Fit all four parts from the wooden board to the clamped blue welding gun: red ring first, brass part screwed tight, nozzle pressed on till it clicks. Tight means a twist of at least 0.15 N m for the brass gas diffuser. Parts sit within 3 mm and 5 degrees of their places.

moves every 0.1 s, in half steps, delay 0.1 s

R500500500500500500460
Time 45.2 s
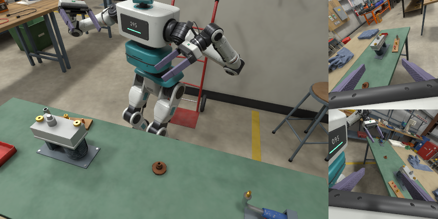C542 R410603500553549430431477432128e361633586 L498620430420553470478521595128e594638482

R499508491500502500460
R497522476502506499460
R492538456503510498500
R489552439505514497460
R488562428507520496460
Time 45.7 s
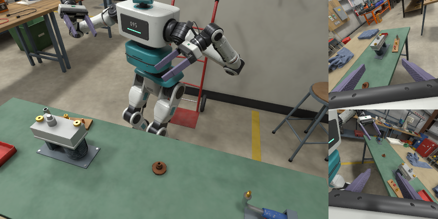C542 R409609493549549428427479435078e362635585 L498620430420553470478521595128e594638482

R488568424508524498467
R486570422508526498500
R484570421510530497500
R484570421510532494500
R485568423509532495500
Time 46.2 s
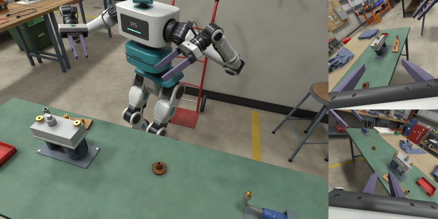C542 R405628472534554423413487452035e364641578 L498620430421553470478521595128e594638482

R485570423510532497500
R484570421510532497500e525530441
R484570421510530497500e531530438
R485570423510530494500
R483570424509530495500
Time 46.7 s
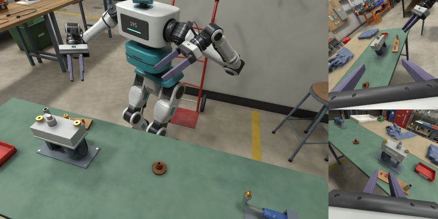C542 R401647450515561422403495478035e370648563 L498620430421553470478521595128e594638482

R485570423510528497500
R486570425510526497500
R486568425508526498500
R487566435505522497500
R490560448503514498500
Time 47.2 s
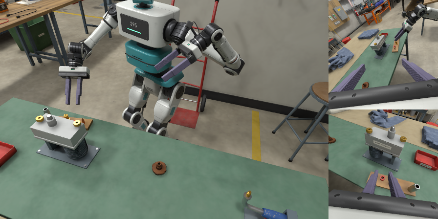C542 R397666430499567426400499501035e380653547 L498620430421553470478521595128e594638482

R492552467502508499500
R497542483500504500500
R499526494
R499510498
hold
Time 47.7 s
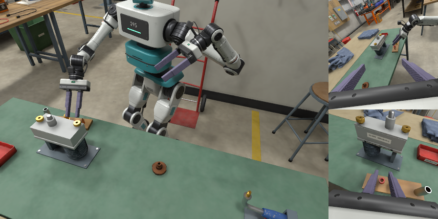C542 R396677423495568427400500507035e385655542 L498620430421553470478521595128e594638482

hold
R498504501
R498516501
R498530501
R501536502
R500536500
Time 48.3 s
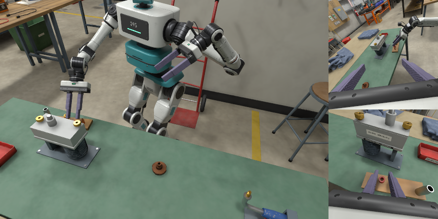C542 R396681424495568427400500507035e386657543 L498620430420553470478521595128e594638482

R500530500
R500522500
R500512500
hold
hold
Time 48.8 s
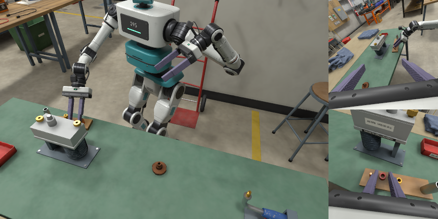C542 R396688424495568427400500507035e387659545 L498620430420553470478521595128e594638482

R500500500500502500466
hold
hold
hold
hold
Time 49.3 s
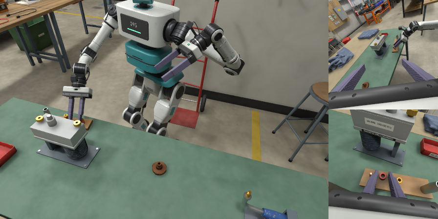C542 R396688424494568427400500508026e388659545 L498620430420553470478521595128e594638482

hold
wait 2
R500480500
R498458501500502500500
R494438506500504500500
R489430516500506500500
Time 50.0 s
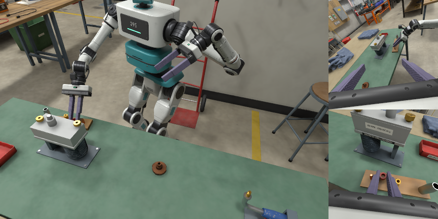C542 R396684424494568427400500508023e387658544 L498620430420553470478521595128e594638482

R471440541500510500500
R456454563500512500500
R449466574502512499500
R445468579502512499500
R445468579500514500500
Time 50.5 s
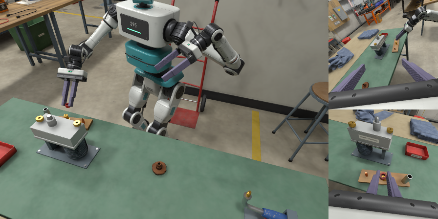C542 R387669436487568428401500517023e380655551 L498620430420553470478521595128e594638482

R445468579501514502500
R443466580503516501500e478492557
R441468581502516499500
R444468582502516499500
R444468582502516499500
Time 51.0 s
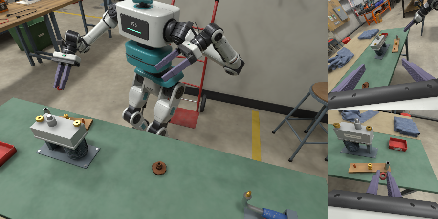C542 R372659458478568430405500531023e372653568 L498620430420553470478521595128e594638482

R443468580500516500500
R443468580500516500500
R443466580500514500500
R444466582502514499500
R446466581503514501500
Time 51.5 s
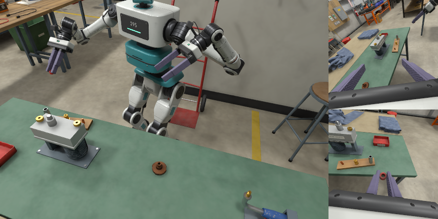C542 R356650481468568434410500544023e368646587 L498620430420553470478521595128e594638482

R445468579501512502500
R449470574500510500500
R455472566500508500500e509470562
R465478551500508500500
R475486533
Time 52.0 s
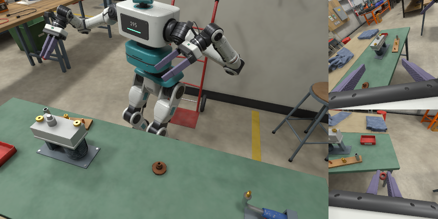C542 R342641502461568438415500553023e368636607 L498620430420553470478521595128e594638482

R489494516
hold
hold
hold
B500500504
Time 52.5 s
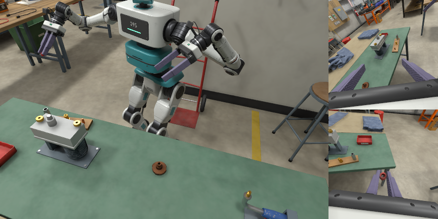C542 R339639506460568439416500555023e369634611 L498620430420553470478521595128e594638482

B500500511
R500500500 B500500519
B500500526
R499500498 B500500534
L503500501 B500500541
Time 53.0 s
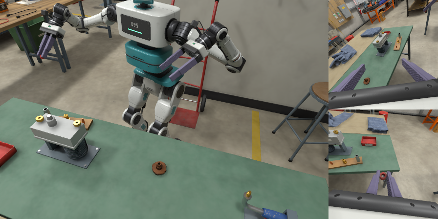C542 R342639497464568436413500549023e366634605 L506620431423553465472521594128e598638487

B500500547
R502500499 B500500553
B500500559
B500500565
B500500569
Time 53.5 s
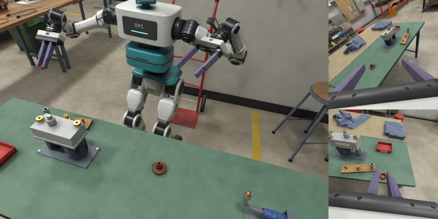C542 R356639468478568430405500531023e358634580 L529620437431553450454521586128e607639509

B500500573
B500500576
R502500499 B500500579
B500500580
B500500581
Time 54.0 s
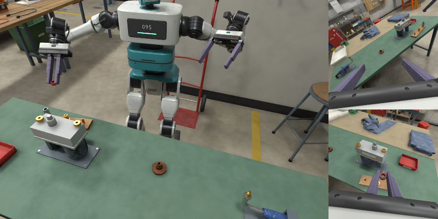C542 R385639434499568427400500502023e354634542 L560620454448553432431521569128e613639544

B500500582
B500500582
B500500581
B500500579
B500500576
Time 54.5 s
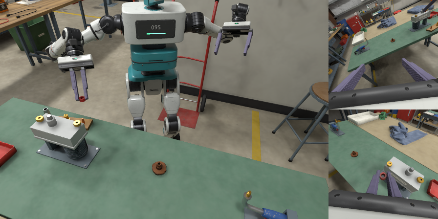C542 R425639407521568430404500471023e363634501 L586620480472553420413521544128e609639583

B500500573
B500500569
B500500565
B500500560
B500500554
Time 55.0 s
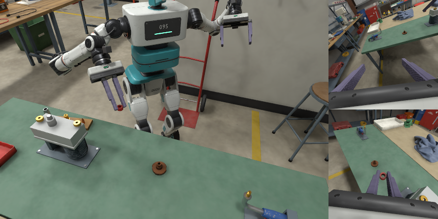C542 R465639396539568438415500447023e380634469 L600620509494553415404521520128e595639615

R498500501 B500500547
B500500541
B500500534
R499500498 B500500527
B500500519
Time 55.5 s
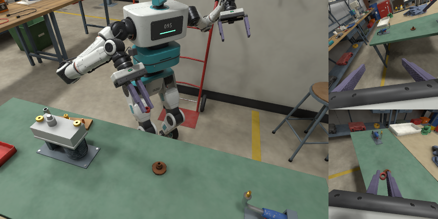C542 R490639394548568445425500434023e396634451 L605620527508553415402521504128e581639632

R498500501 L499500498 B500500512
R498500501 L501500497
B507500502
B517500502
L502502496 B529500505
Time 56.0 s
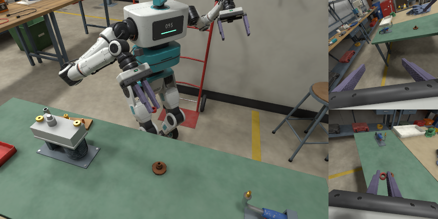C542 R495639393551568446427500431023e400634447 L607620530511552416402521501128e579638635

R501502497501500502500 B539500507
B548500508
B555501509
B560501510
B564501511
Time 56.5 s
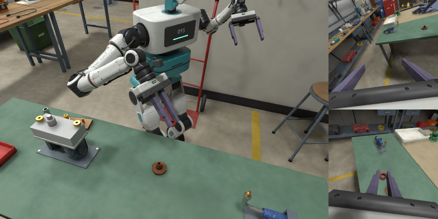C542 R515639373552568448429500429023e416634427 L622620513513553416402521498128e590638620

B565500511
B564500511
B562501511
B558501510
B551501509
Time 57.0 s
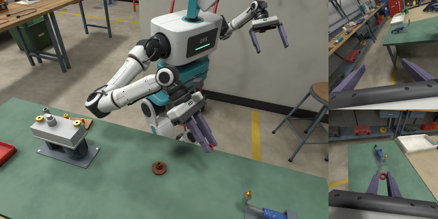C542 R546639344554568451433500426023e448634390 L648620488517553417402521494128e612638592

B543500507
B534500506
B523500504
B512500502
hold
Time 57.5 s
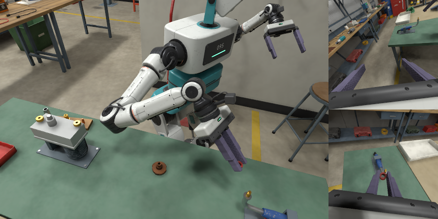C542 R560639332555569452434500425023e460634377 L659621478518553417403521492128e620638582

hold
hold
hold
hold
R500510488500502500500
R499522479500504500500
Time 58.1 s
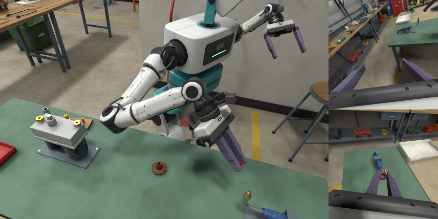C542 R560639332555568452434500425023e461634377 L658620479518553417403521492128e621638581

R503532477
R507534480
R505532485
R505526492
R502514496
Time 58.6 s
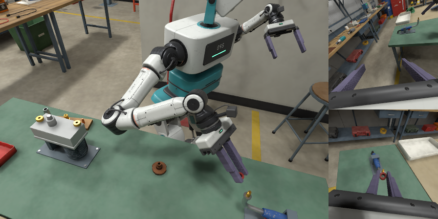C542 R561647327554568451433500426023e461637378 L658620478518553417403521492128e621638581

hold
hold
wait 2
R513502490
R526506478
R532508472500502500500
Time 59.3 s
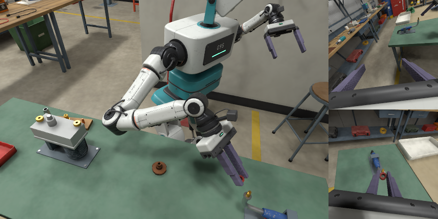C542 R562649326554568451433500426023e462638378 L658620479518553417403521492128e621638581

R532508472
R523512480
R511518491
R502522496
R500522500
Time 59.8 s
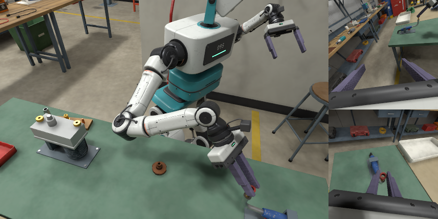C542 R569652320553569450432500427023e470641375 L658620478518553417403521492128e621638581

R500520500
R500518500
R500518500
R500518500
R500512500
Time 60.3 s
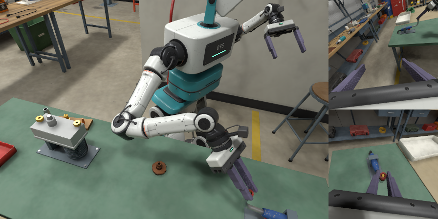C542 R569658320553568450432500427023e469643377 L658620479518553417403521492128e621638581

hold
hold
R500504500500500500511
hold
hold
hold
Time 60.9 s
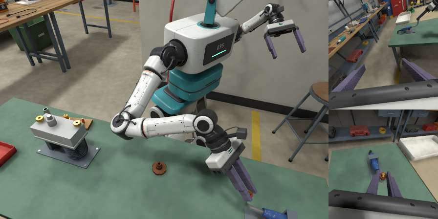C542 R569659320554568450432500427023e468643377 L658620479518553417403521492128e621638581

hold
hold
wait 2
R493482509501500502504
R486462515502496503500
R475452521503488510500
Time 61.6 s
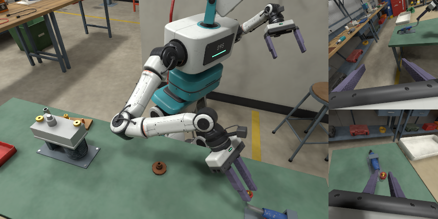C542 R568657321553569451432500426034e468643377 L658620478518553417403521492128e621638581

R468454524505482516500
R458468523505478520500
R448482519506476522500
R443492517506476522500
R443494517507474524500
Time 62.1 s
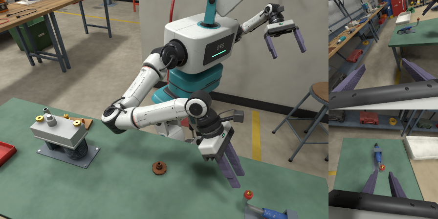C542 R557648327549579463448493415038e463632374 L658620479518553417403521492128e621638581

R445496516507474524500
R445496516507474524500
R445494516507474524500
R445494516508474525500
R445496516508474525500
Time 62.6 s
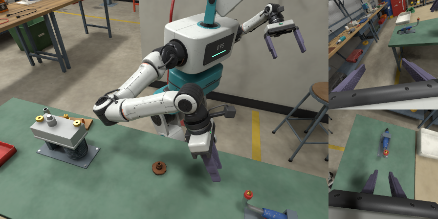C542 R540646332536592481475490404038e458621374 L658620479518553417403521492128e621638581

R444496515507474524500
R442494516507474524500e496474498
R442492516505474525500e495470499
R439492515505474525500e494472501
R436492517507474524500e490472503
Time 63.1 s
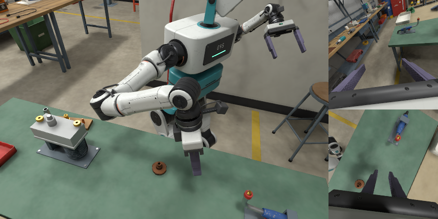C542 R526644336519598492500492400038e457616374 L658620479518553417403521492128e621638581

R435492515507476524500e489474504
R436492514506480522500e486480508
R449492512505484516500e483480510
R461494509502488511500e483480510
R480496505501494506500e490488506
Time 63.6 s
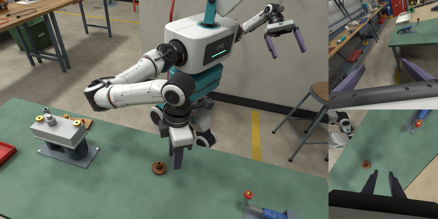C542 R510642339502600500520499402038e453609376 L658620479518553417403521492128e621638581

R494500501
hold
hold
B499500499
B496500494
B490500483
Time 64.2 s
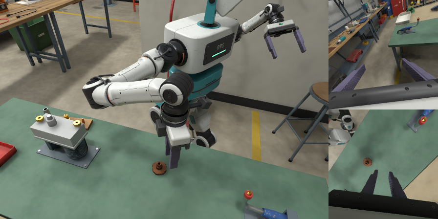C542 R508642340500600500522500402038e451607378 L658620478518553417403521492128e621638581

B483500470
R497498502 B476501459
L497498499 B470502449
B465502440
R498500501 L500500500 B461502433
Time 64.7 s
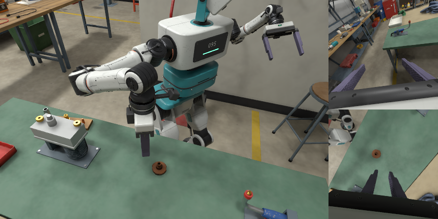C542 R484642353500600500509500400038e432607398 L650620472508553415402521504128e626638578

B459503428
R498500501 B457503425
B457503424
B457503425
L500500500 B459503429
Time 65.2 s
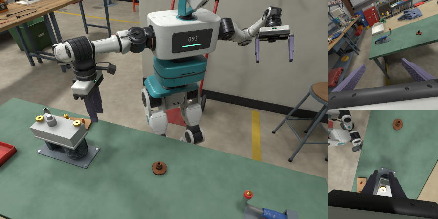C542 R436642392500600500482500402038e399606450 L629620461484553417407521531128e635638570

B462502434
B467502441
R502500499 B472502450
B477501461
B484500472
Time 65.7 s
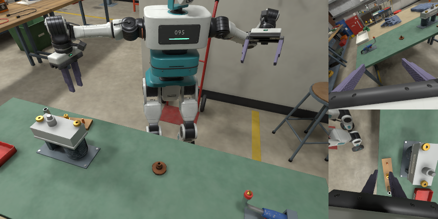C542 R406642436500600500459500409038e383606501 L609620456465553423417521552128e641638561

R501500497 L500500500 B491500484
L503500501
R502500496
hold
hold
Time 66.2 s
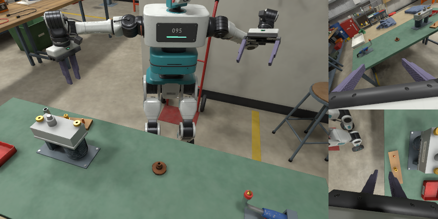C542 R401642447500600500454500411038e382607512 L605620456461553425420521556128e642638559

hold
hold
R493514492
R485530486
R475548478
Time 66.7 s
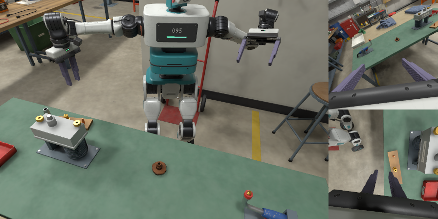C542 R400644445500600500454500411038e382607512 L605620456461553425420521556128e642638559

R468562470
R465570465
R462574462
R462574462
R464572466
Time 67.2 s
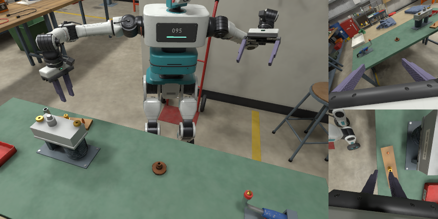C542 R390662437501600501454501411038e382610510 L605620456461553425420521556128e642638559

R472564472
R482554481
R489542490
R495532496
R499518498
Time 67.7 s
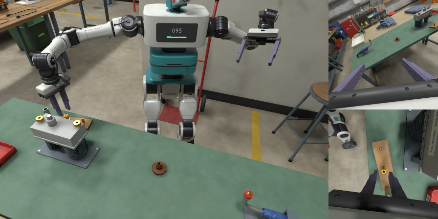C542 R385677431500600500454501411038e383615506 L605620456461553425420521556128e642638559

hold
hold
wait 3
R501500497
hold
hold
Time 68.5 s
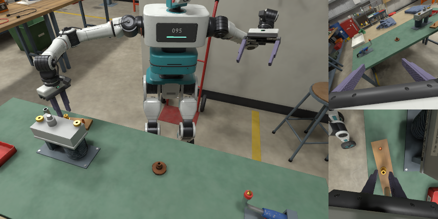C542 R385679431500600500454500411038e383616506 L605620456461553425420521556128e642638559

hold
R501516502
R501532502
R500540500
R500540500
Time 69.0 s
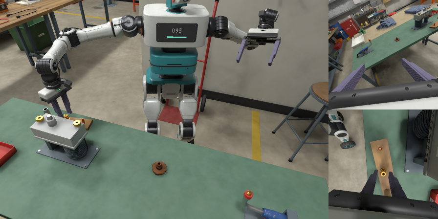C542 R385683431500600500454500411038e383616506 L605620456461553425420521556128e642638559

R500532500
R498524501
R500512500
hold
R500500500
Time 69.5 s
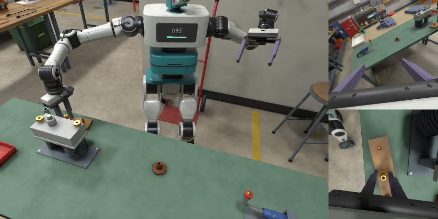C542 R385690431500600500454500411038e384618506 L605620456461553425420521556128e642638559

R500500500500500500462
hold
hold
hold
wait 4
R500480500500498500500
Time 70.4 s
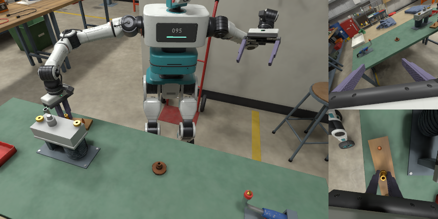C542 R385690431500600500454500411025e384618506 L605620456461553425420521556128e642638559

R500456500500494500500
R500430500500488500500
R503414501500480500500
R511406498500474500500
R525406495500468500500
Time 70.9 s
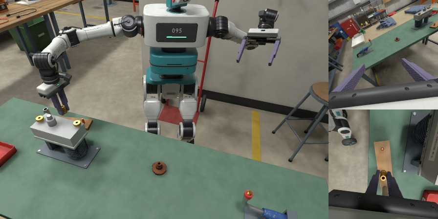C542 R385673431500600500465500406025e383615506 L605620456461553425420521556128e642638559

R548420488500466500500
R569436483503466501500
R583454479503466501500e518500448
R587464479500464500500e514482457
R590468479499464498500e515478459
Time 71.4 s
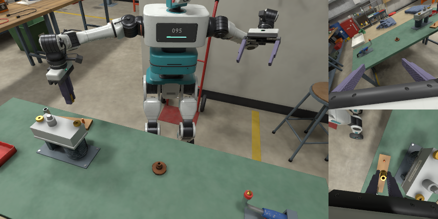C542 R402655427499600500496500400025e386615496 L605620456461553425420521556128e642638559

R593470477501466497500e519476454
R595470476502466499500e526470445
R593468477500468500500e527464447
R587468479499472498500e528460453 Le500502500
R579472481499478498500e529458459
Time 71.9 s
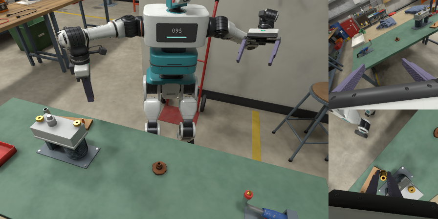C542 R427646421499600500528501404025e393607483 L605620456461553425420521556128e642638559

R561478485499486498500e524462470
R539486491499490498500e517472481
R519492496
hold
hold
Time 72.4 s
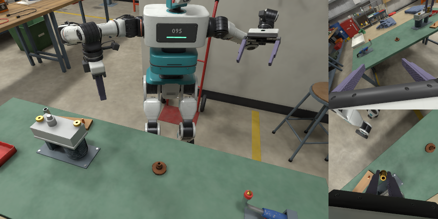C542 R439642418500600500539500408025e398599476 L605620456461553425420521556128e642638559

hold
R500500500 B502500503
B507500511
B514500523
R502500496 B522501536
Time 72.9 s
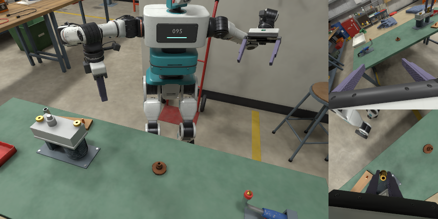C542 R442642414500600500540499409025e399599473 L607620457462553424419521554128e642638559

L502502499 B528501547
B534502556
R502500499 L501500502 B538502564
B542503570
B544503574
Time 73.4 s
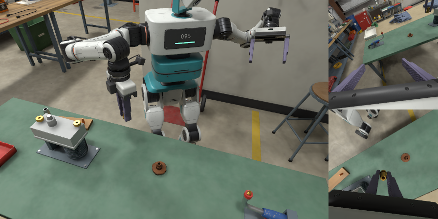C542 R472642383500600500558500419025e415599435 L624620459479553418409521537128e638639566

B545503575
B545503575
B543503573
B541503569
L501500502 B537502563
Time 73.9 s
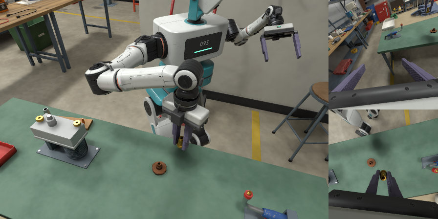C542 R526642350500600500580500441025e461599379 L648620469505553415402521507128e627639576

B532502555
B527501545
B520501534
L499500498 B513500522
R497498502 B506500510
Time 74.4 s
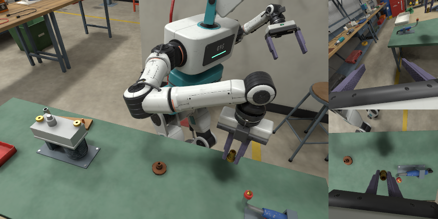C542 R556642341500600500588500453025e486599360 L659620477518553417403521492128e622639579

R496498500 L497498499
hold
L500500500
hold
hold
hold
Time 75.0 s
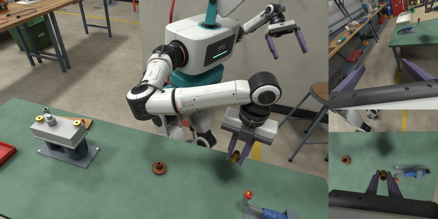C542 R557642340500600500589500454025e488599358 L659620477519553417403521492128e622638579

R509502483e509490499
R520504463e524482497
R530506441
R536510428
R534518431
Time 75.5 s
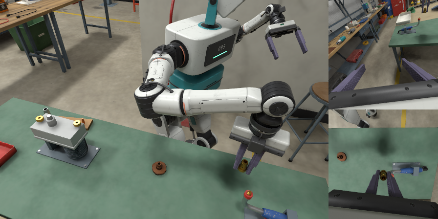C542 R562643331500600501589500454025e494597357 L659620477519553417403521491128e622639579

R529526446
R516530468
R506530487
R500520496
hold
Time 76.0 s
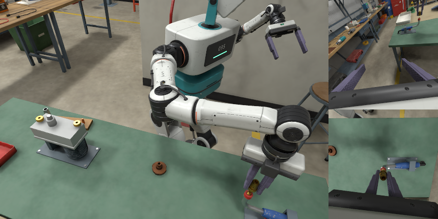C542 R567650321500600500589500454025e503599356 L659620477519553417403521492128e622638579

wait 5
R498500501
hold
hold
hold
R503510501
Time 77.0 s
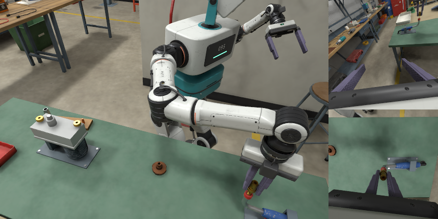C542 R567651321500600500589500454025e502599356 L659620477519553417403521492128e622638579

R503518501
R503520501
R500516500
R500512500
R500510500
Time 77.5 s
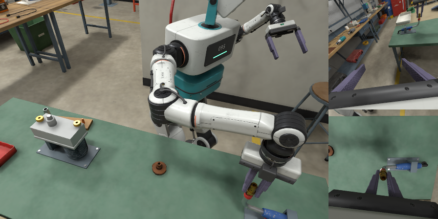C542 R567655321500600500589500454025e502601356 L659620477519553417403521492128e622638579

hold
hold
R500504500500534500500
R500504500500570500500
R500504500500590500500
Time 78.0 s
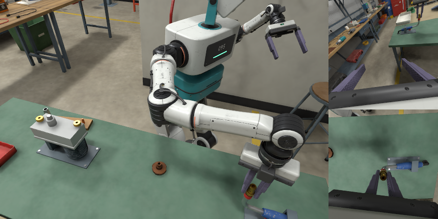C542 R567656321500600500584500445025e502601356 L659620477519553417403521492128e622638579

R502504499500598500500
R502504499500600500500
R502502499500600500500
R502502499500600500500e498492501
R502502499500600500500
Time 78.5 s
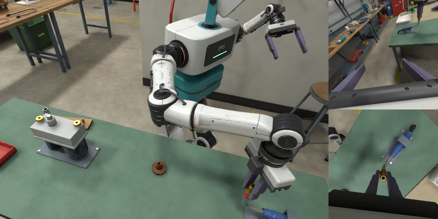C542 R567656321500600500510500400025e502602356 L659620477519553417403521492128e622639579

R502502499500600500500
R503502498500600500500
R503502498500600500500
R502502496500600500500
R502502496499600498500
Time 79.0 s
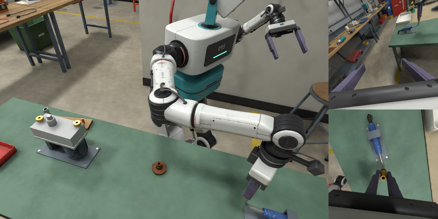C542 R567656321499600501426500433025e503601356 L659620477519553417403521491128e622639579

R501502497497600499500
R501502497498600501500
R501502497500600500500
R501502497500600500500
R500502496500600500500
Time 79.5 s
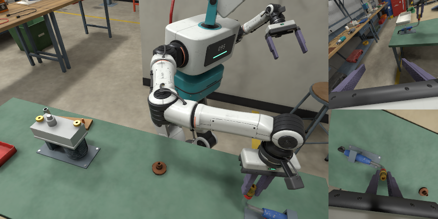C542 R567656321500600501402500521025e502602356 L659620477519553417403521492128e622639579

R500502496500600500500
R500502496499600503500
R498502497499600503500
R498502497500600500500e496494500
R499502498500594500500
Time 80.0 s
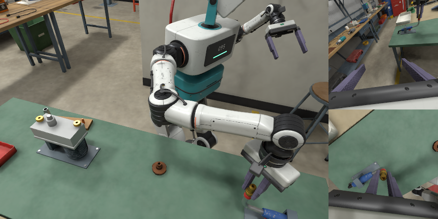C542 R568656321500600500459500591025e503602356 L659620477519553417403521492128e622639579

R499502498501582502510
R499502498501550502500
R499500498500512500500
R499500498500468500500
R500500500500432500500
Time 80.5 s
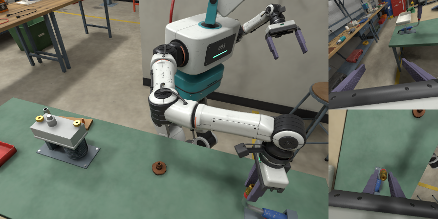C542 R567656321500600500514500599035e502601356 L659620477519553417403521492128e621638579

R500500500500408500500
R500500500500396500500
R500500500500392500500
R500500500500392500500
R500500500499392498500
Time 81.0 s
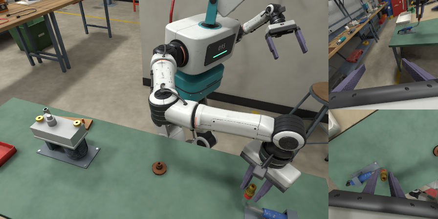C542 R567656321500600501435499576035e503601356 L659620477519553417403521492128e621638579

R500500500499390498500
R500500500500390500500
R500498500500392500500
R500498500500392500500
R500500500500390500500
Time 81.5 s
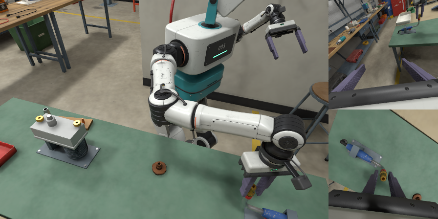C542 R567656321500600500401500483035e503602356 L659620477519553417403521492128e621638579

R500500500500390500500
R500500500502392499500
R500500500502392499500
R500500500500390500500e497494502
R500500500500390500500
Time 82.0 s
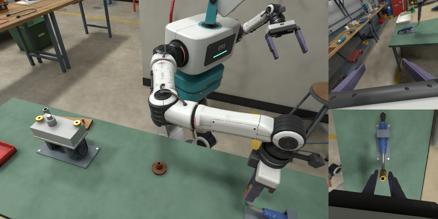C542 R567656321500600501474501403035e503601356 L659620477519553417403521492128e622638579

R500500500500392500500
R500500500499392498500
R500500500500392500500
R500500500500392500500
R501500502500390500500
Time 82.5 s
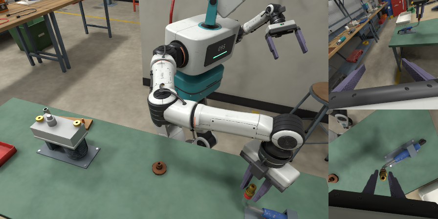C542 R567656321500600500562500421035e502601356 L659620477519553417403521492128e622639579

R500500500500390500500
R500500500500392500500
R500502500500392500500
R499500498500392500500
R500500500500402500500
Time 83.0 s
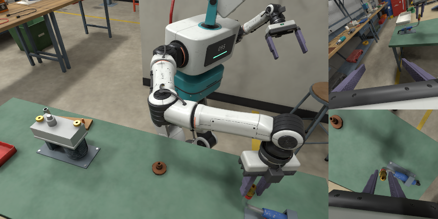C542 R567656321500600500597500523035e502602356 L659620477519553417403521492128e622639579

R500500500500418500500
R500500500500452500500
R500500500500484500500
hold
hold
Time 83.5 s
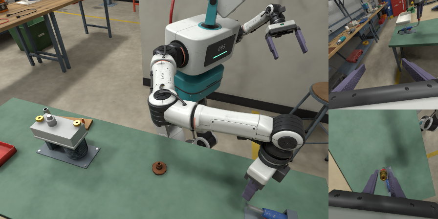C542 R567656321500600500574499567035e502602356 L659620477519553417403521492128e622639579

R500500500500502500465
R500500500500508500500e500492500
R500500500500536500500
R500500500500568500500
R500500500501590502500
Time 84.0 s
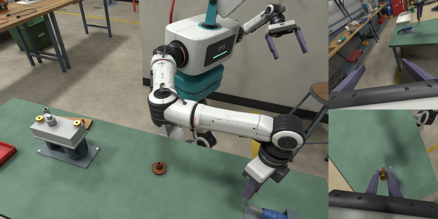C542 R567656321500600500586499551025e502601356 L659620477519553417403521492128e622639579

R500500500501602502500
R500500500500608500500
R500500500498610501500
R500500500500610500500
R500500500500608500500
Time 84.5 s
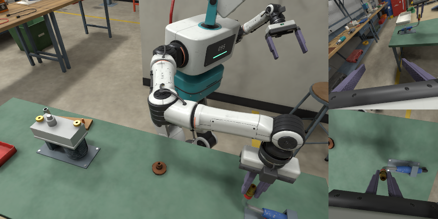C542 R567656321500600500590500457025e502602356 L659620477519553417403521492128e622639579

R500500500501608502500
R502500499500610500500
R502500499500610500500e500494500
R502500499500608500500
R502500499500608500500
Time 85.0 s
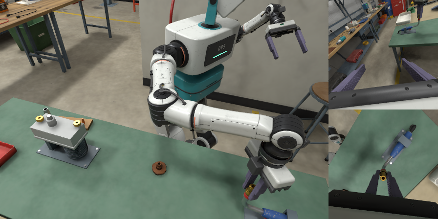C542 R567656321500600500509500400025e502602356 L659620477519553417403521492128e622638579

R502500499500610500500
R502500499500610500500
R502500499500608500500
R501500497500608500500
R501500497500610500500
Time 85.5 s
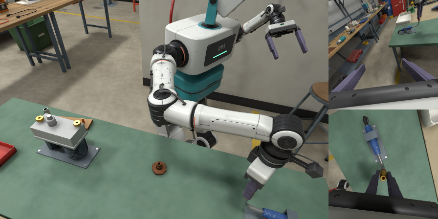C542 R567656321500600500419500441025e502602356 L659620477519553417403521492128e622638579

R501500497500610500500
R501500497500610500500
R501500497500610500500e500492500
R501500497500608500500
R501500497501608502500
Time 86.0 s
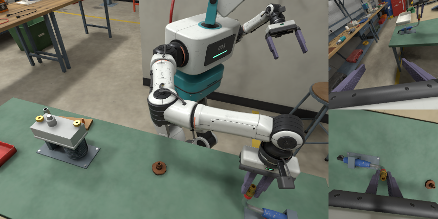C542 R567656321500600500408500540025e502602356 L659620477519553417403521492128e621638579

R501500497501610502500
R499500498500610500500
R499500498498608501500
R499500498501598502500
R499500498501582502510
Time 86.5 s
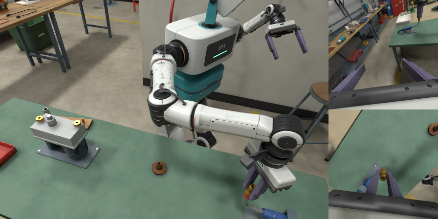C542 R567656321500600500486500599025e502602356 L659620477519553417403521491128e621638579

R499500498500550500509
R499500498500512500500
R499500498500468500500
R499500498500432500500
R500500500500408500500
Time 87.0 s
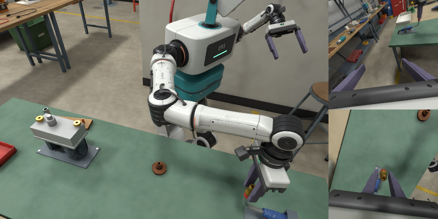C542 R567656321500600500499500600034e502602356 L659620477519553417403521492128e621638579

R501500502500396500500
R501500502500392500500
R500500500500390500500
R500500500500390500500
R500500500500392500500
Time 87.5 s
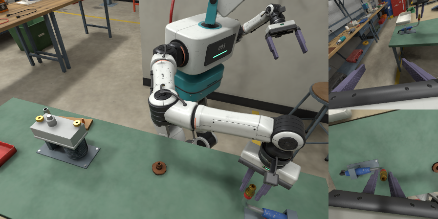C542 R567656321500600501416500553034e503602356 L659620477519553417403521492128e621638579

R500500500499392498500e496492500
R500500500499390498500
R499498498500390500500
R500500500500392500500
R500500500500392500500
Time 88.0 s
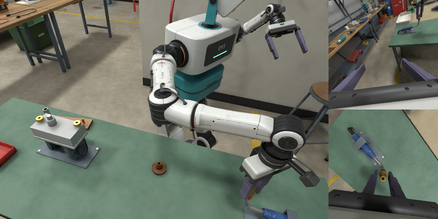C542 R567656321500600500411500455034e502601356 L659620477519553417403521492128e622638579

R500500500500392500500
R500500500502390499500
R500500500502390499500
R500500500500392500500
R500500500500392500500
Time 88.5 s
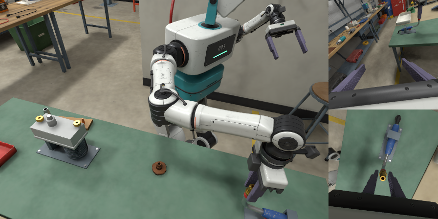C542 R567656321500600501494501400034e503602356 L659620477519553417403521492128e622638579

R500500500500390500500
R500502500499390498500
R500502500500392500500
R500500500500392500500
R500498500500392500500
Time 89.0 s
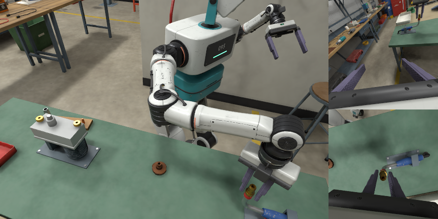C542 R567657321500600500583500444034e502602356 L659620477519553417403521492128e622638579

R500500500500392500500
R500500500500390500500
R500500500500392500500e500492500
R500500500500402500500
R500500500500418500500
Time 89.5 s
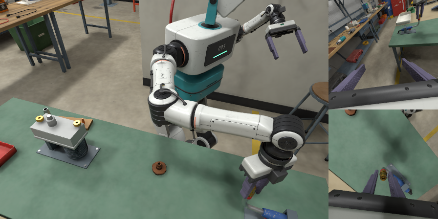C542 R567656321500600500591500541034e502602356 L659620477519553417403521492128e622638579

R500500500500452500500
R500500500500484500500
hold
hold
R500500500500502500466
R500500500500508500500
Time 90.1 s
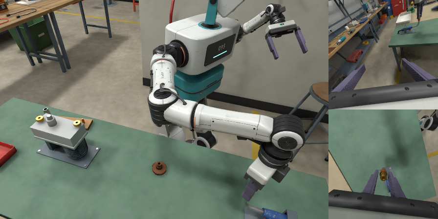C542 R567656321500600500575500566034e502601356 L659620477519553417403521492128e622638579

R500500500500536500500
R500500500500568500500
R500500500500590500500
R500500500500602500500
R500500500500608500500
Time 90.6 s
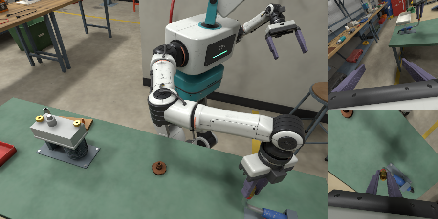C542 R567656321500600500599500517025e502602356 L659620477519553417403521492128e622638579

R500500500500610500500
R500500500500608500500
R500500500500608500500
R500500500500610500500
R502500499500610500500e504492500
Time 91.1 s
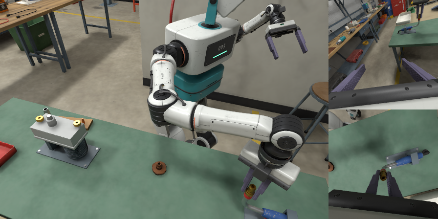C542 R567657321500600500565500424025e502602356 L659620477519553417403521492128e622638579

R502500499500608500500
R502500499500608500500
R502500499500608500500
R502500499500608500500
R502500499500610500500
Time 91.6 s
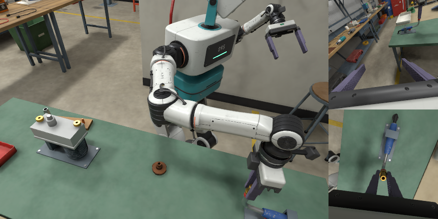C542 R567657321500600500468500405025e502601356 L659620477519553417403521492128e622639579

R502500499500610500500
R501500497500608500500
R501500497500608500500
R501500497500610500500
R501500497500610500500
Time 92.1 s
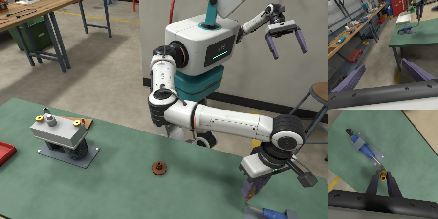C542 R567657321500600500402500479025e502602356 L659620477519553417403521492128e622639579

R501500497500608500500
R501500497500608500500e500494500
R501500497500610500500
R501500497500610500500
R499500498500610500500
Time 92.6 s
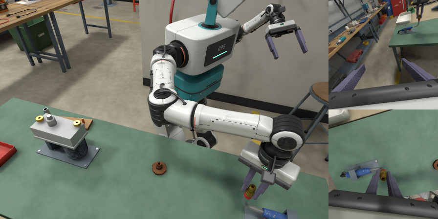C542 R567657321500600500432500573025e502602356 L659620477519553417403521492128e622639579

R499500498500608500500
R499500498501598502500
R499500498501582502510
R499500498500548500500
R499500498500512500500
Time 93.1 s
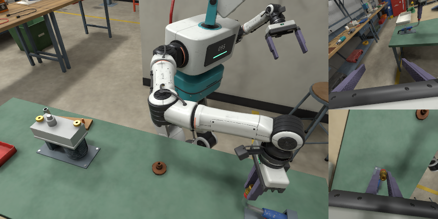C542 R567657321500600500513500599027e502602356 L659620477519553417403521492128e622639579

R500500500500468500500
R501500502500432500500
R500500500500408500500
R500500500500396500500
R500500500500392500500
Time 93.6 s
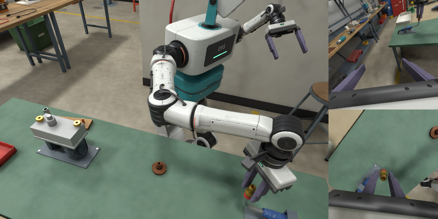C542 R567657321500600500462500593035e502602356 L659620477519553417403521492128e622639579

R500500500500392500500
R500500500500392500500e498494501
R500500500500390500500
R500500500500390500500
R500502500500392500500
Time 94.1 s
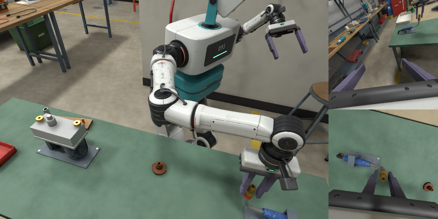C542 R567657321500600501401500515035e502601356 L659620477519553417403521492128e622638579

R500500500499392498500
R500500500499390498500
R500500500500390500500
R500500500500392500500
R500500500500392500500
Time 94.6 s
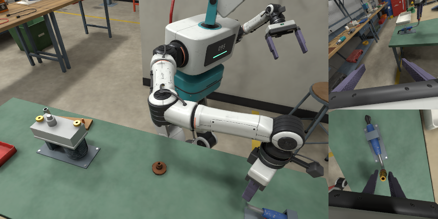C542 R567657321500600500437500422035e502602356 L659620477519553417403521492128e622638579

R500500500500392500500
R500500500500390500500
R500500500500390500500
R500500500500392500500
R500500500502392499500e498492501
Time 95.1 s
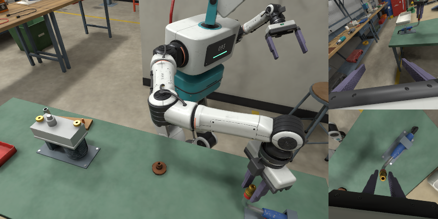C542 R567657321500600500534500406035e502602356 L659620477519553417403521492128e622638579

R500500500502390499500
R499498498500392500500
R500500500500392500500
R501500502500390500500
R500500500500390500500
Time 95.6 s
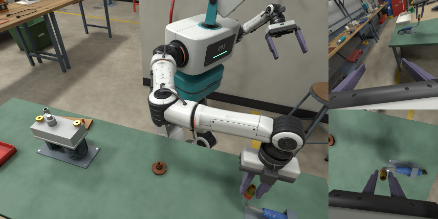C542 R567657321500600501598500482035e502601356 L659620477519553417403521492128e622638579

R500500500500394500500
R500500500500402500500
R500500500500418500500
R500500500500452500500
R500500500500484500500
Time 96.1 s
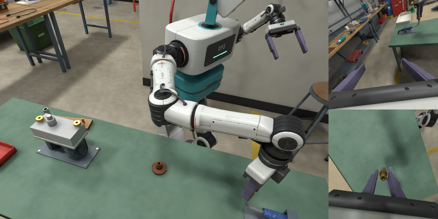C542 R567657321500600501577500564035e502602356 L659620477519553417403521492128e622638579

hold
hold
R500500500500502500465
R500500500500508500500
R500500500500536500500
R500502500500568500500
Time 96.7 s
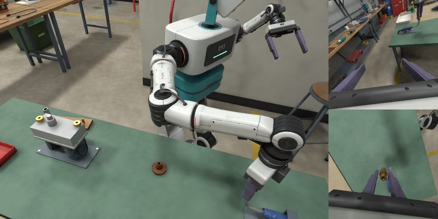C542 R567657321500600501579500561029e503602356 L659620477519553417403521492128e622638579

R500502500500590500500
R500502500500602500500
R500502500500608500500
R500502500500610500500e502492499
R500502500501608502500
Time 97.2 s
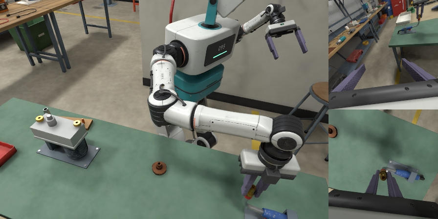C542 R567657321500600500597500475025e502602356 L659620477519553417403521492128e622638579

R500502500501608502500
R500502500501610502500
R502502499500610500500
R502502499500608500500
R502502499500608500500
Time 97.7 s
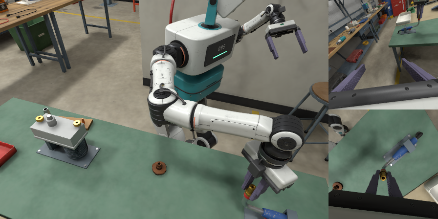C542 R567657321500600500528500404025e502602356 L659620477519553417403521492128e622639579

R502502499500608500500
R502502499500610500500
R502502499500610500500
R502502499500608500500
R501502497500608500500
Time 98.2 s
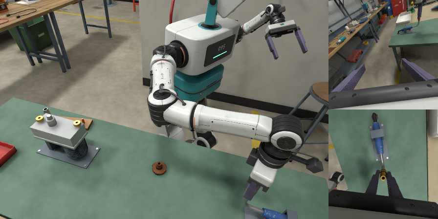C542 R567657321500600500432500426025e502602356 L659620477519553417403521492128e622639579

R501502497501610502500
R501502497500610500500e500494500
R501502497500608500500
R501502497500608500500
R501502497498610501500
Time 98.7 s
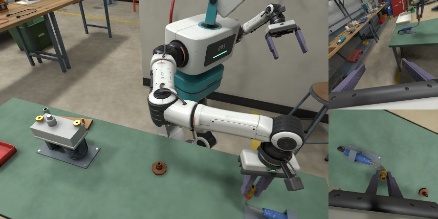C542 R567657321500600501402500520025e502602356 L659620477519553417403521492128e622638579

R501502497498610501500
R501502497501608502500
R499502498501608502500
R499502498500608500500
R499502498500598500500
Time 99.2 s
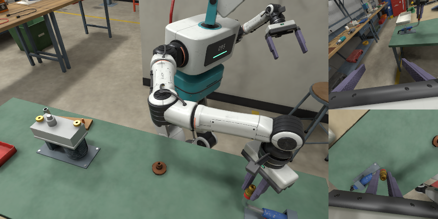C542 R567657321500600500467500594025e502602356 L659620477519553417403521492128e622638579

R499502498501582502510
R499502498501550502509
R499502498500512500500
R500500500500468500500
R500498500500432500500
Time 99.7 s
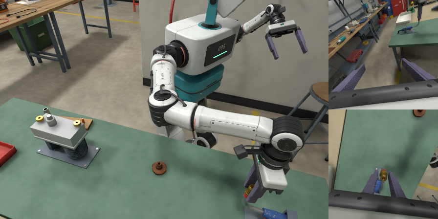C542 R567657321500600500512500599035e502602356 L659620477519553417403521492128e622638579

R500498500500408500500
R500500500500396500500e498492501
R501500502500392500500
R500498500499392498500
R500500500501392497500
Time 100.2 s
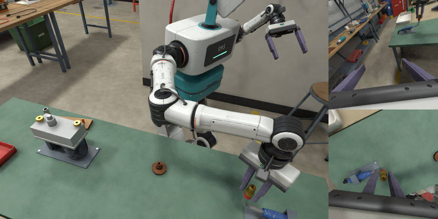C542 R567657321500600500429500570034e502602356 L659620477519553417403521492128e622639579

R500500500500390500500
R502500499500390500500
R502500499500392500500
R500502500500392500500
R500500500500390500500
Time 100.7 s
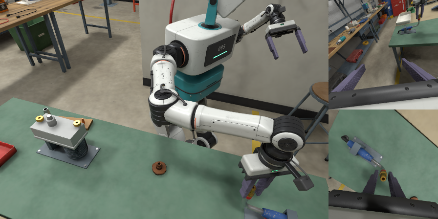C542 R567657321500600500403500474034e503602356 L659620477519553417403521492128e622639579

R500500500500390500500
R500500500500392500500
R498500501500392500500
R498500501502390499500
R500500500502390499500
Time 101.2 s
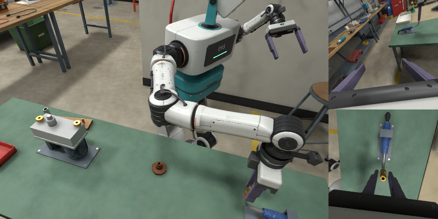C542 R567657321500600500473500404034e503602356 L659620477519553417403521492128e622639579

R500500500500392500500e500494500
R500500500499392498500
R500500500499392498500
R500502500500390500500
R500500500500390500500
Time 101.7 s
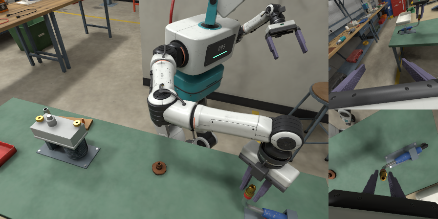C542 R567657321500600500576500435034e502602356 L659620477519553417403521492128e622638579

R500500500500392500500
R500500500500392500500
R500500500500390500500
R500500500500392500500
R500500500500402500500
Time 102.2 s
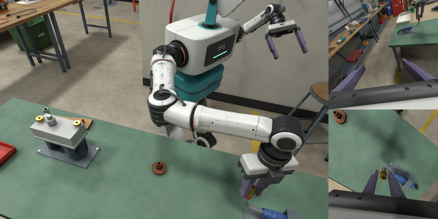C542 R567657321500600500597500523034e502602356 L659620477519553417403521492128e622638579

R502500499500418500500
R502500499500452500500
R500500500
hold
hold
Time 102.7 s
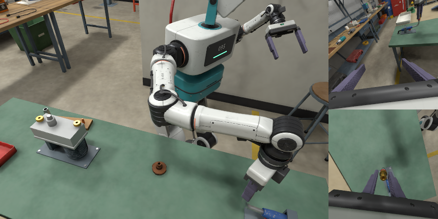C542 R567657321500600501575499566034e502602356 L659620477519553417403521492128e622638579

R500500500500500500466
R500500500500506500500
R500500500500536500500
R500500500500570500500e502492499
R500500500500590500500
R500500500500600500500
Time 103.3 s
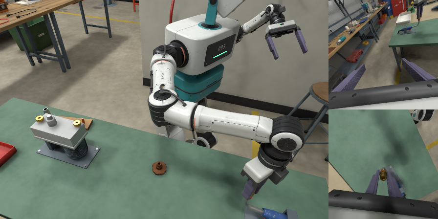C542 R567657321500600501590500543025e502602356 L659620477519553417403521492128e622638579

R500500500501604502500
R500500500501606502500
R500500500501606502500
R500500500500604500500
R500500500501604502500
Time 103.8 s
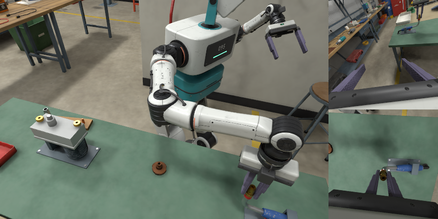C542 R567657321500600501586500449025e502602356 L659620477519553417403521492128e622638579

R502500499501606502500
R502500499500606500500
R502500499500606500500
R502500499500606500500
R502500499500604500500e500492500
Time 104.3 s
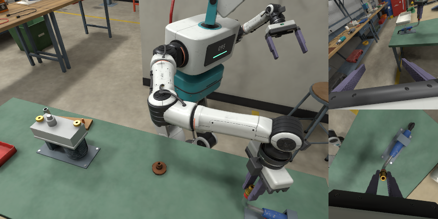C542 R567657321500600501504501400025e502603356 L659620477519553417403521492128e622638579

R502500499500604500500
R502500499500606500500
R501500497500606500500
R501500497500606500500
R501500497501606502500
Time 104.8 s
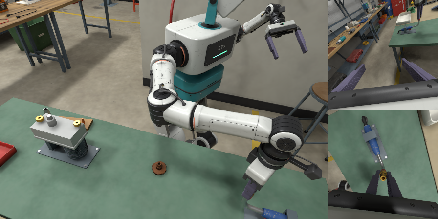C542 R567657321500600500418501442025e502602356 L659620477519553417403521492128e622638579

R501500497501604502500
R501500497498604501500
R501500497498604501500
R501500497498596501500
R501500497498582501500
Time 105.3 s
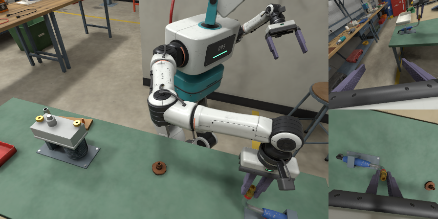C542 R567657321500600501407500537025e502602356 L659620477519553417403521492128e622638579

R501500497500550500500
R502500499500520500500
hold
hold
R502500499500528500500
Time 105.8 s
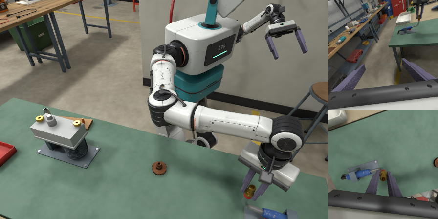C542 R567657321500600500428500569025e502603356 L659620477519553417403521492128e622638579

R502500499500556500500
R502500499500566500500
R502500499500562500500e497492502
R502500499500538500500
hold
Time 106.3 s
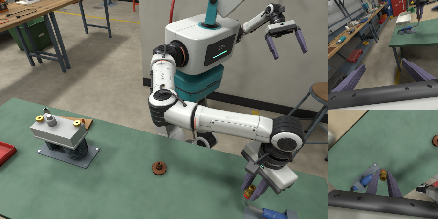C542 R567657321500600500464500593025e502602356 L659620477519553417403521492128e622639579

hold
R501500497500502500513
hold
hold
hold
R500500500
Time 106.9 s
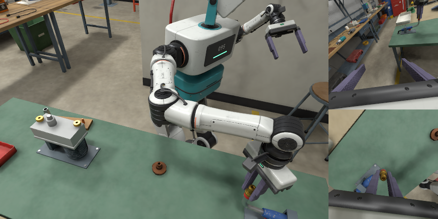C542 R567657321500600500469500595035e503602356 L659620477519553417403521492128e622639579

hold
hold
hold
R498480501500500500488
R497462499497496499500
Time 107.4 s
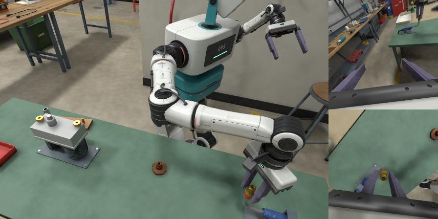C542 R567656321499600500470500595038e503601356 L659620477519553417403521492128e622639579

R499456498494486501500
R498460497489476504500
R496466498489476504500
R489476497490478506500
R485484497490478503500
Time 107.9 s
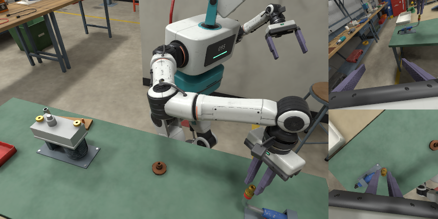C542 R566646320498600492455506589026e502597357 L659620477519553417403521492128e622639579

R480488498490478503500
R476490498489474504500
R472492500485470506500
R471494498485468506500
R471494498485468506500
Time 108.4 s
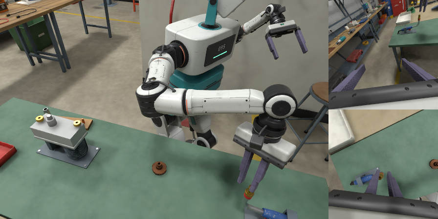C542 R560643320497598479433513573026e495596357 L659620477519553417403521492128e622639579

R471494498485468506500
R471494498485466506500
R473494497485466506500
R474492499485468506500
R474492499485468506500
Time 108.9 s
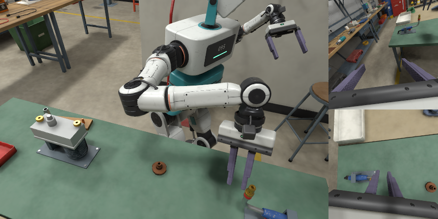C542 R552642319500594465413517546026e483597360 L659620477519553417403521492128e622639579

R474494499484468505500
R474494499484468505500
R477494500485466506500
R477494500485466506500
R474492499485468506500
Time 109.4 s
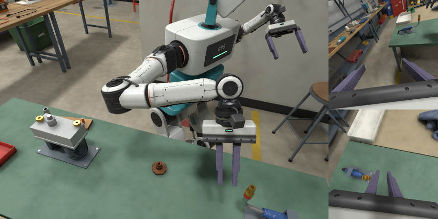C542 R546640319508587452402517514026e470600364 L659620477519553417403521492128e622639579

R475492501487468505500
R475492501485468506500
R473492502485468506500
R472492503484466505500
R470492501484466505500
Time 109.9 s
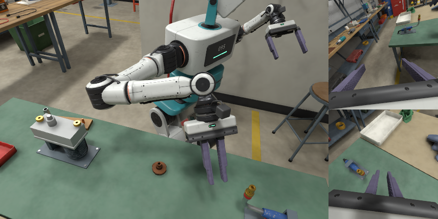C542 R538637320520581444402511481026e456603372 L659620477519553417403521492128e622639579

R469492502485468506500
R469492502487470505500
R470492504487472505500
R474494504490478503500
R480496502494486501500
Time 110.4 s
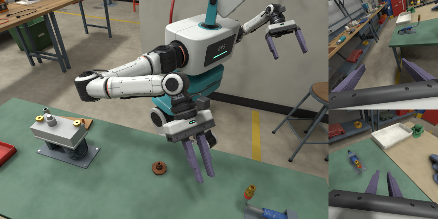C542 R530635320532574441412501453026e442607386 L659620477519553417403521492128e622639579

R490498499497492502500
R497498499
R500500500
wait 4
R500502500
hold
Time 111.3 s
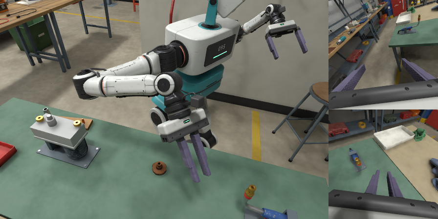C542 R528635321535573441414499448026e439608390 L659620477519553417403521492128e622639579

hold
hold
B498500497
B493500488
B486500476
R497498502 B478501464
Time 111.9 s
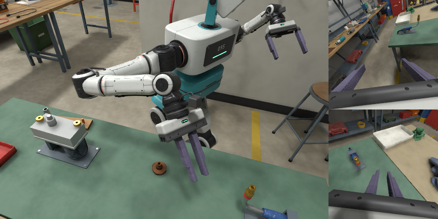C542 R525635322534573441414499450026e437608392 L659620476517553417402521493128e623639579

L497498499 B472501454
R497498502 B466502444
B462502436
L500500500 B458503430
L500500500 B456503426
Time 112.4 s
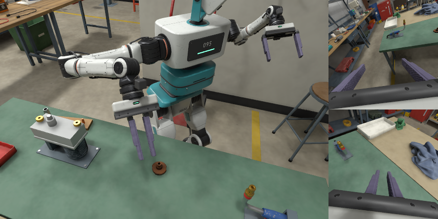C542 R485635340522573436406499467026e412608427 L645620466501553415403521511128e630638574

R498500501500502500500 B455503424
B456503425
B457503428
B460503432
R503500501 B463502438
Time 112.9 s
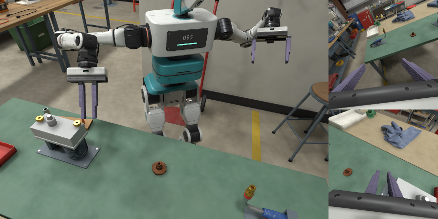C542 R433635382503573432400500496026e388608485 L622620458477553418410521538128e638638566

R503500498 B468502447
B475501457
B482501468
L502502499 B488500480
R501502497 B495500492
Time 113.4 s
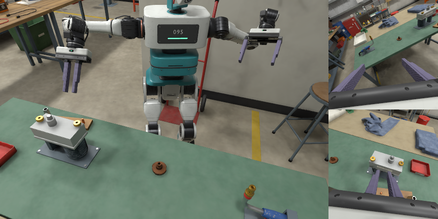C542 R407635417490573432401500514026e382608527 L607620456462553424419521554128e642638559

R502500496500498500500 L503500501
hold
hold
R499500503
hold
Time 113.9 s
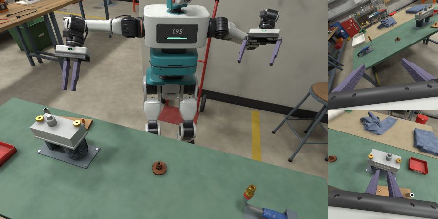C542 R405635419490573433401500515026e381608529 L606620456461553424420521556128e642639558

hold
R501518502
R500538504
R501558509
R502574511
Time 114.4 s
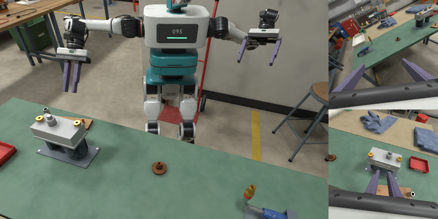C542 R405639420490573433401500515026e382608531 L606620456461553424420521556128e642639558

R500584512500502500500
R500588512
R501590513e504502514 Le500500500
R503588512e503504505
R501574509
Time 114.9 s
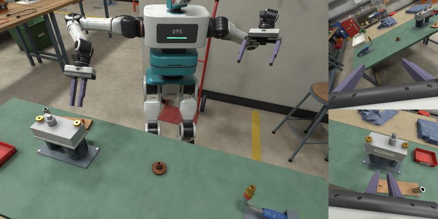C542 R406662423489573433401499516026e382608537 L606620456461553424420521556128e642639558

R500562507
R500546504
R501532502
R500518500
hold
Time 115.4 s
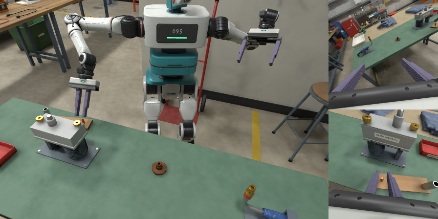C542 R406677424489573433401500516026e382607535 L606620456461553424420521556128e642639559

hold
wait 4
R499498498
hold
hold
hold
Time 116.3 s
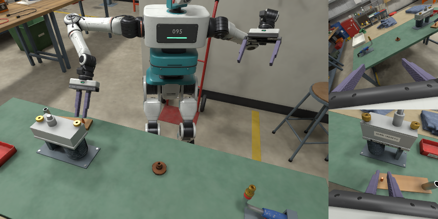C542 R406678424489573433401500516026e382607535 L606620456461553424420521556128e642639559

R503516501499500498500
R503530501
R500534500
R500532500
R501528502
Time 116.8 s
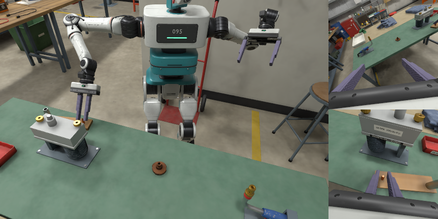C542 R406684424489573432401500516026e382608533 L606620456461553424420521556128e642639559

R501522502
R500512500
R500504500
hold
R500500500500502500474
R500500500
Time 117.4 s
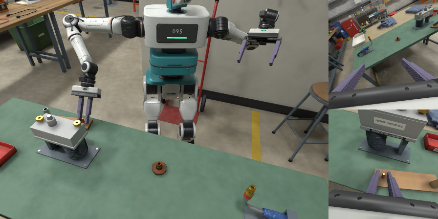C542 R406688424490573432401500516026e381608531 L606620456461553424420521556128e642639559

hold
hold
hold
hold
hold
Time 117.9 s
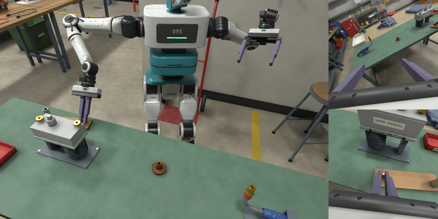C542 R406688424489573433401500517011e381608531 L606620456461553424420521556128e642639559

hold
R500486500
R500470500
R500456500502498499500
R503448498500496500500
R519434489500494500500
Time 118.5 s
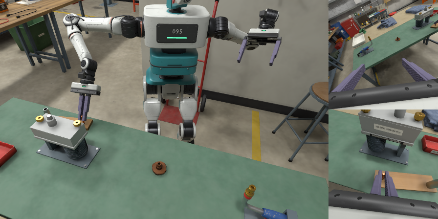C542 R406682424489573433401501516010e382607533 L606620456461553424420521556128e642639559

R537422476500492500500
R549418469500492500500
R555418467500490500500
R557418466500490500500
R559418465498488501500
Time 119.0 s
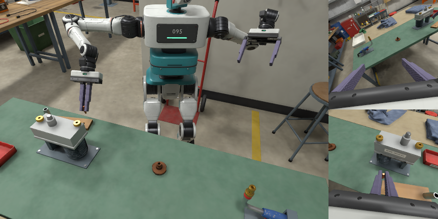C542 R417659418495573432400500508010e381607525 L606620456461553424420521556128e642639559

R558420464498488501500
R556420465499490498500
R553424468499492498500
R548432472500494500500
R536448479500494500500
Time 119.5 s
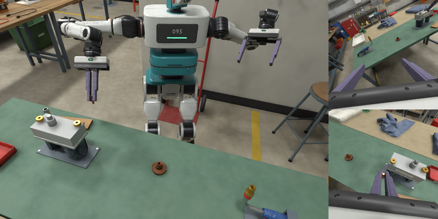C542 R431639409501573432400501499010e382605511 L606620456461553424420521556128e642639559

R523466484e509482472
R511484491
R503494498
hold
hold
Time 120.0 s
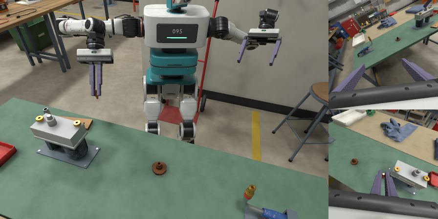C542 R437631406503573432400501496010e384601503 L606620456461553424420521556128e642638559

B502500503
B507500511
B514500523
R502502496 B521501536
L502502499 B528501547
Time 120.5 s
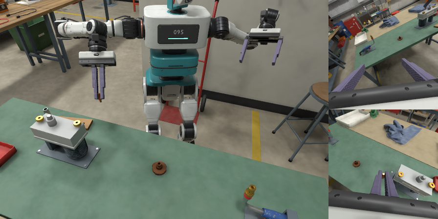C542 R444631398506573432400501491010e385602495 L610620456465553422417521552128e642638560

B533502556
R502502499 L502500499 B538502564
B541503570
R502500499 B543503574
L501500502 B544503575
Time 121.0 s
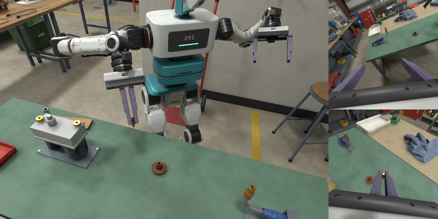C542 R482632364522573435405501468010e401601448 L630620460484553416407521531128e636639568

B544503575
B543503573
B540503568
B536502562
L500500500 B532501554
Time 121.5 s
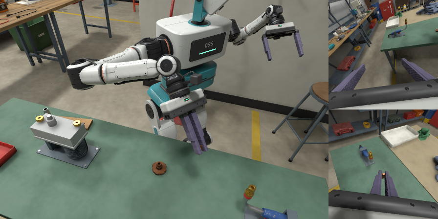C542 R535632338539573444417501444010e434601395 L651620471508553415402521504128e627639576

B526501544
L499500498 B519501533
B512500521
R497498502 B505500509
R496500500 L497500499
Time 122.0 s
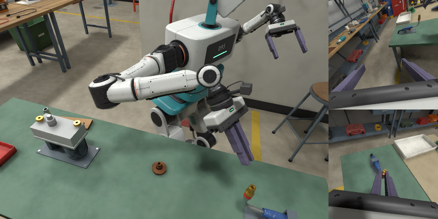C542 R563631331546573449426500433010e459601371 L660620478519553417403521491128e622639580

hold
L500500500
R500500500
hold
hold
R498510492
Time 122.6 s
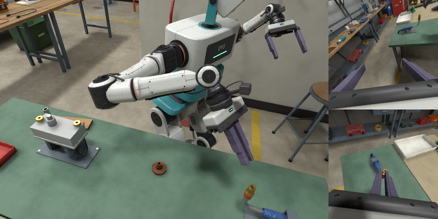C542 R562631331546573449426501433010e458602371 L659620478519553417403521491128e622639580

R497520483498502501500
R499528482
R503532485
R504530491
R503522494
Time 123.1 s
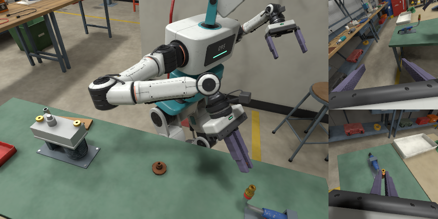C542 R562638327545573449425500434010e458603371 L659620478519553417403521491128e622639580

hold
R500502500
hold
hold
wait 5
R511500487
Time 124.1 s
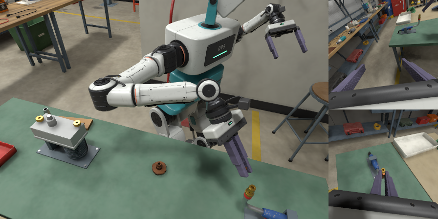C542 R562640327545573449425500434010e458603371 L659620478519553417403521491128e622639580

R524500474
R530504468
R527504470500500500500
R517508481
R507512491
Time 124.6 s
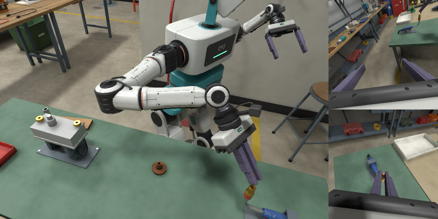C542 R568641321545573449425500434010e464603367 L659620478519553417403521491128e622639580

R502514499
R500516500
R500518500
R500518500
hold
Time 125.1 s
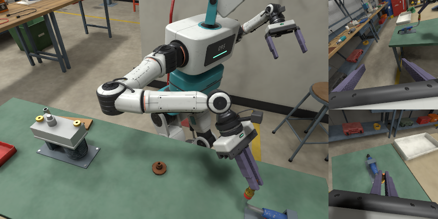C542 R569645320545573449425500434010e465604367 L659620478519553417403521491128e622639580

hold
hold
R500500500500500500516
hold
hold
hold
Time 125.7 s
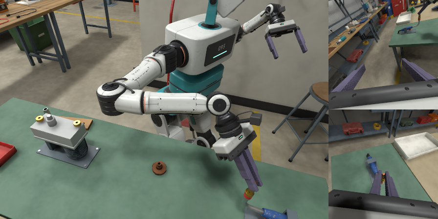C542 R569646320545573449425500434023e465604367 L659620478519553417403521491128e622639580

hold
hold
R492482507500500500512
R485462514500502500500
R473450518500506500500
R461450516500508500500
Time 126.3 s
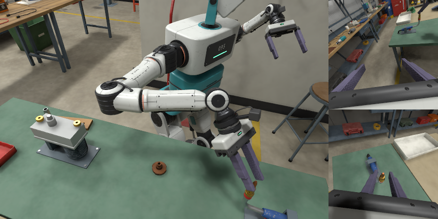C542 R566641322545573448424500435038e462603368 L659620478519553417403521491128e622639580

R437466507500512500500
R413486498500516500500
R398496493500518500500
R393498491500520500500
R392498490500522500500
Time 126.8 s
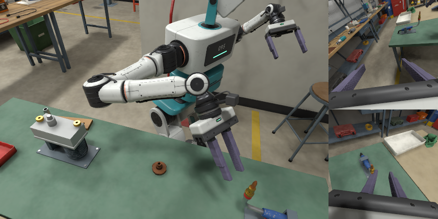C542 R548634322539572443417500444038e451604377 L659620478519553417403521491128e622639580

R392498490498522501500e449522563
R393498491498522501500e454526564
R393496491500522500500e459524564
R393496491500520500500e462522566
R393500491498520501500e469522565
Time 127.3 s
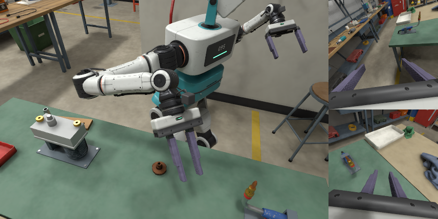C542 R518633320526572435407500462038e437610395 L659620478519553417403521491128e622639580

R398498493498518501500
R408498494500514500500
R430498495500510500500
R455498494500508500500
R477500497
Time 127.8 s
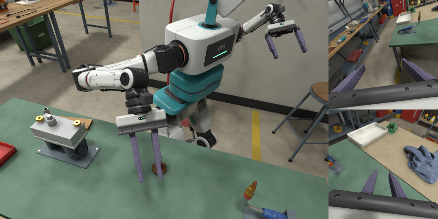C542 R492633318517571432403500476038e430615411 L659620478519553417403521491128e622639580

hold
hold
hold
hold
B499500499
B496500493
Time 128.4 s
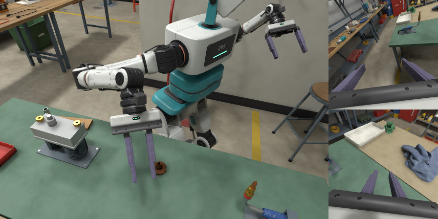C542 R489633318516571431403500478038e430615413 L659620478519553417403521491128e622639580

B490500483
B483500471
R497500502 B476501459
R497500502 L497500499 B470502449
B466502440
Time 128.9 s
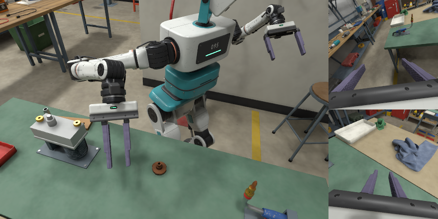C542 R462633334507571430400500490038e415615435 L651620471508553415402521504128e627638577

R499498503 L500500500 B462502433
R498498501 B459503428
B457503426
B457503425
R500500500 L500500500 B457503425
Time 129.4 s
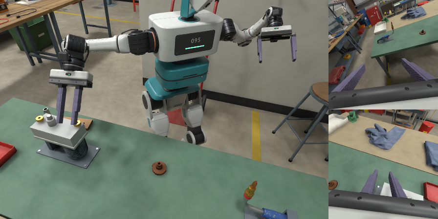C542 R416633374490571430401500514038e397615478 L633620460487553416406521527128e634638570

B459503428
B462502434
B466502441
B471502449
B477501459
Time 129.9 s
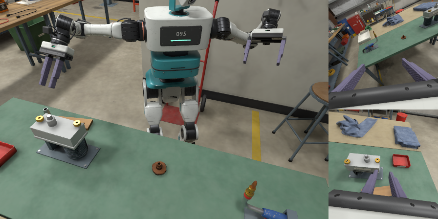C542 R380633426473571435408500539038e388615534 L612620455467553422416521550128e641638561

R502500496 L503500501 B484500471
B491500483
R501502495 L502500499
hold
hold
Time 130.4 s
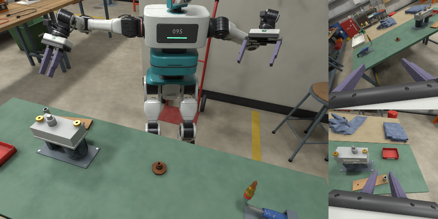C542 R373633443468571437411500546038e389615554 L606620455461553425420521556128e643638557

hold
hold
hold
R492520495
R484542489
R474564480
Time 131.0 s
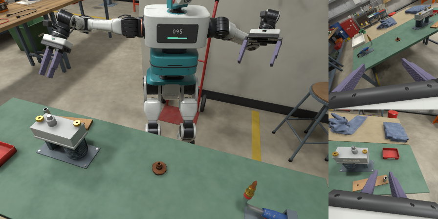C542 R372634442468571437411500546038e389615554 L606620454461553425420521556128e643639557

R469582474e500502500
R463592473e498504497
R463592473e495500487
R470586476e493498483
R478574483e494500485
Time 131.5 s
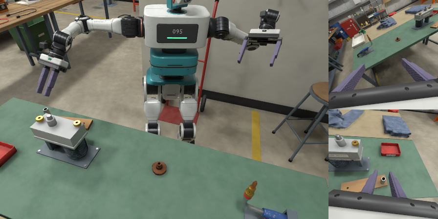C542 R364656435468571438411500546038e388615552 L606620455461553425420521556128e643638557

R488558491
R494540497
R497522499
hold
hold
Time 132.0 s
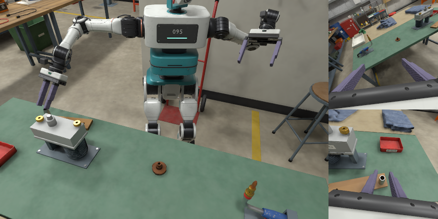C542 R360670433468571437411500546038e387615550 L606620455461553425420521556128e643639557

hold
hold
hold
R501500497
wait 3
R501514502498500501500
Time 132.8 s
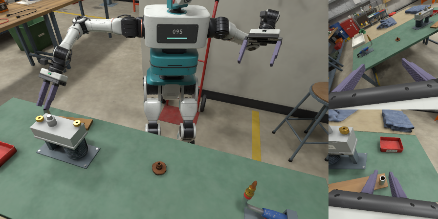C542 R360670433468571437411500546038e387615549 L606620455461553425420521556128e643639557

R499530503
R498544501
R500550500
R500544500
R500536500
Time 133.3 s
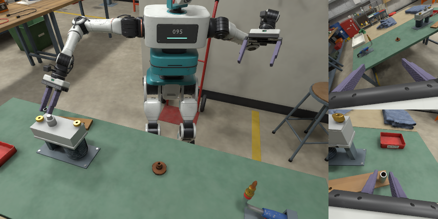C542 R360681433468571437411500546038e387615548 L606620454461553425420521556128e643639557

R500528500
R500522500e500508496
R501512502e502512499
Re501504502
hold
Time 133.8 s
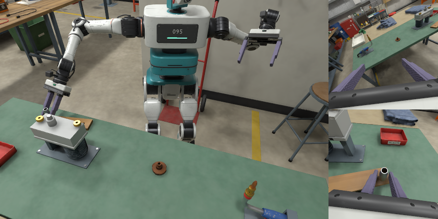C542 R360686433467570437411500546038e386617547 L606620454461553425420521556128e643639557

R500500500500500500462
hold
hold
hold
hold
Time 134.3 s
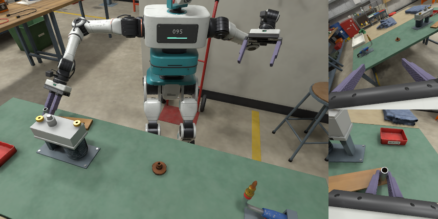C542 R360686433467570437411500546025e386616547 L606620455461553425420521556128e643639557

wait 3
R500480500
R503460498500498500500
R515444494500496500500
R528436488500492500500
R552440481500490500500
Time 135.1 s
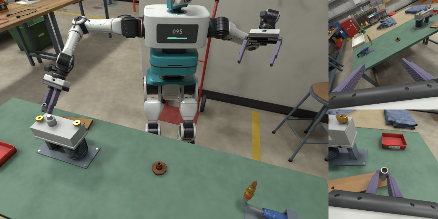C542 R363677432469570436410500544025e387615548 L606620455461553425420521556128e643639557

R572444472500488500500e495498487
R580446467500486500500e492502479
R583446467500484500500e491498473
R583448467500484500500e490494467
R583448467500482500500e489492465
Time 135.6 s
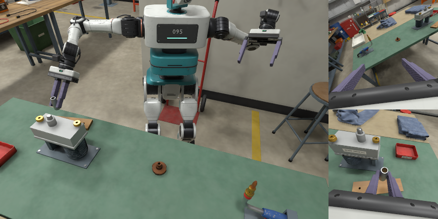C542 R385660423478571433405500531025e384613542 L606620455461553425420521556128e643638557

R583446467500482500500e489494458
R581446468500484500500
R583446467500484500500
R584448469499482498500
R584448469499482498500
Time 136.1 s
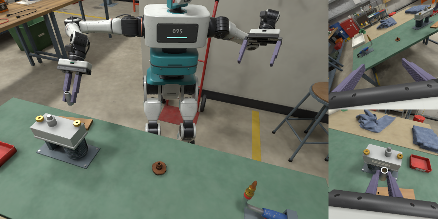C542 R405647415488571430401500517025e382611531 L606620454461553425420521556128e643638557

R582446470500484500500
R581446468498486501500
R581446468498486501500
R576450471500488500500
R566456475499490498500
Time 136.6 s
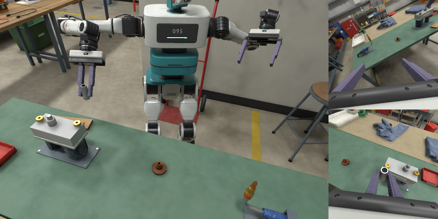C542 R428632407498571429400499502025e382604513 L606620455461553425420521556128e643638557

R549466480499492498500
R532478488
R518488494
hold
hold
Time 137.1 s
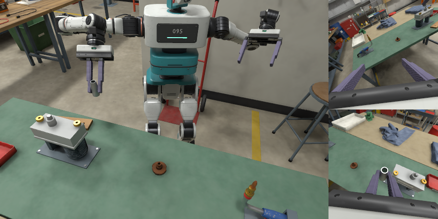C542 R438626403501571429400500498025e385599501 L606620454461553425420521556128e643638557

R498500501500498500500
hold
R500500500
B501500501
B504500507
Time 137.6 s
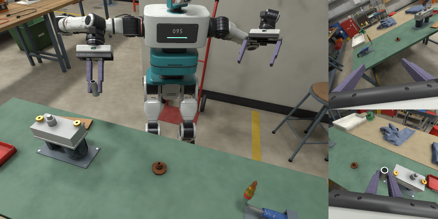C542 R438626403502571429400500497025e384599501 L606620455461553425420521556128e643638557

B510500517
B518500530
R502502496 L502502499 B525501541
B531502552
R503500498 B536502560
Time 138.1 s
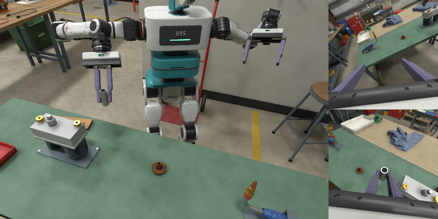C542 R453626387510571430401500487025e388599483 L614620455469553421415521548128e641638560

L503500501 B540502567
B542503572
B544503575
B545503575
B544503574
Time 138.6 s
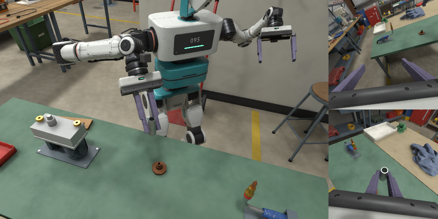C542 R499626352528571435408500461025e410598429 L637620461491553415405521523128e634639569

B541503571
B538503565
B534502557
B528501548
B522501538
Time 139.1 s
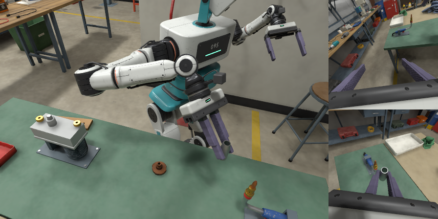C542 R549626332543571444420500439025e445598383 L655620472512553416402521499128e625639576

L497500499 B515501526
R497498502 B508500514
R494498501
L497498499
hold
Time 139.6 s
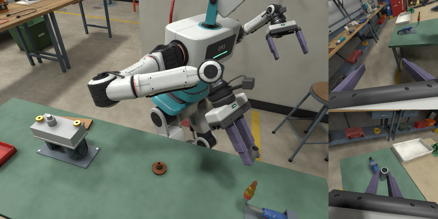C542 R562626329547571447425500434025e459599370 L659620475518553417403521492128e622639578

hold
hold
hold
R510504485
R521510469
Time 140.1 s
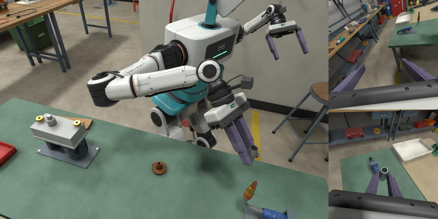C542 R562626328547570447425500434025e459599370 L659620475518553417403521492128e622638578

R528522460
R528530460
R517532474499498498500
R507530489
R501518497
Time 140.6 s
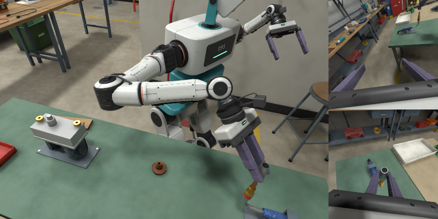C542 R569633319547571447425500433025e464599367 L659620475518553417403521492128e622638578

hold
hold
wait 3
R498500501
hold
hold
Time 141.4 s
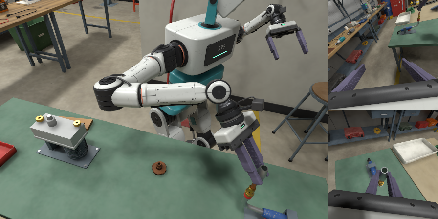C542 R568635320547570447425500433025e463600367 L659620475518553417403521492128e622638578

hold
R500512500
R503526501499500503500
R503536501
R501536502
R498528501
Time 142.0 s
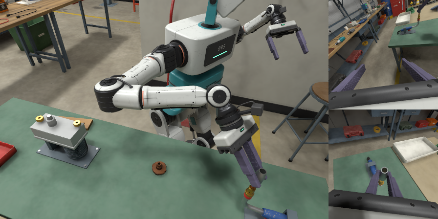C542 R569640320547571447425499433025e464601367 L659620475518553417403521492128e622638578

R500520500
R500516500
R500512500
R500506500
hold
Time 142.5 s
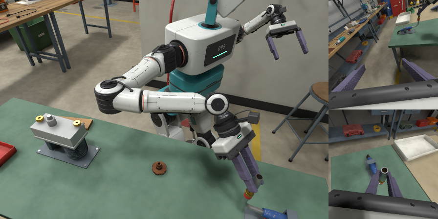C542 R569646320547571447425499433025e463602367 L659620475518553417403521492128e622638578

hold
hold
R498508501
R498516501
R500518500
R498522501
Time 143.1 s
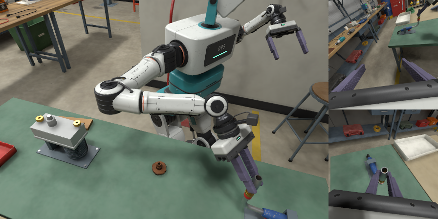C542 R569647320547570447426499433025e463603367 L659620475518553417403521492128e622638578

R498528501
R498526501
R498530501
R498536501
hold
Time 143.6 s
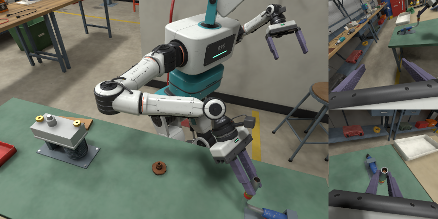C542 R569650320548569446425499433025e463604367 L659620475518553417403521492128e622638578

R498522501
R498512501
R498504501
R498502501
R498500501
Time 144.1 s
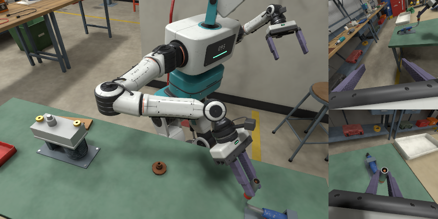C542 R569651320547570447425499433025e463604367 L659620475518553417403521492128e622638578

hold
hold
R498500501500500500521
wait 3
R500500500
hold
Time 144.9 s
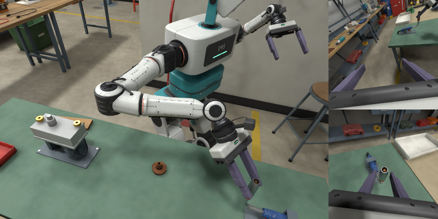C542 R569651320547570447425499433046e463604367 L659620475518553417403521492128e622638578

R498492504
R488476512
R479456524
R472438535
R467430538
R467432538
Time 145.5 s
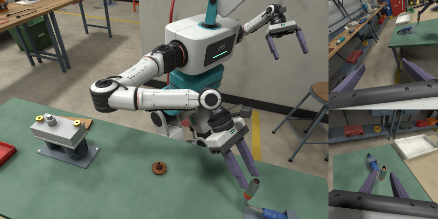C542 R564642324547570447425499433046e458603370 L659620475518553417403521492128e622638578

R473442532
R479458524503500501500
R488474514
hold
hold
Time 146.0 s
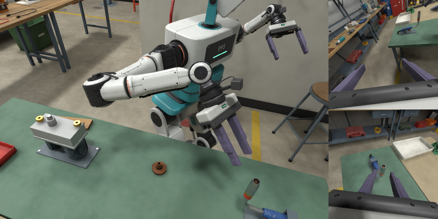C542 R558628332547571447425500433046e454602374 L659620475518553417403521492128e622638578

hold
hold
hold
hold
hold
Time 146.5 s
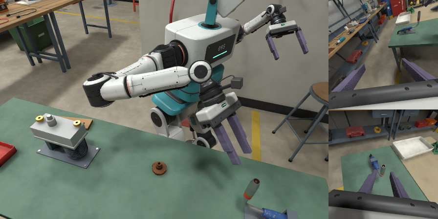C542 R558628332547571447425500433046e454602373 L659620475518553417403521492128e622638578

hold
hold
hold
hold
hold
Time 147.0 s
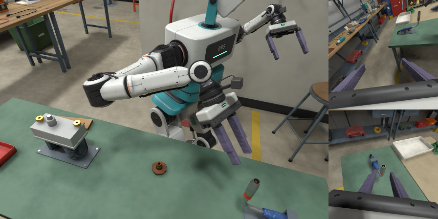C542 R558628332547571447425500433046e454602373 L659620475518553417403521492128e622638578

done
